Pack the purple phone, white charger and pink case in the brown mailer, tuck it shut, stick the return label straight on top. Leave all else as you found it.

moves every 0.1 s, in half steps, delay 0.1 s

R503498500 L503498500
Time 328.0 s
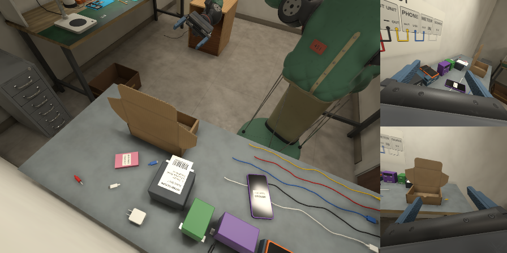C554 R500606438446507416422460548110e553563602 L627602276402507479480504598110e756693320

B500498501
R501496501 B500494503
B501487506
B501480509
B501474511
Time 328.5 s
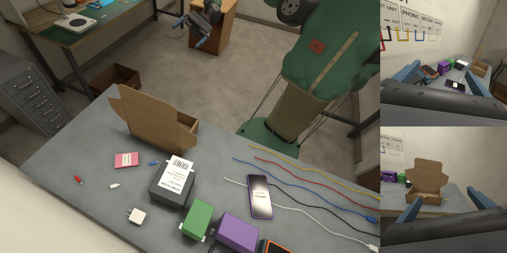C554 R498606438447507415421460546110e548563603 L627602278403507478478503597110e755693325

B502468514
R501498504 B503462517
B503457519
B503451522
B503447524
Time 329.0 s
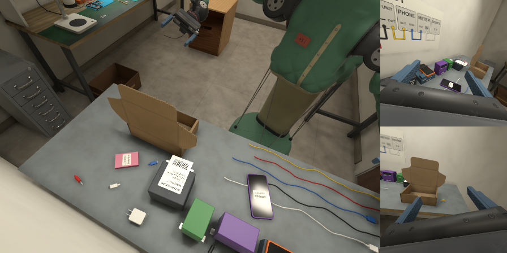C554 R485606442453507412418460541110e524564609 L624602291404507472472503596110e749693345

B504442526
B504439527
B504437528
B504436528
B505433530
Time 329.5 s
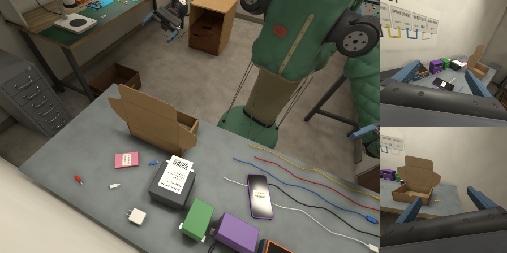C554 R465606445462507408414460532110e487564616 L618602309408507462462503592110e737693376

B505434529
B505431531
B505433530
B505435529
B504436528
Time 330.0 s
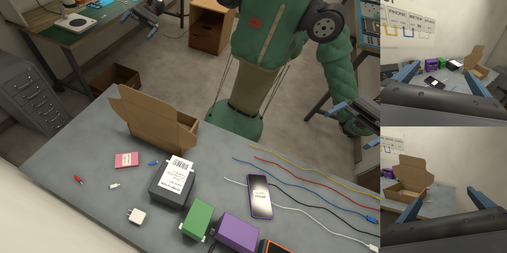C554 R442606447472507404411460523110e446564619 L610602328413507452452504588110e721693407

B504439527
B504443526
B503448523
B503451522
B503457519
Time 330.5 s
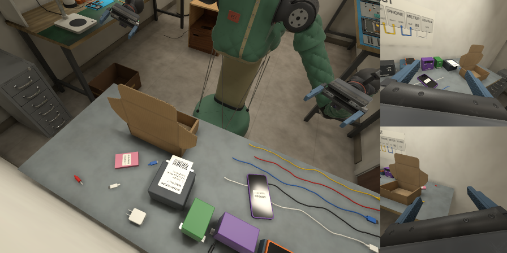C554 R424606446481507402409460515110e411563617 L601602343417507444444504583110e705693432

B503462517
B502467514
B501474512
B501481509
B501487506
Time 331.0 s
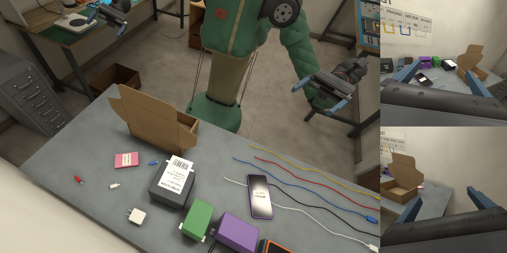C554 R414606445486507401409460510110e393563615 L596602351420507440440504580110e696693445

hold
hold
hold
hold
hold
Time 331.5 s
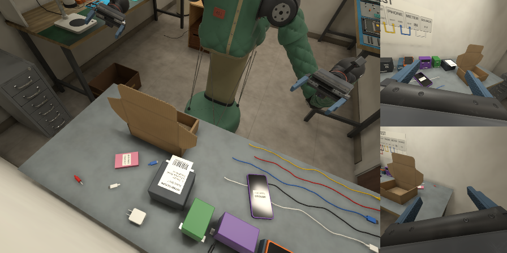C554 R413606445486507401409460510110e392563615 L596602352420507440440503580110e695693446

R500498503
R501506501e496514496 L501506501e499508499
R503520503e496528496 L503520500e499522499
R503532503e496540496 L503534500e500534497
R501532501e496540496 L503534500e499536496
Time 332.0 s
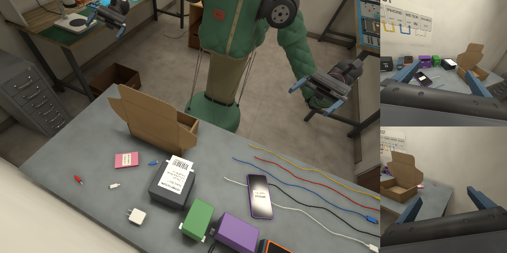C554 R413610445486507401409460510110e391568615 L596606352420507440440503580110e695697446

R501522501e496530496 L503522503e499526496
hold
R503496503 L503498503
hold
hold
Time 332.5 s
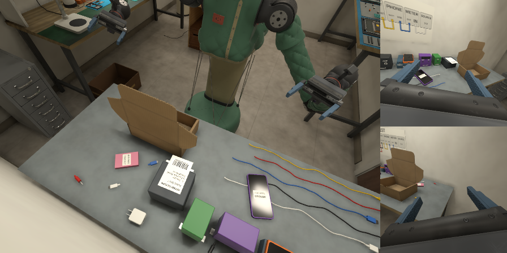C554 R413613445486507401409460510110e392571615 L596609352420507440440504580110e695700446

hold
L496506490506496498500
L491514478512490495497
L485524465516484491500
L480534456522482489495
L477538450526480487500
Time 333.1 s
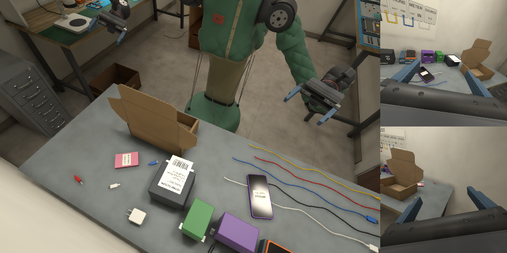C554 R413613445486507401409460510110e392571615 L593614346426517435434499575110e695696439

L479536449526478487500
L479534452526476487500
L479536455528478486496
L481536455528478486500
L480534456525478486500
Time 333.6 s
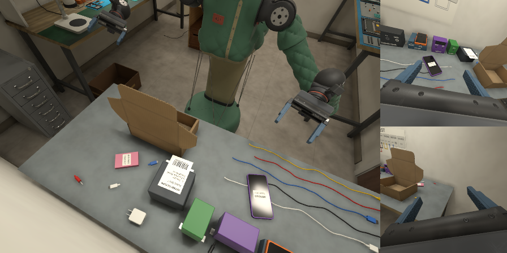C554 R413613445486507401409460510110e392570615 L587624333443542429420491559101e691687423

L481532458525478486500
L481532458526478487496
L481534458526478487500
L480534459526480487500
L481532461526480487500
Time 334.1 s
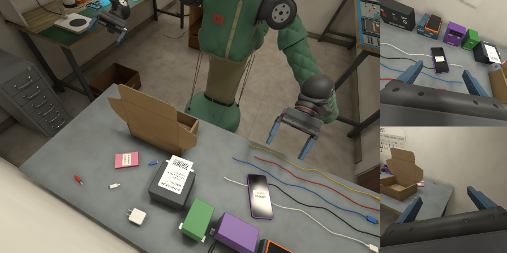C554 R413613445486507401409460510110e392570615 L581634320464564432408490539097e680680407

L478532460526478487500e450466440
L478534458528478486500e470442439
L481532458526478487500e482428441
L481532458526478487500e481426442
L480532462525480489500e471434446
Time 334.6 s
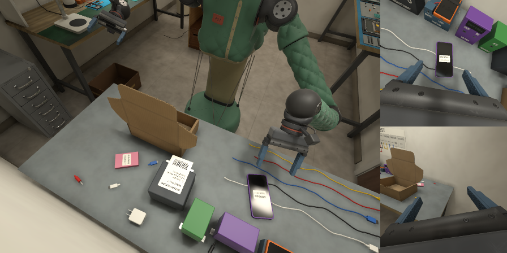C554 R413613445486507401409460510110e392570616 L575643309486582445402495518097e672665392

L485524468520484490500e474444456
L491516478513490494500e482456471
L496506490507494496500e490474482
hold
L501498501
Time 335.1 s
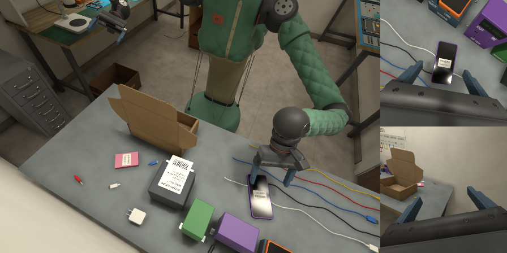C554 R413613445486507401409460510110e392570616 L572649303498590456400500506097e670655385

hold
hold
hold
L503496500
L504496502
hold
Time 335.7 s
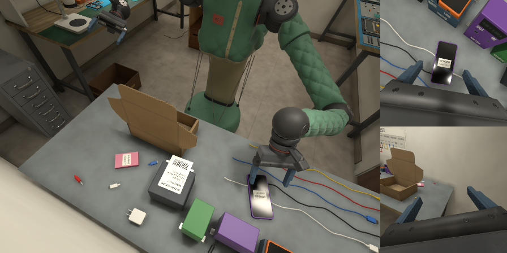C554 R413613445486507401409460510110e392570616 L572649302497590456400500506097e670655385

hold
hold
L499512496e504492499
L496530490e509484498
L494548484500498500500e500498500
L493558483500496500500
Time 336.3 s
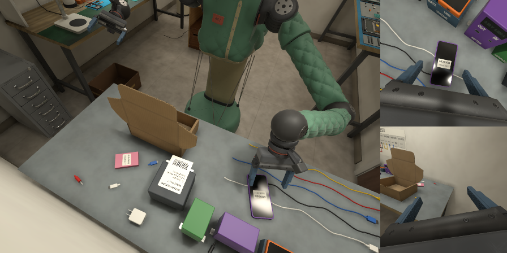C554 R413613445486507401409460510110e392570616 L571653301497590456400500506097e671653385

L495552486
L499536490
L500518494
L501512499
hold
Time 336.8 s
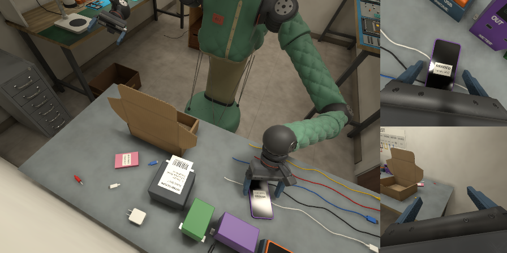C554 R413613445486507401409460510110e392570616 L569664298498590456400500504097e670656386

hold
L501498501499500501462
hold
L503498500
hold
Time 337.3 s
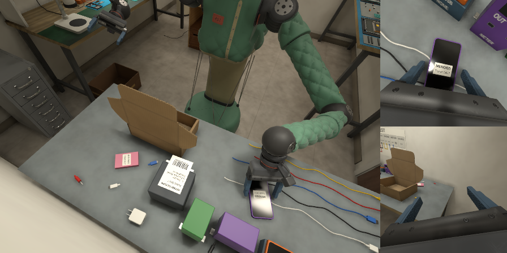C554 R413613445486507401409460510110e392570616 L569665298498590456400500504071e671657387

hold
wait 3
L501474501
L500448503
L495418512500506500500
L489402526500514500500
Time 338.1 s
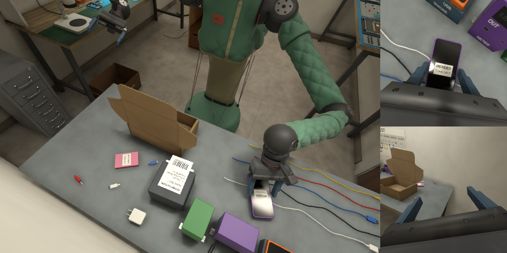C554 R413613444486507401409460510110e392570616 L569658298498590456400500505071e670653385

L479412545500524500500
L468442560500532500500
L462464569500538500500
L463480567501540501500
L465488569501540501500
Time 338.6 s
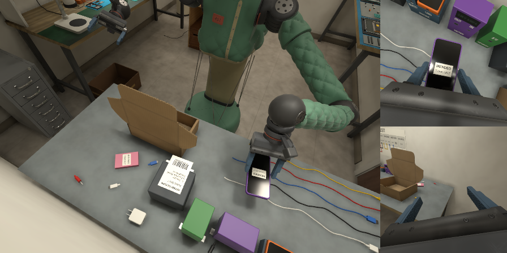C554 R413613445486507401409460510110e392570616 L561642312486590458405500531071e671649383

L463490570500540500500
L463490570500540500500
L462492569500540500500
L461492567501540501500
L458492564501538501500
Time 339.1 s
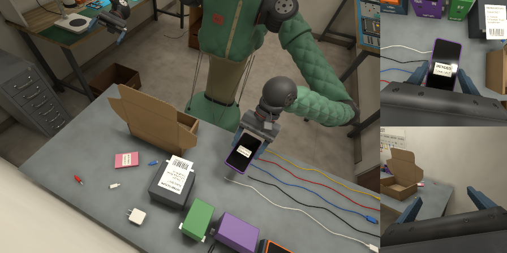C554 R413613445486507401409460510110e392570616 L551640329473590465422501563071e671650384

L455492561500538500500
L453492558500540500500e468518491
L449494554501540501500e460516488
L444494552501538501500e456512486
L442494546500538500500e451508484
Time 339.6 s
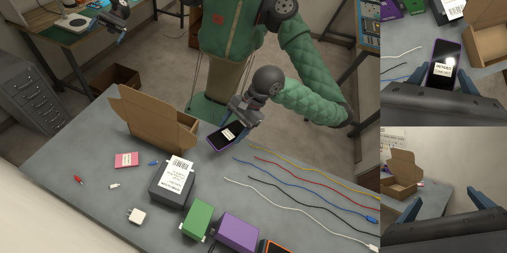C554 R413613445486507401409460510110e392570616 L538639345462590478449500586071e664652381

L439494543500540500500e444510482
L437496537500540500500
L436496533500538500500
L433496530500538503500
L433498530500538503500
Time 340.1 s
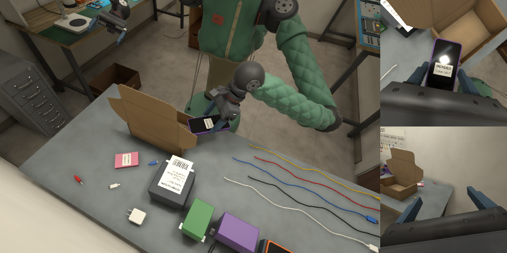C554 R413613445486507401409460510110e392570616 L520638355457590492483500599071e649654377

L433498527500538500500
L433496527500538500500
L430496527500540500500
L433498527499538501500
L432496528500538503500
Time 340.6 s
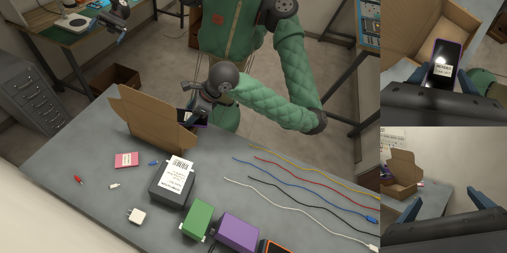C554 R413613445486507401409460510110e392570616 L502639362457590508519500598071e630653373

L433498527501536501500e418504495
L445498522500530500500
L464496516499522501500
L482496510
hold
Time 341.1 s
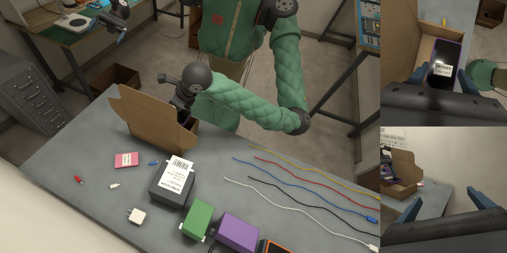C554 R413614445486507401409460510110e392570616 L487639368460590519544500590071e617653372

L503496500500500500500
L503496500
L501498501
L497512497
L492528488
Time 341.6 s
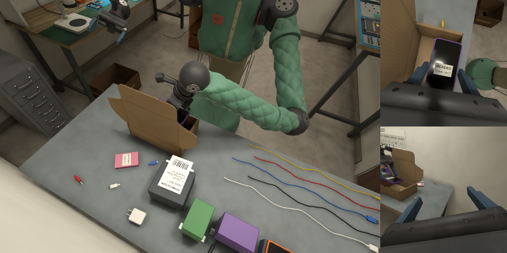C554 R413613445486507401409460510110e392570616 L486639368461590519545500589071e616653372

L486552481500498500500
L483566478500496500500
L488572484
L496564493
L501550499
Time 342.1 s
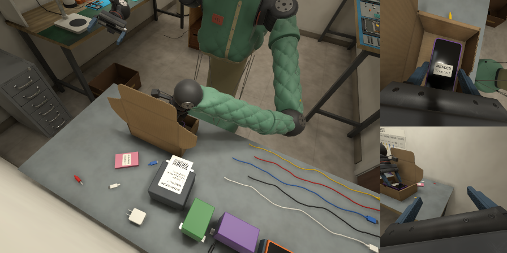C554 R413614445486507401409460510110e392570616 L483656363461590519543500590071e617660375

L503534503e498526513
L503522503
L501510501
L503502500
L503500500500500500513
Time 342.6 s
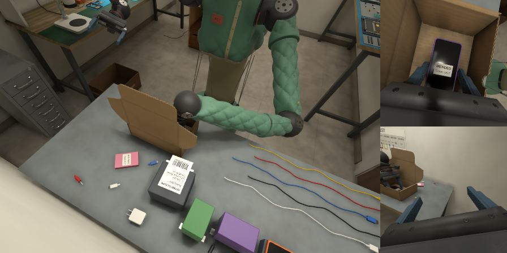C554 R413613445486507401409460510110e392570616 L482664363461590519543500590071e618664377

hold
hold
hold
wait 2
L503474503
L504446502
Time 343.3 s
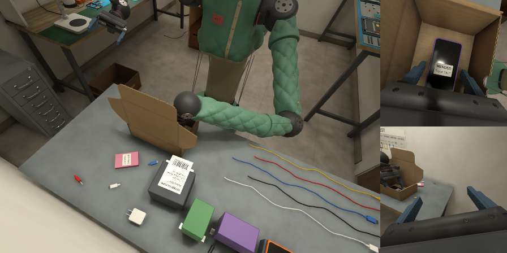C554 R413613445486507401409460510110e392570616 L483664363461590519543500590084e618663376

L503414500
L507396499
L526390496
L550402490501498501500
L575420485e537474491
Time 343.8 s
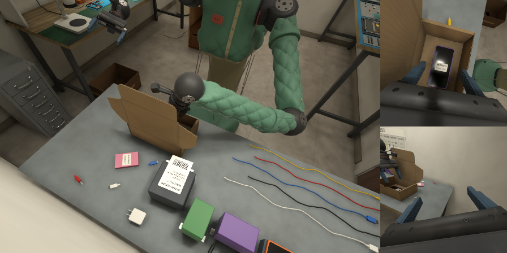C554 R413613445486507401409460510110e392570616 L486640362461590519543500590084e617651371

L592436480500500503500e570464491
L601448478500500503500e591452491
L603450478501498501500e589460498
L603452478
L601452478501500501500
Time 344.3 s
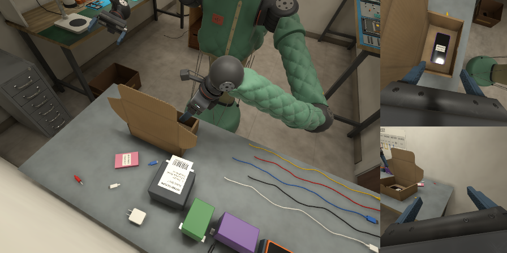C554 R413613445486507401409460510110e392570616 L510625357458589518542501591084e640641370

L598452466503500503500
L586454453e572450506
L560460428501498501500e544444498
L531466406
L495482395501498501500
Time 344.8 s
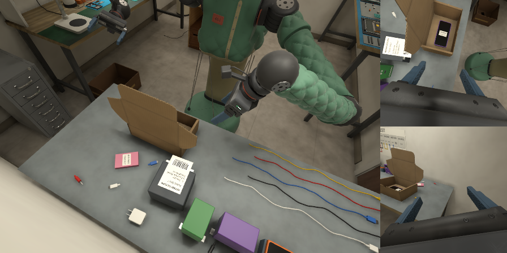C554 R413613445486507401409460510110e392570616 L531614343456588519541500591084e654631371

L471490395
L457496397500498503500
L454498399500498503497
L452500401
L448502402499498501500
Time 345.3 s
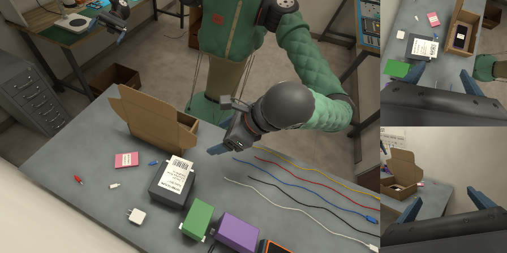C554 R413613444486507401409460510110e392570616 L522612315455587521540499592084e635624366

L442512407
L435524411497498503500
L431540425497498503482
L427550439499496501475
L421562450499496501500
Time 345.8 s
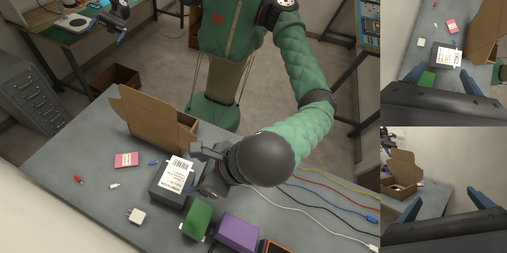C554 R413613445486507401409460510110e392570616 L505619292453586520539499592062e612618364

L420570461499498501500
L422574470499498501500
L419576472500498503500
L421578474
L425574476497498503500
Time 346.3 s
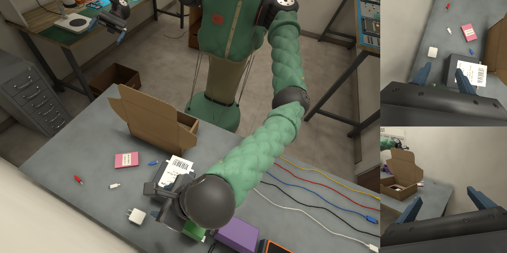C554 R413613445486507401409460510110e392570616 L484638281452585521538499593059e587618366

L439560482
L455544489499498501500
L479520497
L493506504
hold
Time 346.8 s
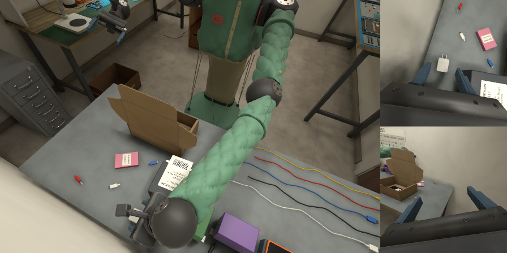C554 R413614445486507401409460510110e392569616 L472650277451585520537500593059e571614371

hold
L501512507
L498528510
L494544511
L492552512
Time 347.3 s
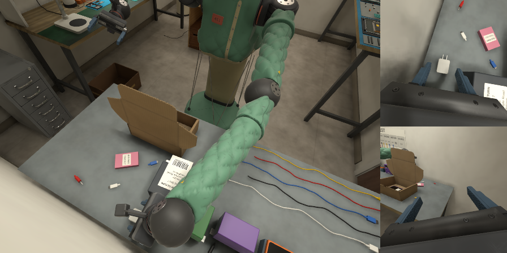C554 R413613445486507401409460510110e392570616 L471654278451585520537500593059e570617371

L494544511
L498530510
L499514508
L501508507
L501502507
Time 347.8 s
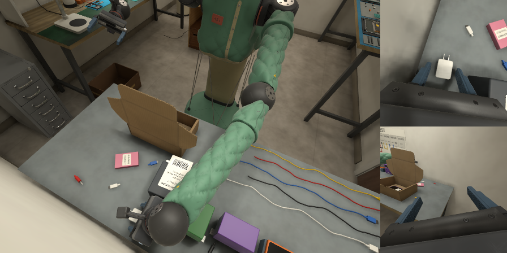C554 R413613445486507401409460510110e392570616 L469664278451585520537500593059e568621372

hold
hold
L507496505500500500463
hold
hold
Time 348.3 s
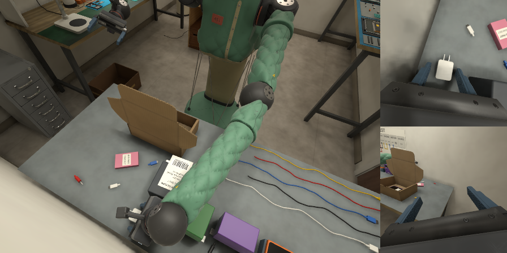C554 R413613445486507401409460510110e392570616 L468665278451585520537500593056e567620373

hold
hold
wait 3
R507502481496498498500 L505472509
R511508458490498495496 L507448507
R512514441486496494500 L511434506500496500500
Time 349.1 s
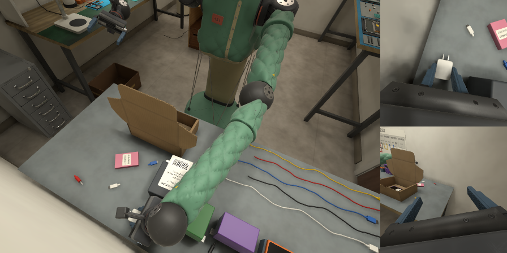C554 R414614442487505401408461510110e388578612 L469661278451585519537500593035e569618372

R511512437486496494500 L515432511
R511512434486494494500 L522428513500494500500
R511508428486492496500 L537428518500488503500e551514485
R511508418486490499500e481682415 L555434526500482503500
R508506410487486501495 L572446530501478501500
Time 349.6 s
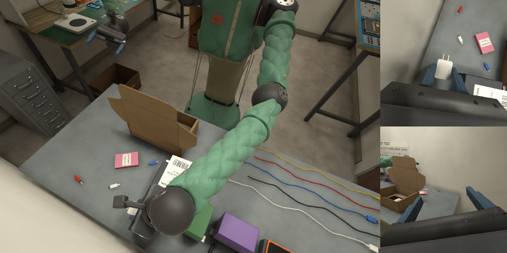C554 R416618423493494400406467509106e379619595 L474644281450585515530501595035e587622367

R503502398488482505500 L586450536501474501500
R499502394491478508492 L595460541501470501500
R496496399496476511500e495568392 L594466542503470500500
R494496409499476514500e493536402 L585468542503472500500
R494494427501480513500e488500420 L570474540501476501500
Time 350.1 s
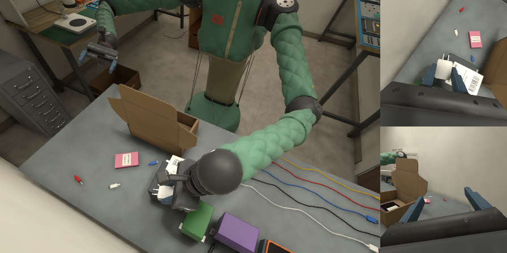C554 R415619396512487402408462494098e377641570 L496633291447585502505501600035e620630365

R495494446502484511500 L555480534501482501500
R494494454504486510500 L546486531501484499500
R494494457505486512496 L545484530501484499500
R495494459505486512500 L543486534500484500500
R497496463506486510500 L540488536501484501500
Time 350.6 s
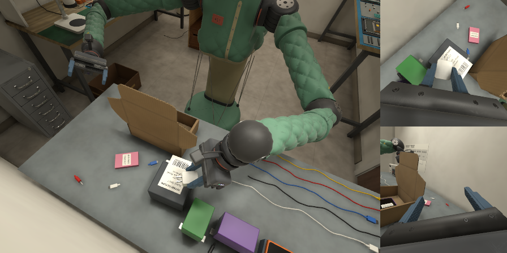C554 R414618381528491404414452480094e373630557 L510629299448585493487500599035e637632368

R498496464508486512500 L539490541501482501500
R498494464508486512500 L539490541500484500500
R498496459509484513500e495452437 L542490551500480500500
R499498450510480518500e499456423 L548492567500474500500
R499500445514478522496e502452415 L549496582500472500500
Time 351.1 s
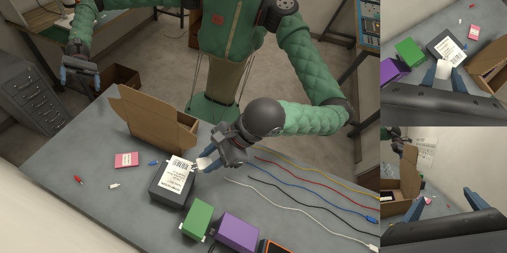C554 R412618370541501409424445465094e371615544 L520627311449585484470500595035e652634371

R501498443517476522500e506442404 L545498596500468500500
R502502445520476522500 L529504600503464500500
R505504448521476524500 L507510598503462500500
R507506451521476524497 L480516592501462499500
R508510455523476523500 L452522585500462500500
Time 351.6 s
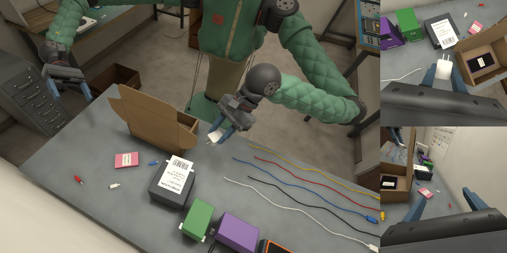C554 R412620356558525422447440441087e374600523 L526629336457585469441500581035e661636375

R511514455523476523500 L433524575500462500500
R517514458523476523500 L420528566500464500500
R522518462524478521496 L413526559500466500500
R526520463524480521500 L412526557500468500500
R530522465524478521500 L417524555500470500500e386502483
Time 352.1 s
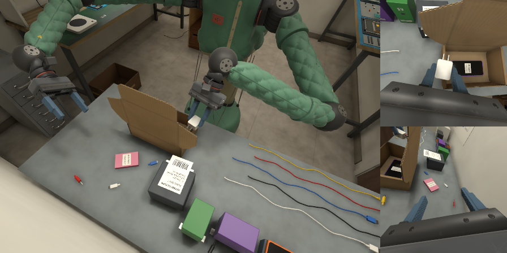C554 R416625344565552445473447419083e382590500 L507636353470585456418500557035e635641370

R535526467526478520500e558474387 L436518543500476500500e420476482
R542530468529480520497 L459510529500484500500e453468486
R547534469529480520500 L484502515e473482494
R551540471530480519500 L498498504501498501500e492498499
R557546474529482517500
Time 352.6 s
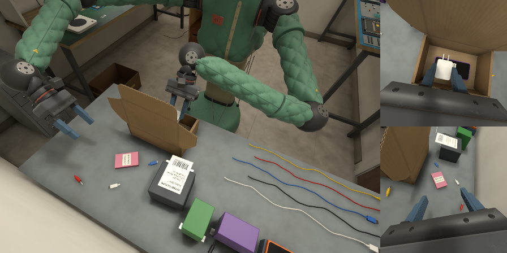C554 R425634335563573473499467406080e396583475 L494640361477585452410500543035e623636367

R567552473530482516500
R572560476532484515500
R575558479532486515500
R562546485523488511500
R542528490515492508500
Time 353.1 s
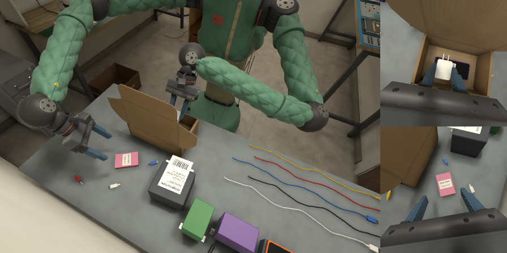C554 R442649328554584504516495401080e416586452 L494641361477585452410500543035e623636367

R517512498
hold
R498496504
hold
hold
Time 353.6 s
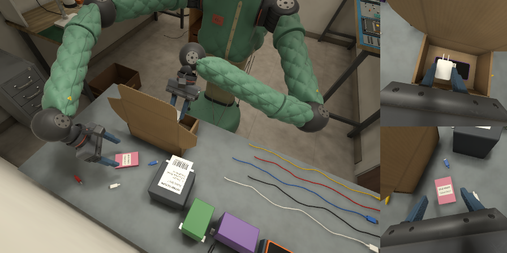C554 R446652327552585509518500402080e419586449 L494640361477585452410500543035e623636367

hold
R501496504 L500496503
L498496504
R500494506
hold
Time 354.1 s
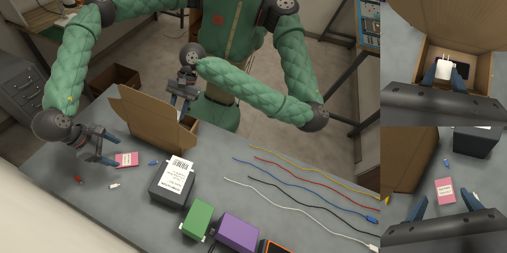C554 R446652327552585509518500402080e419586449 L494641361477585452410500543035e623636367

hold
L500510494
L498524489
L497544484
R501500501 L495558483
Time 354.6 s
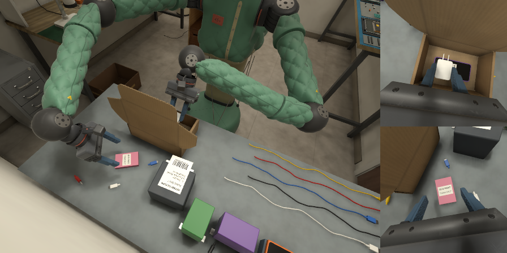C554 R446652327552585509518500402080e419586449 L494645359477585453410500543035e624638368

R505510503 L499564490
R510524505 L500560497
R515542505e523536474 L500542503
R517552504e526538472 L500526503
R515544505e523542474 L500512503
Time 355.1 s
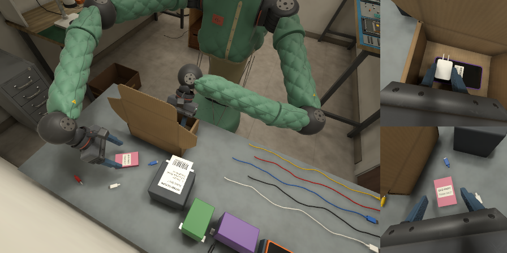C554 R448659327552585509518500402080e419589448 L493659357477585452410500543035e627645370

R511530504e521536479 L500506503
R507518505 L500502503
R505508503
hold
hold
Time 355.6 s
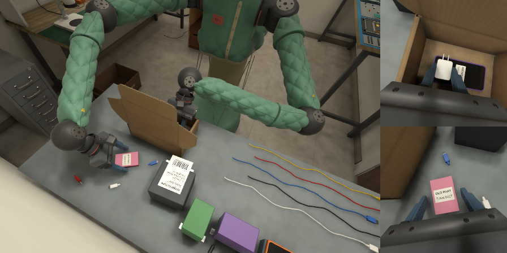C554 R450666327552585509518500402080e419592448 L493661357477585452410500543035e627646370

R500496503500500500463 L499498501500500500513
hold
R500498503
hold
hold
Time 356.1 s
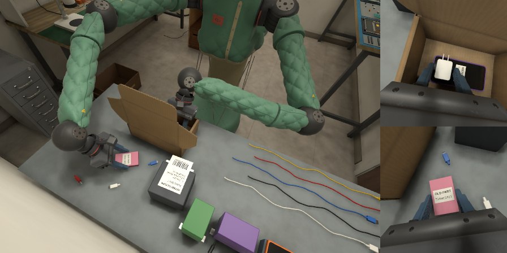C554 R450666327552585509518500402055e419592448 L493661357477585453410500543048e627646370

hold
R500476503 L501474501
R498450504 L501448501
R492418509500504500500 L504416502499504499500
R481404517500510500500 L508398501499508499496
R454410530500520500500 L523400496500518497500
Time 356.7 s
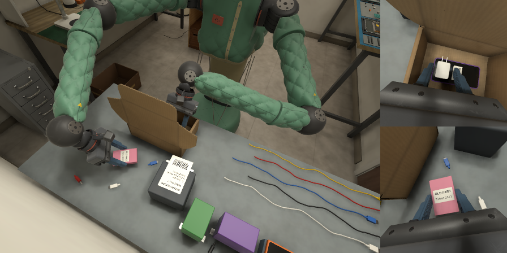C554 R449654328552585508516500401055e416584452 L494649357476585453411500545048e626638368

R434438540500530500500e458474546 L537422491503530495493
R424462544500536497500e450484555 L545442484505536493500
R421478546501538499500e450490561 L546458483505538493497
R419488548500538500500e450498561 L549468483503538495500
R422486548500536500500e455496561 L548472484503538495497
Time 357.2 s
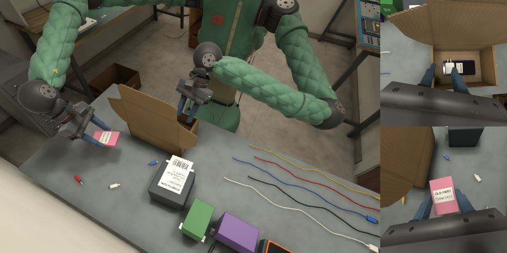C554 R431642338552585493487500401055e400576471 L504633353468587463427503569038e640630368

R428486551500538500500e458494561 L549472486503538495500
R436486554500538500500e461490564 L548472487503540495497
R451490557500536500500 L546474489505538493500
R460490560500538500500 L548472484505538493500
R476492564500538500500 L548474484503538495500
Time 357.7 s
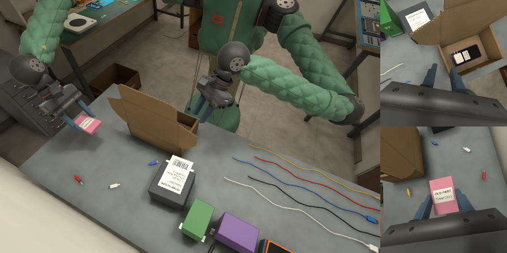C554 R414640352547585475454500411055e388570494 L516626349463590478456504590032e653625370

R487492570500538500500 L551472485503538495500
R504492574500536500500e482472570 L549472486505536493500
R514496579500538500500e480482574 L551470485505538493497
R527496575500536500500e480498568 L551470485503538495500
R535496573501536499500e479512564 L549472486503536495500
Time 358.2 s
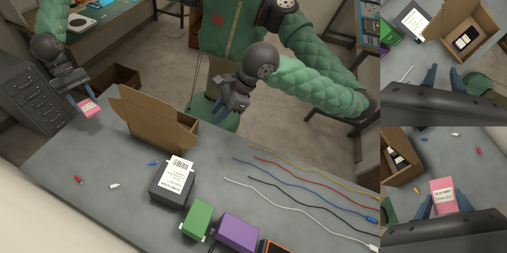C554 R414639371535585460426500433055e381563519 L529619345463593495490502599029e662622372

R544496565501538499500e481522551 L540478488503530495500
R551498554500538500500e491508532 L530482492502522496500
R556498539500538500500e498500513 L519490497
R562498525500538500500e503494492
R567498513501538499500e506500471 L503498500500500500500
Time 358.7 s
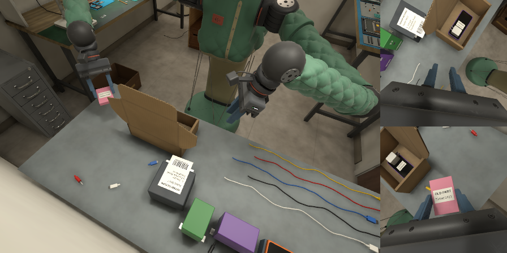C554 R426639385520585450407500463055e378564530 L537615342466594503510500600029e664620373

R572498500501538499500e512492450
R577500488501538501500
R582498478500538500500
R584498471500538500500
R585498470500538500500e550464391
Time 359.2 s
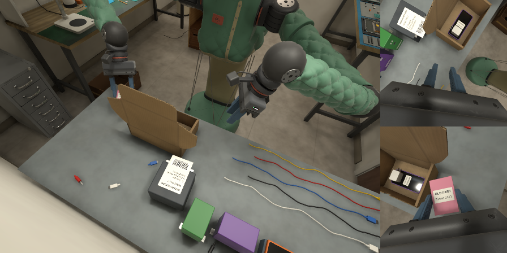C554 R446640382502585447400500496055e384557514 L537615342466594503510500599029e664620373

R584500468500540500500e559464386
R583500470500538500500e562474386
R585498470500538500500e568478384
R581498471499536501500e570480389
R564498478499530501500e561490412
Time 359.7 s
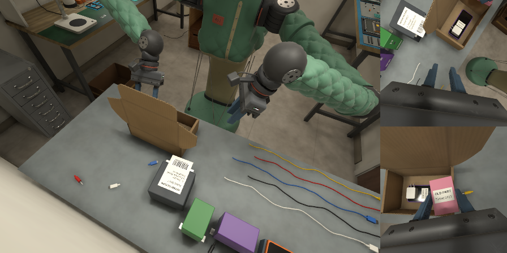C554 R468640373483585450405500531055e401548487 L537615342466594503510500599029e664620373

R548498484500522500500e548496433
R524498494499512499500
hold
hold
hold
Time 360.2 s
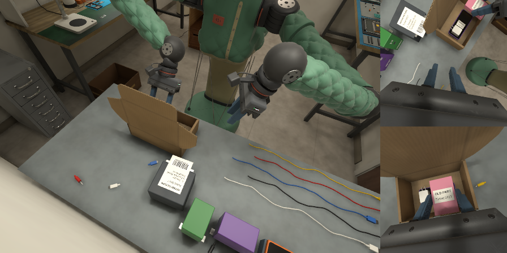C554 R477641370477585452410500544055e407546480 L537615342466594503510500600029e664620373

R497510497
R495528491
R494548487
R492562485e505542463
R493568493e505544463
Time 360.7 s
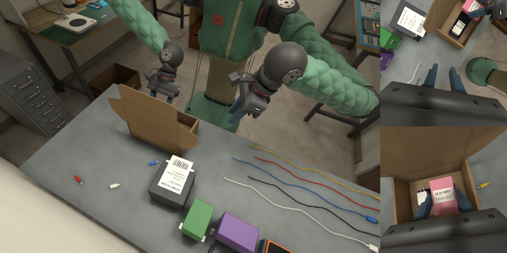C554 R476648367477585452410500543055e407552475 L538615342466594503510500600029e664620373

R496562498e502542469
R498544504
R498528504
R500514503
R500508503
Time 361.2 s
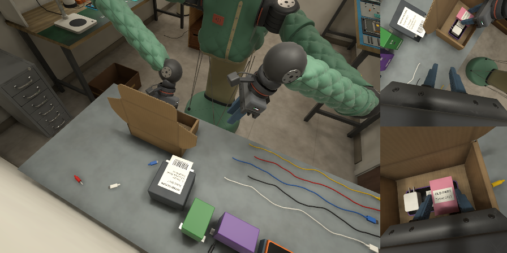C554 R475661366477585452410500543055e406558471 L537615342466594503510500600029e664620373

R500504503
R500500503500500500513
hold
hold
hold
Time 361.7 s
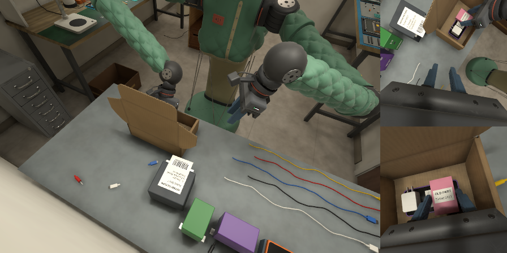C554 R475663366477585452410500543068e407558471 L537615342466594503510500600029e664620373

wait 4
R497498503
hold
hold
R500496503
hold
R500492503 L498494504
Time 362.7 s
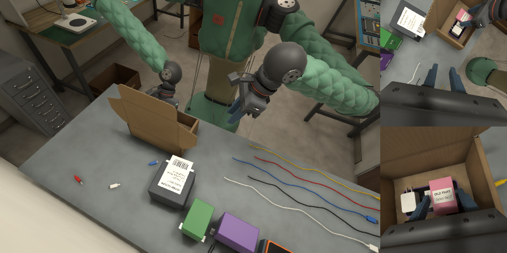C554 R475663366477585452410500543068e406558471 L537615342466594503510500600029e664620373

R500476503 L494474505504504499500
R500452503e505480506 L487450506510508496500
R500422503e506466513 L467426499513504494500
R506400500501498499497e506458519 L447418494510498491500e407450467
R523396499505494493500e509462513 L425430481505492488500e407418470
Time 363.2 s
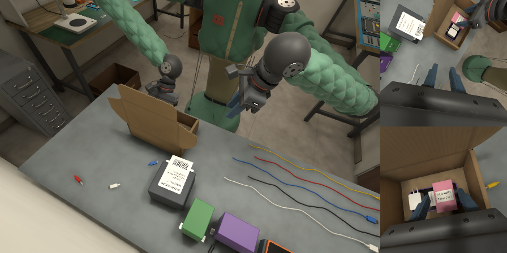C554 R475651366477585452410500543068e407550476 L533604342469594511513492599029e652612368

R544402496508490488496e512472505 L411456469498488486500e412400476
R566410490511484482500e512488492 L410494462491496484500e414408485
R577420488514478477497e511504482 L420524461485510484500e416434489
R576424492514476477500e507512481 L442538468487522485500e425470491
R567424497514474477496e503520482 L463538479488530487500e441494494
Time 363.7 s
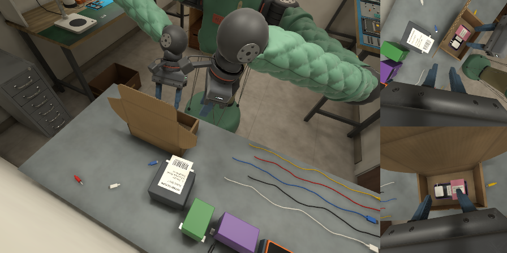C554 R490627364496591459405510531060e410545476 L511600333482598507512496599029e632591364

R556422503514472480500e498524486 L479536489491536490500e463486498
R543426510514470480497e495528486 L489530496492536491500e475482498
R530428516514470482500e491532487 L496522498493530493500e477494499
R517432519512468484496e489534488 L494516500496522496500
R503436521512466487500 L496508501497512497500
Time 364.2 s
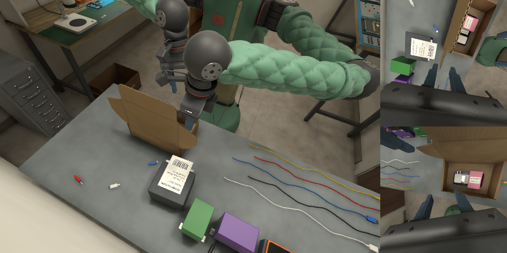C554 R503608365521594473403524507049e408548476 L507609330493600503540500591029e627588364

R490442525512466489496
R477446528510466491500
R467448532510464494496 L500496503
R451456532509462495500
R444464531509462498496
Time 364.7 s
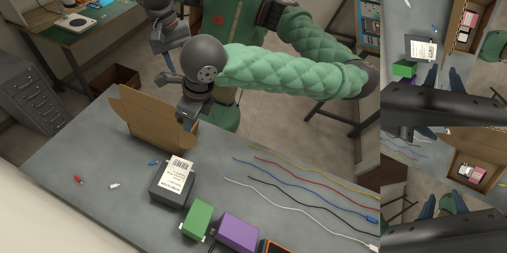C554 R498593372535593492408533479041e403554478 L507610330494600503543500590029e627588364

R435474529507464499500
R429482525504464502496
R422490521501462504500e488520505
R418496516501462507497
R417504509499464508500
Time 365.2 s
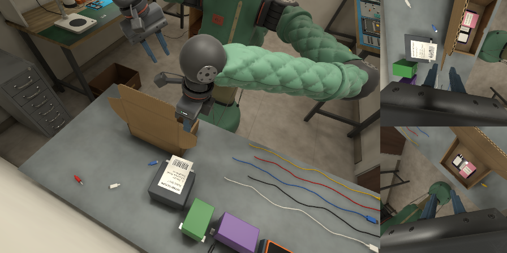C554 R478589378534594508420533450030e398559483 L506610329494600503543500590029e627588364

R418514501495464510500
R418524489492466512500
R422532481489468512500
R428540470488468513500e501524486
R436546461485470516497e506522479
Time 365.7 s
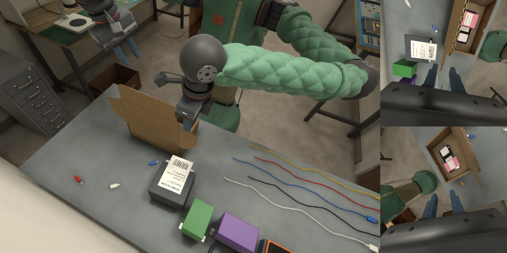C554 R457595375522597510437522425030e395564484 L506610329494600503543500590029e627588364

R446552451481470517497e507526475
R454554445479472516500
R466544450482480513500
R478534460485486510500
R491516481
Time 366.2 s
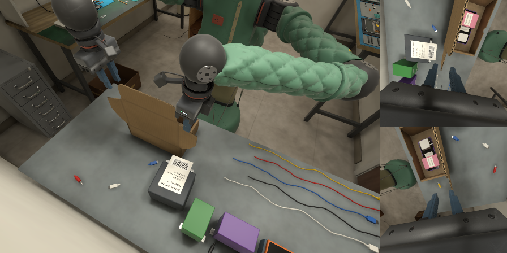C554 R444608362508600499455503411027e396569481 L506610329494600503543500590029e627588364

R499502496497498503500
hold
hold
hold
hold
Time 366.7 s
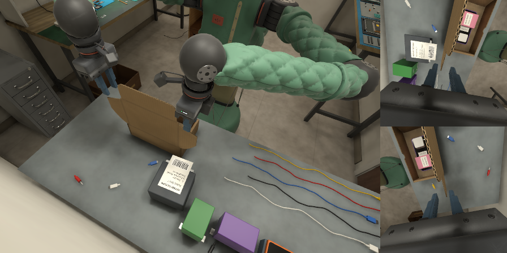C554 R443610361506600497457500410027e396569481 L506610330494600503543500590029e627588364

R503498500
hold
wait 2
R503512503 L500512503
R503528503 L497528503
R501544501 L496544504
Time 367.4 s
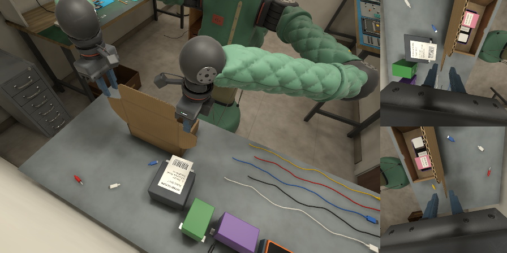C554 R444613361506600497457500410027e395571480 L506613330494600503543500590029e627590364

R501548501 L496548504
R503540503 L498538504
R503524503 L500524503
R503508503 L501510504
hold
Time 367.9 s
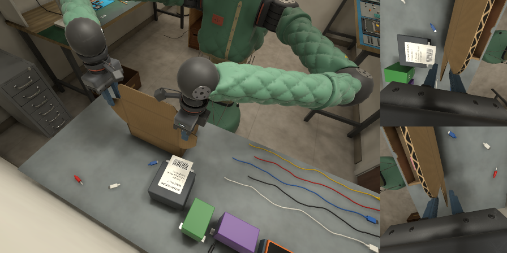C554 R444622360506600497457500410027e394575480 L505623330494600503543500590029e628594363

hold
R501498501500502500473 L501496501500500500471
hold
hold
L500498503
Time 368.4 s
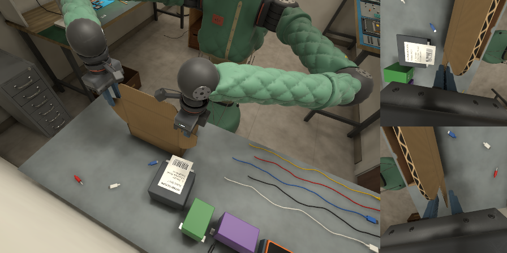C554 R444622360506600497456500410004e394575480 L505622330494600503543500590002e628594364

hold
hold
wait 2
R501496501500500500500
R503496503500506500500e508500488 L501498504501492501500
R504496507500516500500 L501498507501484501500
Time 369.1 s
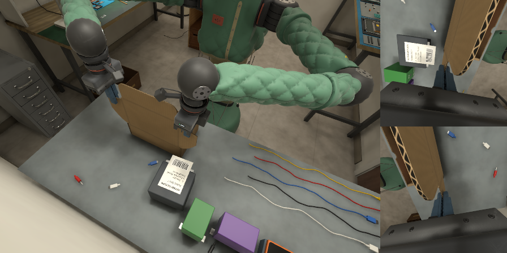C554 R444622360506600497454500411002e394574481 L505622330494600503541500591002e628594364

R506498510500528500500 L504498510500474500500
R508496512500536500500 L503498513500464500500
R509496510500538500500 L503498513501460501500
R509496510500538500500 L502498514501460501500
R511498509500540500500 L502498514500460500500
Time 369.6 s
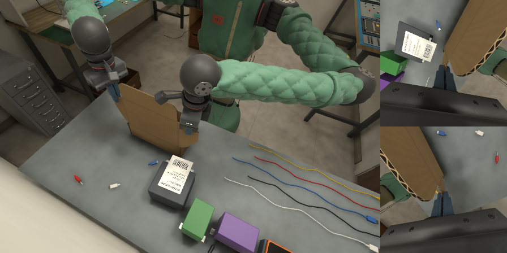C554 R445622363505600495430499429002e393573483 L506622333493600500512500599002e630594364

R511498509501540499500 L502498514500462500500
R511496509501540499500 L499498514500462500500
R512496508500540500500e509494489 L499498514500460500500
R512498508499540501500e509492489 L499498517500460500500e492498499
R514498509499538501500 L499498517499460501500
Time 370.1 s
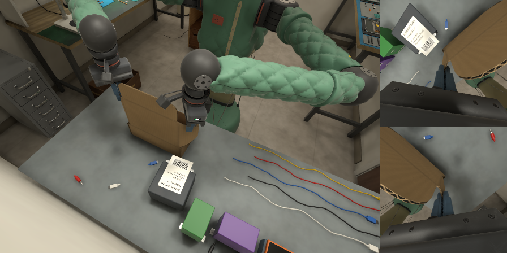C554 R448622364502600492409499459002e393570484 L506622336493600497476501597002e631593364

R514498509497538500500 L499498517499462501500
R515498508497540500500 L496500517497462503500
R515498508496540501500 L496500517497460503500
R515498508496538501500 L496500517497462505500
R515500508493538501500 L496500517495462507500
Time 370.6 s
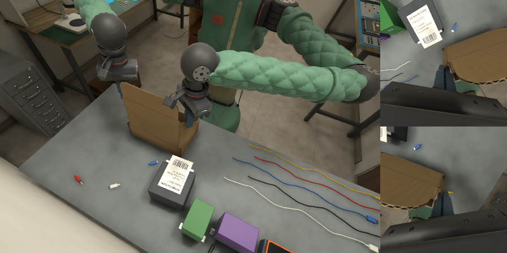C554 R451623366498599488400497494002e393567485 L505623339492599491443503582002e632592364

R516500509492538499500 L496502520495462507500
R516500509490536501500e504494496 L496502520494464508500
R515500508490536501500e507490493 L495502518494464508500
R515502508490532501500 L496502517494470508500
R512502508489526499500 L498502515492474509500
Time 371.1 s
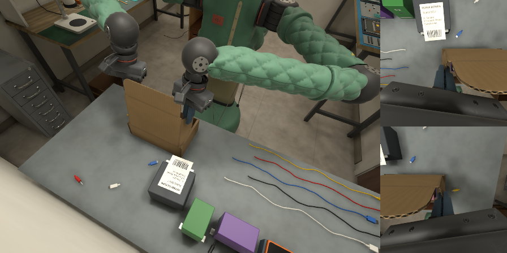C554 R455624368492598481404497527002e394564487 L504624343490598482419502559002e634593364

R514502509487522501500 L498504515491476508500
R512502511487522501500 L499504517490478509500
R512506513484518503500 L502506520488482511500
R513508515481514506500 L503510521485486513500
R514510519478510506500 L504512523482490513500
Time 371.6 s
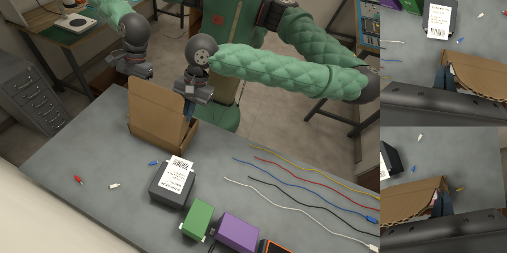C554 R458626370484594468410500544002e392563490 L504626347484594468409499542002e638594365

R513512521477508507500 L507512523479494513500
R512514519478504509500 L507516523478496511500e515514502
R512516519478502509500 L509518522478498511500e518514503
R510516518477500510500 L509518519478500511500
R509518519478500511500 L509518519480500510500
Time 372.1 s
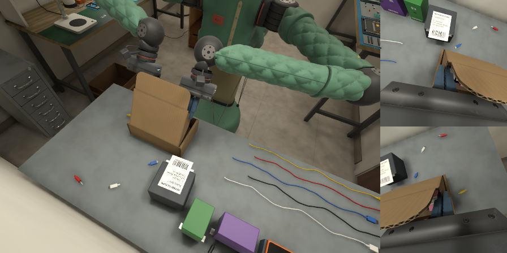C554 R460630375475582449412503548002e389565494 L506630352475582449408497539002e644597366

R509520519478498511500e496516501 L507520517477500510500
R509520516478498511500 L507522517477502510500
R509520516478500511500 L507522517477502510500
R508520515478500511500 L506522516477500510500
R506520513478498511500 L506522513477500510500
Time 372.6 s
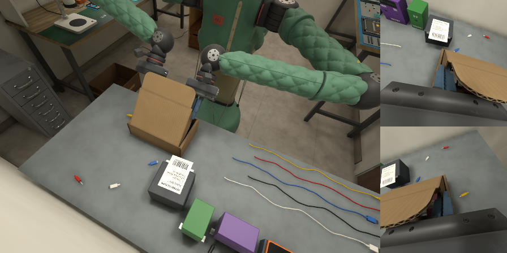C554 R462636378466566433412503547002e388569495 L508635355467565432408496540002e649603367

R506522510477498510500e495524491 L505524512477500510500e507528502
R506522510477500510500e498534486 L505526512477500510500
R506522510478500511500e498540483 L505524512480500510500
R505520509482500510500 L504522510483500507500
R505510506487498506500 L502514509487500506500
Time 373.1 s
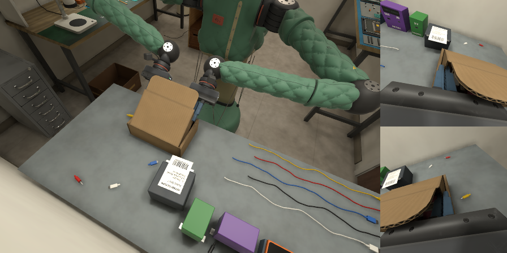C554 R463642380461547421412504547002e387577493 L509642358462546420409495541002e651610368

R505506506493498504500
hold
R503496503
R501496501
R501496501500500500526
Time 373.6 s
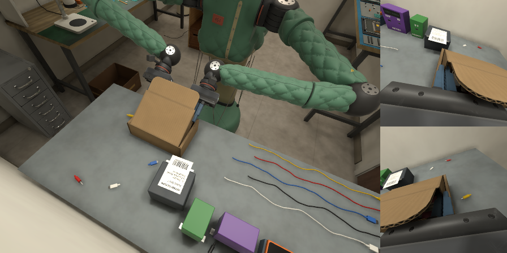C554 R463643381460544419411504546002e387579493 L509643358461543419409494541002e651611368

R500496500
R500496503
R505490514501498499500
R511482530501494499500e493494517
R509474540504486496500e483486544
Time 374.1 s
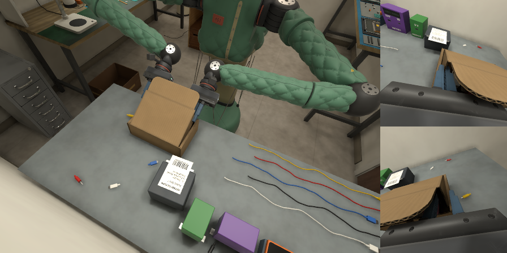C554 R465641384462544419411505545028e386578495 L509643358461544419409494541002e651611368

R497468542506478492500e471488576
R471470531509472489500e461494607
R451476514511468488500e460500618 L500498503
R440480505511464488500e466500621
R442478501509464486504e477496606
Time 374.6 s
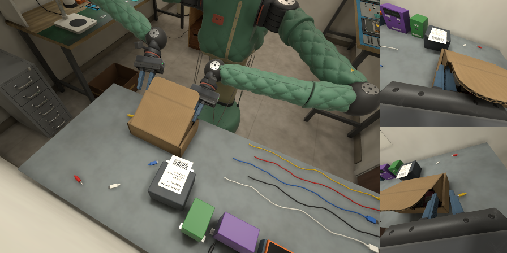C554 R457635390488553416403510521028e377575522 L509643358461544419409495541002e651611368

R452478491509464486500e488486577
R460480482511464485508e500474545
R475480469511466488500e508456512
R487480461509468489510e518446478
R497482452509470489500e520456456
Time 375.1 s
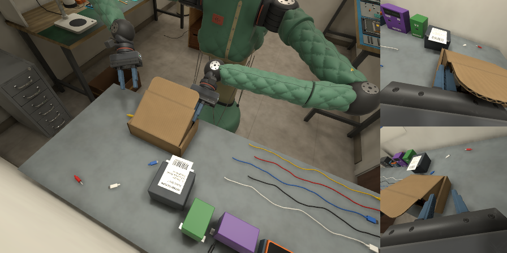C554 R448631384520560423403521492050e377567533 L509643358461544419409495541002e651612368

R505484445508474491500e512490444
R511486443508474491512e502532436 L501498501500500500526
R512488438509472489500e499560429 L499498501
R514486431508468488509e502574415
R518486430508466488500 L505490512
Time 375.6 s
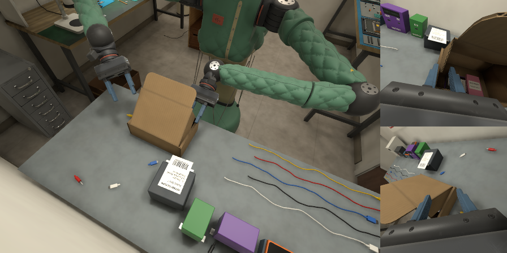C554 R449628367544563436410532470071e378573519 L509643358461544419409495541028e651612368

R525486432509464486505 L514482528
R535494443509464486500 L520470547501502499500e500484500
R543504452509464486500 L520456565503502497500
R550516463509464486500 L508442581506502495500
R556526472509466486500 L492434587509502492472
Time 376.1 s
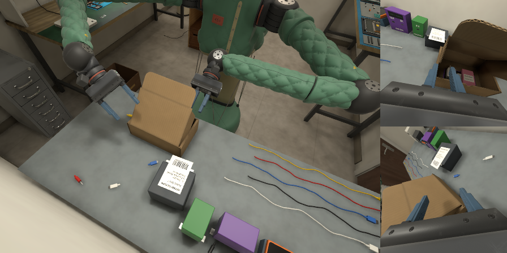C554 R458628352569561461429546446076e384590495 L512634372461547421409496542028e649607367

R559532479508466488500 L474434576510500491500
R565536485509466486503 L461436564512502489500e416452486
R567538488511466488500e552552408 L446444545513502491500e413454489
R563538492511466488500e553546415 L438454526513502491500
R551530500508472491500 L441464515510502494500
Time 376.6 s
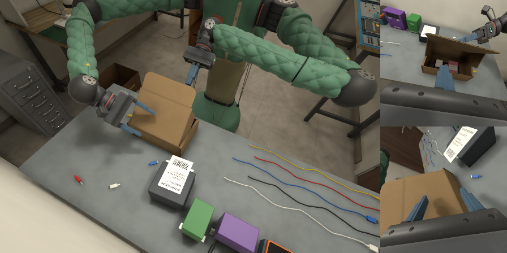C554 R474638347584554491455559433079e394602475 L500619386464558427410499543000e628595364

R530530513505480493500 L457476509506502495500
R517518517502488496500 L476482506503500497500
R512516516503492497500 L491490505501500499500
R506508510 L501496501
hold
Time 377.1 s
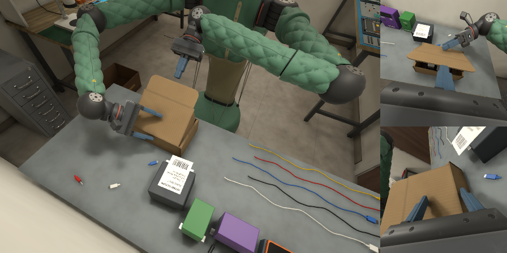C554 R478643350587550502466563430079e397607471 L494616387466561429410500544000e621593363

hold
hold
L498500494
L492504488
L492508485
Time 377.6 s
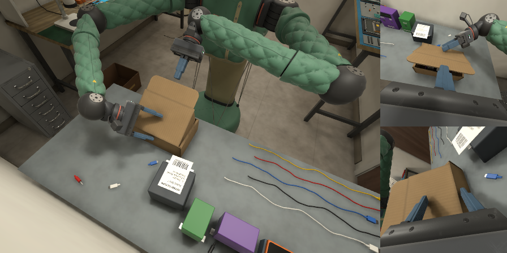C554 R478644350587550502466563430079e397607471 L493617385466561429410500544000e621593363

L494512487
L499518496
L501526504
R501502504500498500497 L501534504e497524500
L500540503e501522499
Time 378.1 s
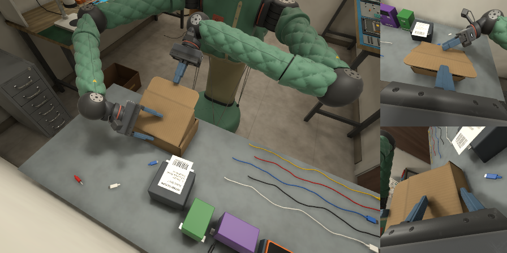C554 R478644350587550502466562429080e397607471 L493622385466562429410500544000e621596363

R502500506503500500497 L500544500
L499550499
R504500507 L496552493
L494554487
L490548480
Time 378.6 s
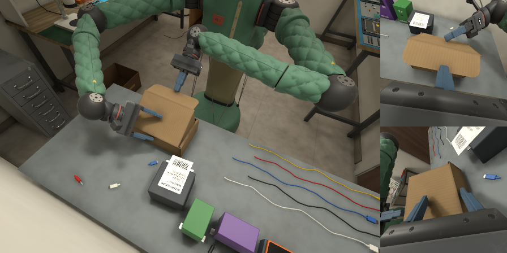C554 R478644350587550502466562429078e397607471 L493635385466562429410500544000e621603363

L487542474
L486534469e501520501
L485526468
L487514474
L493508483
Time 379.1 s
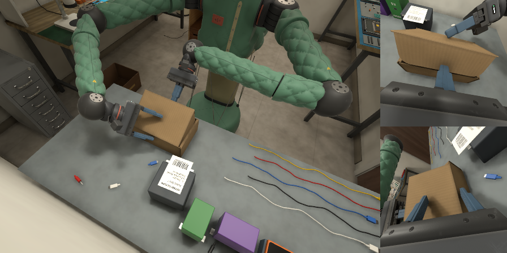C554 R478644350587550502466562430078e397607471 L489643378466562429410500544000e621608363

L496502490
hold
hold
hold
R502502506497498503500
R504502507491498505500
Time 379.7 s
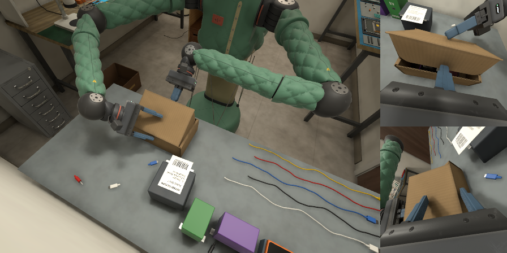C554 R478644350587550502466562429078e397607471 L489644377466562429410500544000e621608363

R505506509484500509500
R504508510479500513500
R504508510475500514500
R504508510474500515500
R504510510474500515500 L504494507
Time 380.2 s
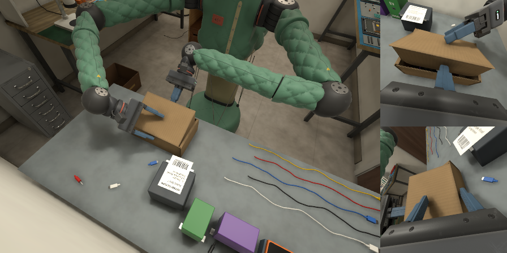C554 R479645351582557493461545420078e393606476 L489644377465562429410500544000e621608363

R505512509475500514500 L508490515
R504514507475498514500e494502511 L514486525
R504514507474498515500e492496512 L522482534
R504510507474500515500 L538474533e520496501
R502508506475500514500 L548472521e537490502
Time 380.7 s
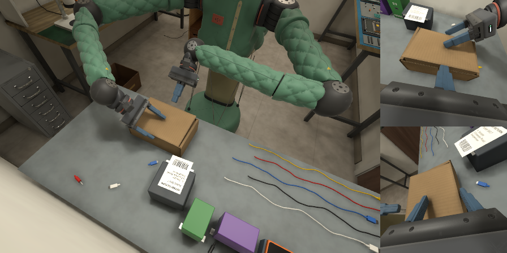C554 R479648352575562479458520412077e390604482 L493641383465561429410500544000e623607363

R504504504480500510500 L546472510e538484501
R504508504485500508500 L535486504
L516490500
L506496500
L501498501500498500500
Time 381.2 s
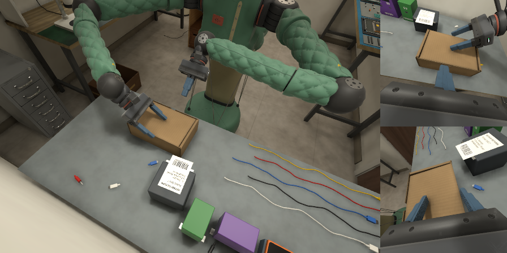C554 R480648353571564471457506410078e388603484 L501637385465561429410500544000e630604363

hold
hold
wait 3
L503496500
hold
hold
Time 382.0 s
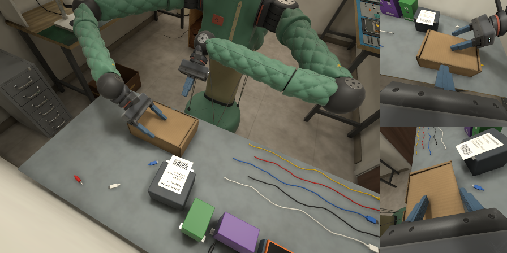C554 R480648353572563471457507410078e388603484 L501637384466561429410500543000e630604363

hold
R501496501 L517492498498504494500
R500482500 L535484491495510488500
R496462501500500506500 L555474483491516481500
R491450508501500510500 L571468480489518475500
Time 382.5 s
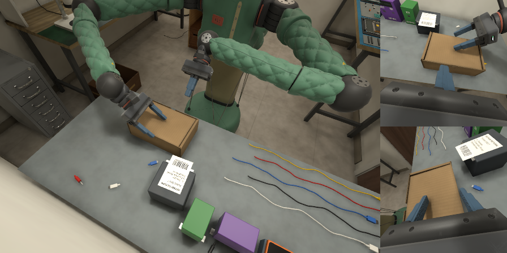C554 R479645352571564471457506410077e388601484 L507634382466562429413509549000e638600365

R479456524503500521500 L578464479487520474500e589456522
R465468542508502533500 L575466476489522472510
R457474548509500537500 L564472473489522472506
R457480548509500537467 L554478468488520471508
R465486539508500533500 L542484466488520471500
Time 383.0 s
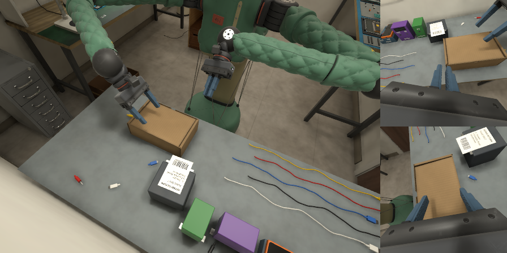C554 R470637362550583475456499410077e387583490 L525627375468562428430536562009e660591371

R474490528506500524500 L529490463486522472504
R486494518 L518498457486522472500e533486513
R495494507501500504500 L506504455489520472506
L490508453489520472500
R500498503 L479516449488522471507
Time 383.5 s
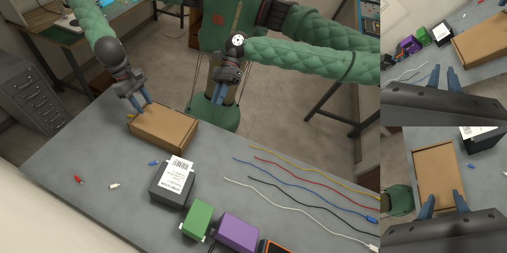C554 R467636366541588477456497410044e387577491 L529627363470562427455558568019e667587374

L468522446486522472500
L462526445487520474504e460496485
L457528442487522474500e451494484
L454528442486522472500e447494483
L454530442486522472500
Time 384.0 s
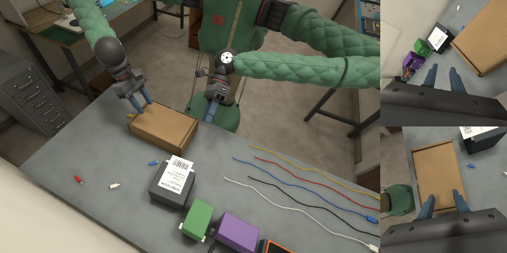C554 R467636366541588477456497410044e387577492 L518635347471560426486574566030e658585371

L454528442486522472500
L453530440487522474500
L454528442487520474500e439494485
L465522454490516480500
L474514467492512485500
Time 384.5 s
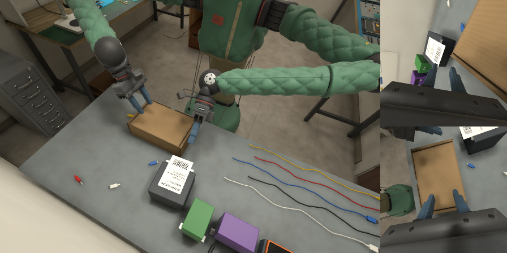C554 R467636366541588477456497410044e387578492 L506643331471559424516581557030e646583368

L490506485496506493500
L496500498
hold
hold
L499502493501500499500
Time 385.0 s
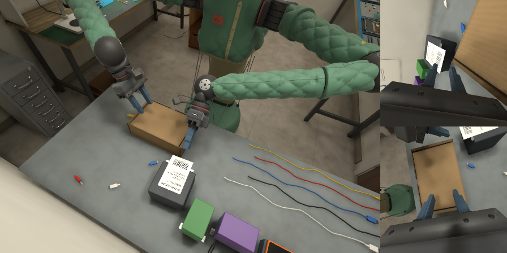C554 R467636366541588477456497410044e387577492 L505644329471559424520581555030e643583367

L497508484
L492512473504500499500
L488514465504500499500
L488506462
L491500468
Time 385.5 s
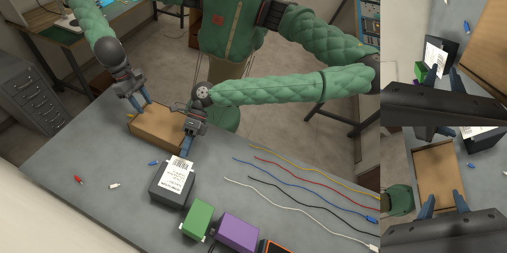C554 R467636366541588477456497410044e387578492 L502648321472561426521579557030e641585366

L491494478500502500500e480502496
L497494487500502500470
L499486496
R501498501 L499478496
L498484494
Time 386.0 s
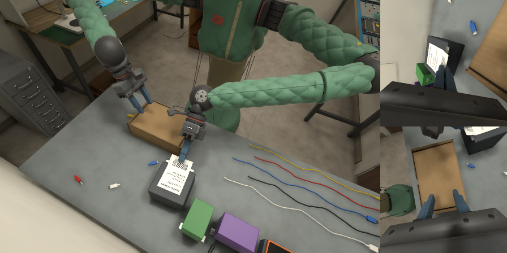C554 R467636366541588477456497410044e387577492 L501645318472561426522579557000e640583366

hold
hold
hold
hold
hold
L503492503
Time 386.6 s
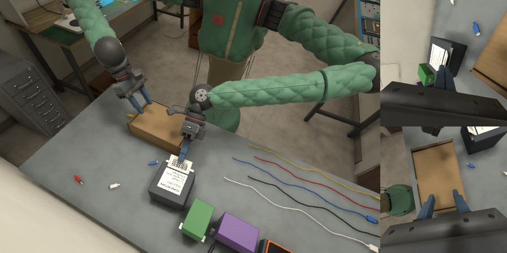C554 R467636366541588477456497410044e387578492 L501645318472561426522579557000e640583366

L502480506
L504460510
L506442516
L504430523e498472504
L499426533499500501500e494466505
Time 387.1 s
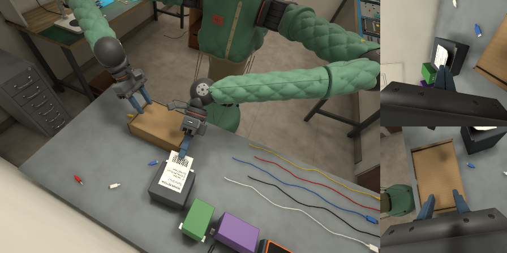C554 R467636366541588477456497410044e387577492 L502636320472561426522579557000e642578368

L488444556494502502500e486476502
L477468579490504504500e473492497
L469490592488504505500e464502492
L464500596487504506500e454506490
L464504596487504506500
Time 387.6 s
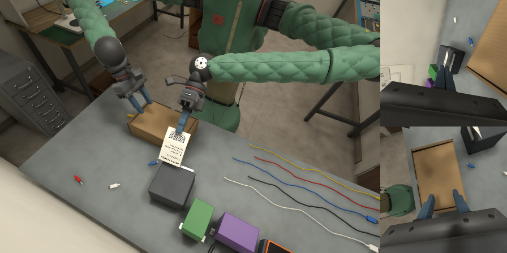C554 R467636366541588477456497410044e387577492 L496627338468555423521584550000e637573368

L464506598487506506500
L466506597486506505500
L467506593486504505500e431508492
L473502575490504504500e439506495
L481500554493504504500e455508497
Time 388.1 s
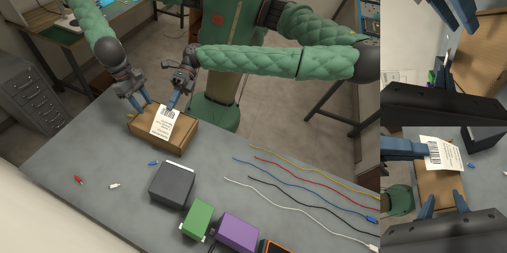C554 R467636366541588477456497410044e387577492 L487629363461543418518590539000e622574366

L493498528
hold
hold
hold
L501506501
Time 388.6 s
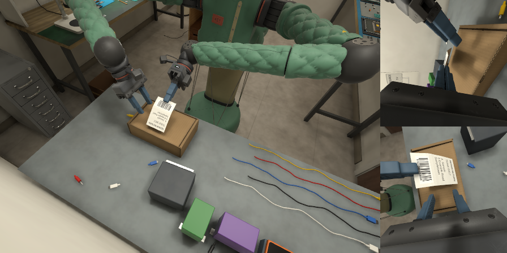C554 R467636366541588477456497410044e387577492 L485629368460541418518591536000e619574366

L501516501
L503528503
R504498499 L505534503
R514500495 L507538507
R528504489 L508538512
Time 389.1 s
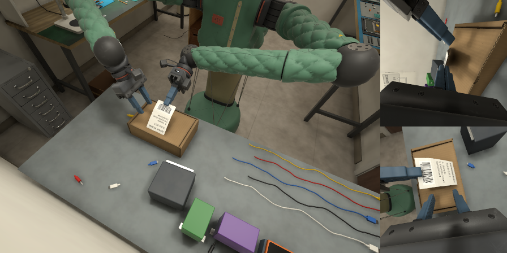C554 R467636366541588477456497410044e388577491 L485636368460541418518591536000e618579365

R545510481 L508538515e488528495
R557514476 L508534512e489522496
R558520475 L508528509
R550524477 L505522506
R536522484e524514458
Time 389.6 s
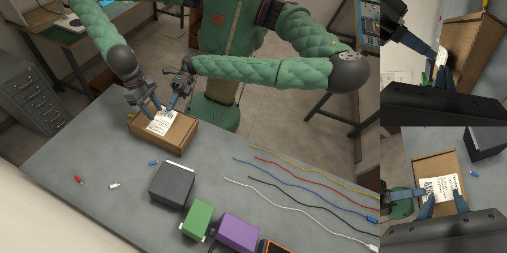C554 R479641360541588477456497410044e393578481 L487645371460541418518591536000e616584364

R525516492e516510473
R511506498
hold
hold
L503498503
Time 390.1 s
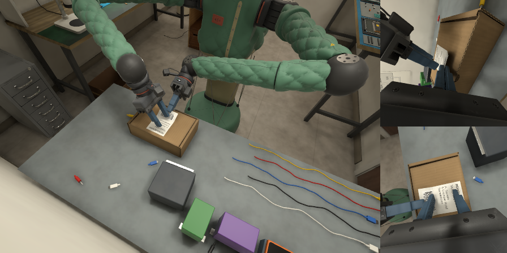C554 R483644358541588477456497410044e395578478 L487646371460540418518591536000e616584364

R501498501 L503498503500500500510
R501502501 L503496503
R501508501 L503494503
R501514501 L501492501
R503520500 L501492501
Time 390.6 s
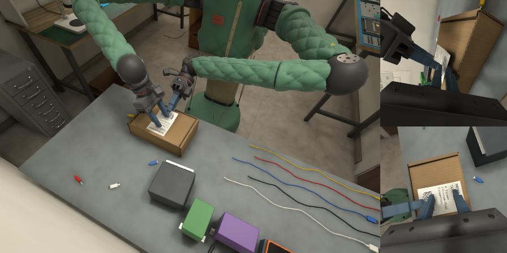C554 R483646358541588477456497410044e395579478 L487646371460541418518591536010e616584364

R503518500 L505488509
R501512501 L512486519
R501510501 L518478532
R501508501 L523470541
R503500503 L532466536e514482504
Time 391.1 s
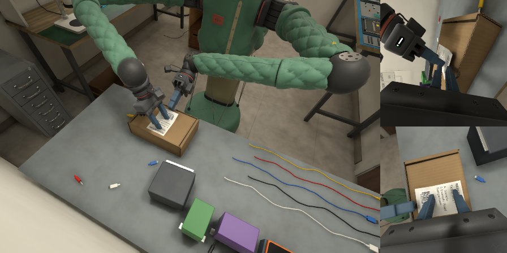C554 R483648358541588477456497410044e395581478 L489642376460540418518591536010e617582364

R502490506 L539462529
R510484518 L545458521
R515480529 L546462518
R518494532 L539466514
R513512526 L526478509
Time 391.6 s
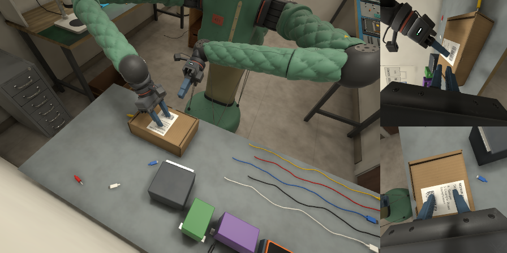C554 R485646362541588477456497410044e394579480 L500633382460540418518591536010e626576366

R506520513 L514490504
R501516504 L504496502
R501510501
hold
hold
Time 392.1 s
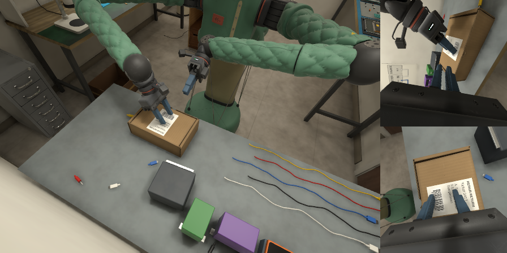C554 R486648364541588477456497410044e393580480 L502631383460540418518591536010e628576366

R501500501e508502488 L506494498500500500514
R500486503 L513488497500500500530
R495466507 L523480493
R489444515 L530474489
R473434530 L536470487e552490510
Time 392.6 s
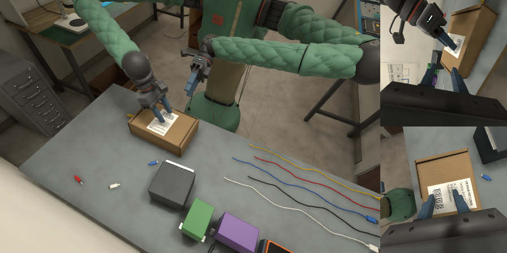C554 R484643365541588477456497410044e392577483 L506628380460541418518591537040e634574367

R456430541 L536470487e553490512
R445434546 L533472486e550494512
R446440545 L531476486
R458450537 L525480489
R474466525 L517486493
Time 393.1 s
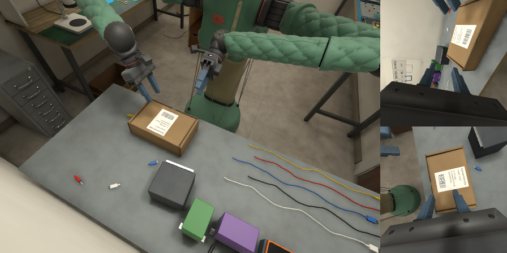C554 R472627376541588477456497410044e386572498 L514622377460541418518591536040e648571370

R487482512
R497494505
L501498501
hold
hold
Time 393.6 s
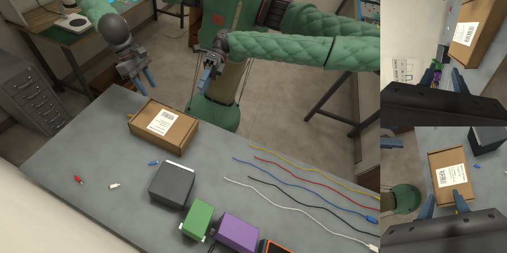C554 R470625377541588477456497410044e385572500 L516621376460541418518591536040e649571371

hold
hold
L501498504
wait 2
L501496501
hold
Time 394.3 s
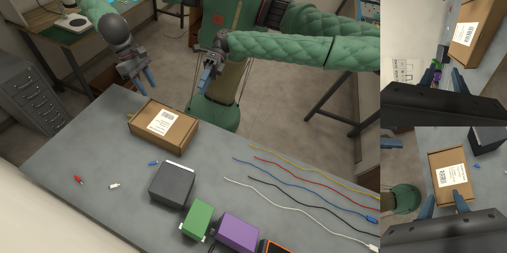C554 R470625377541588477456497410044e385572500 L516621376460541418518591536040e649571371

hold
hold
hold
hold
hold
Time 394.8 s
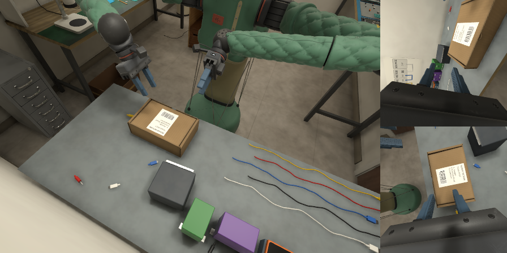C554 R470625377541588477456497410044e385572500 L516621376460541418518591536040e649571371

done
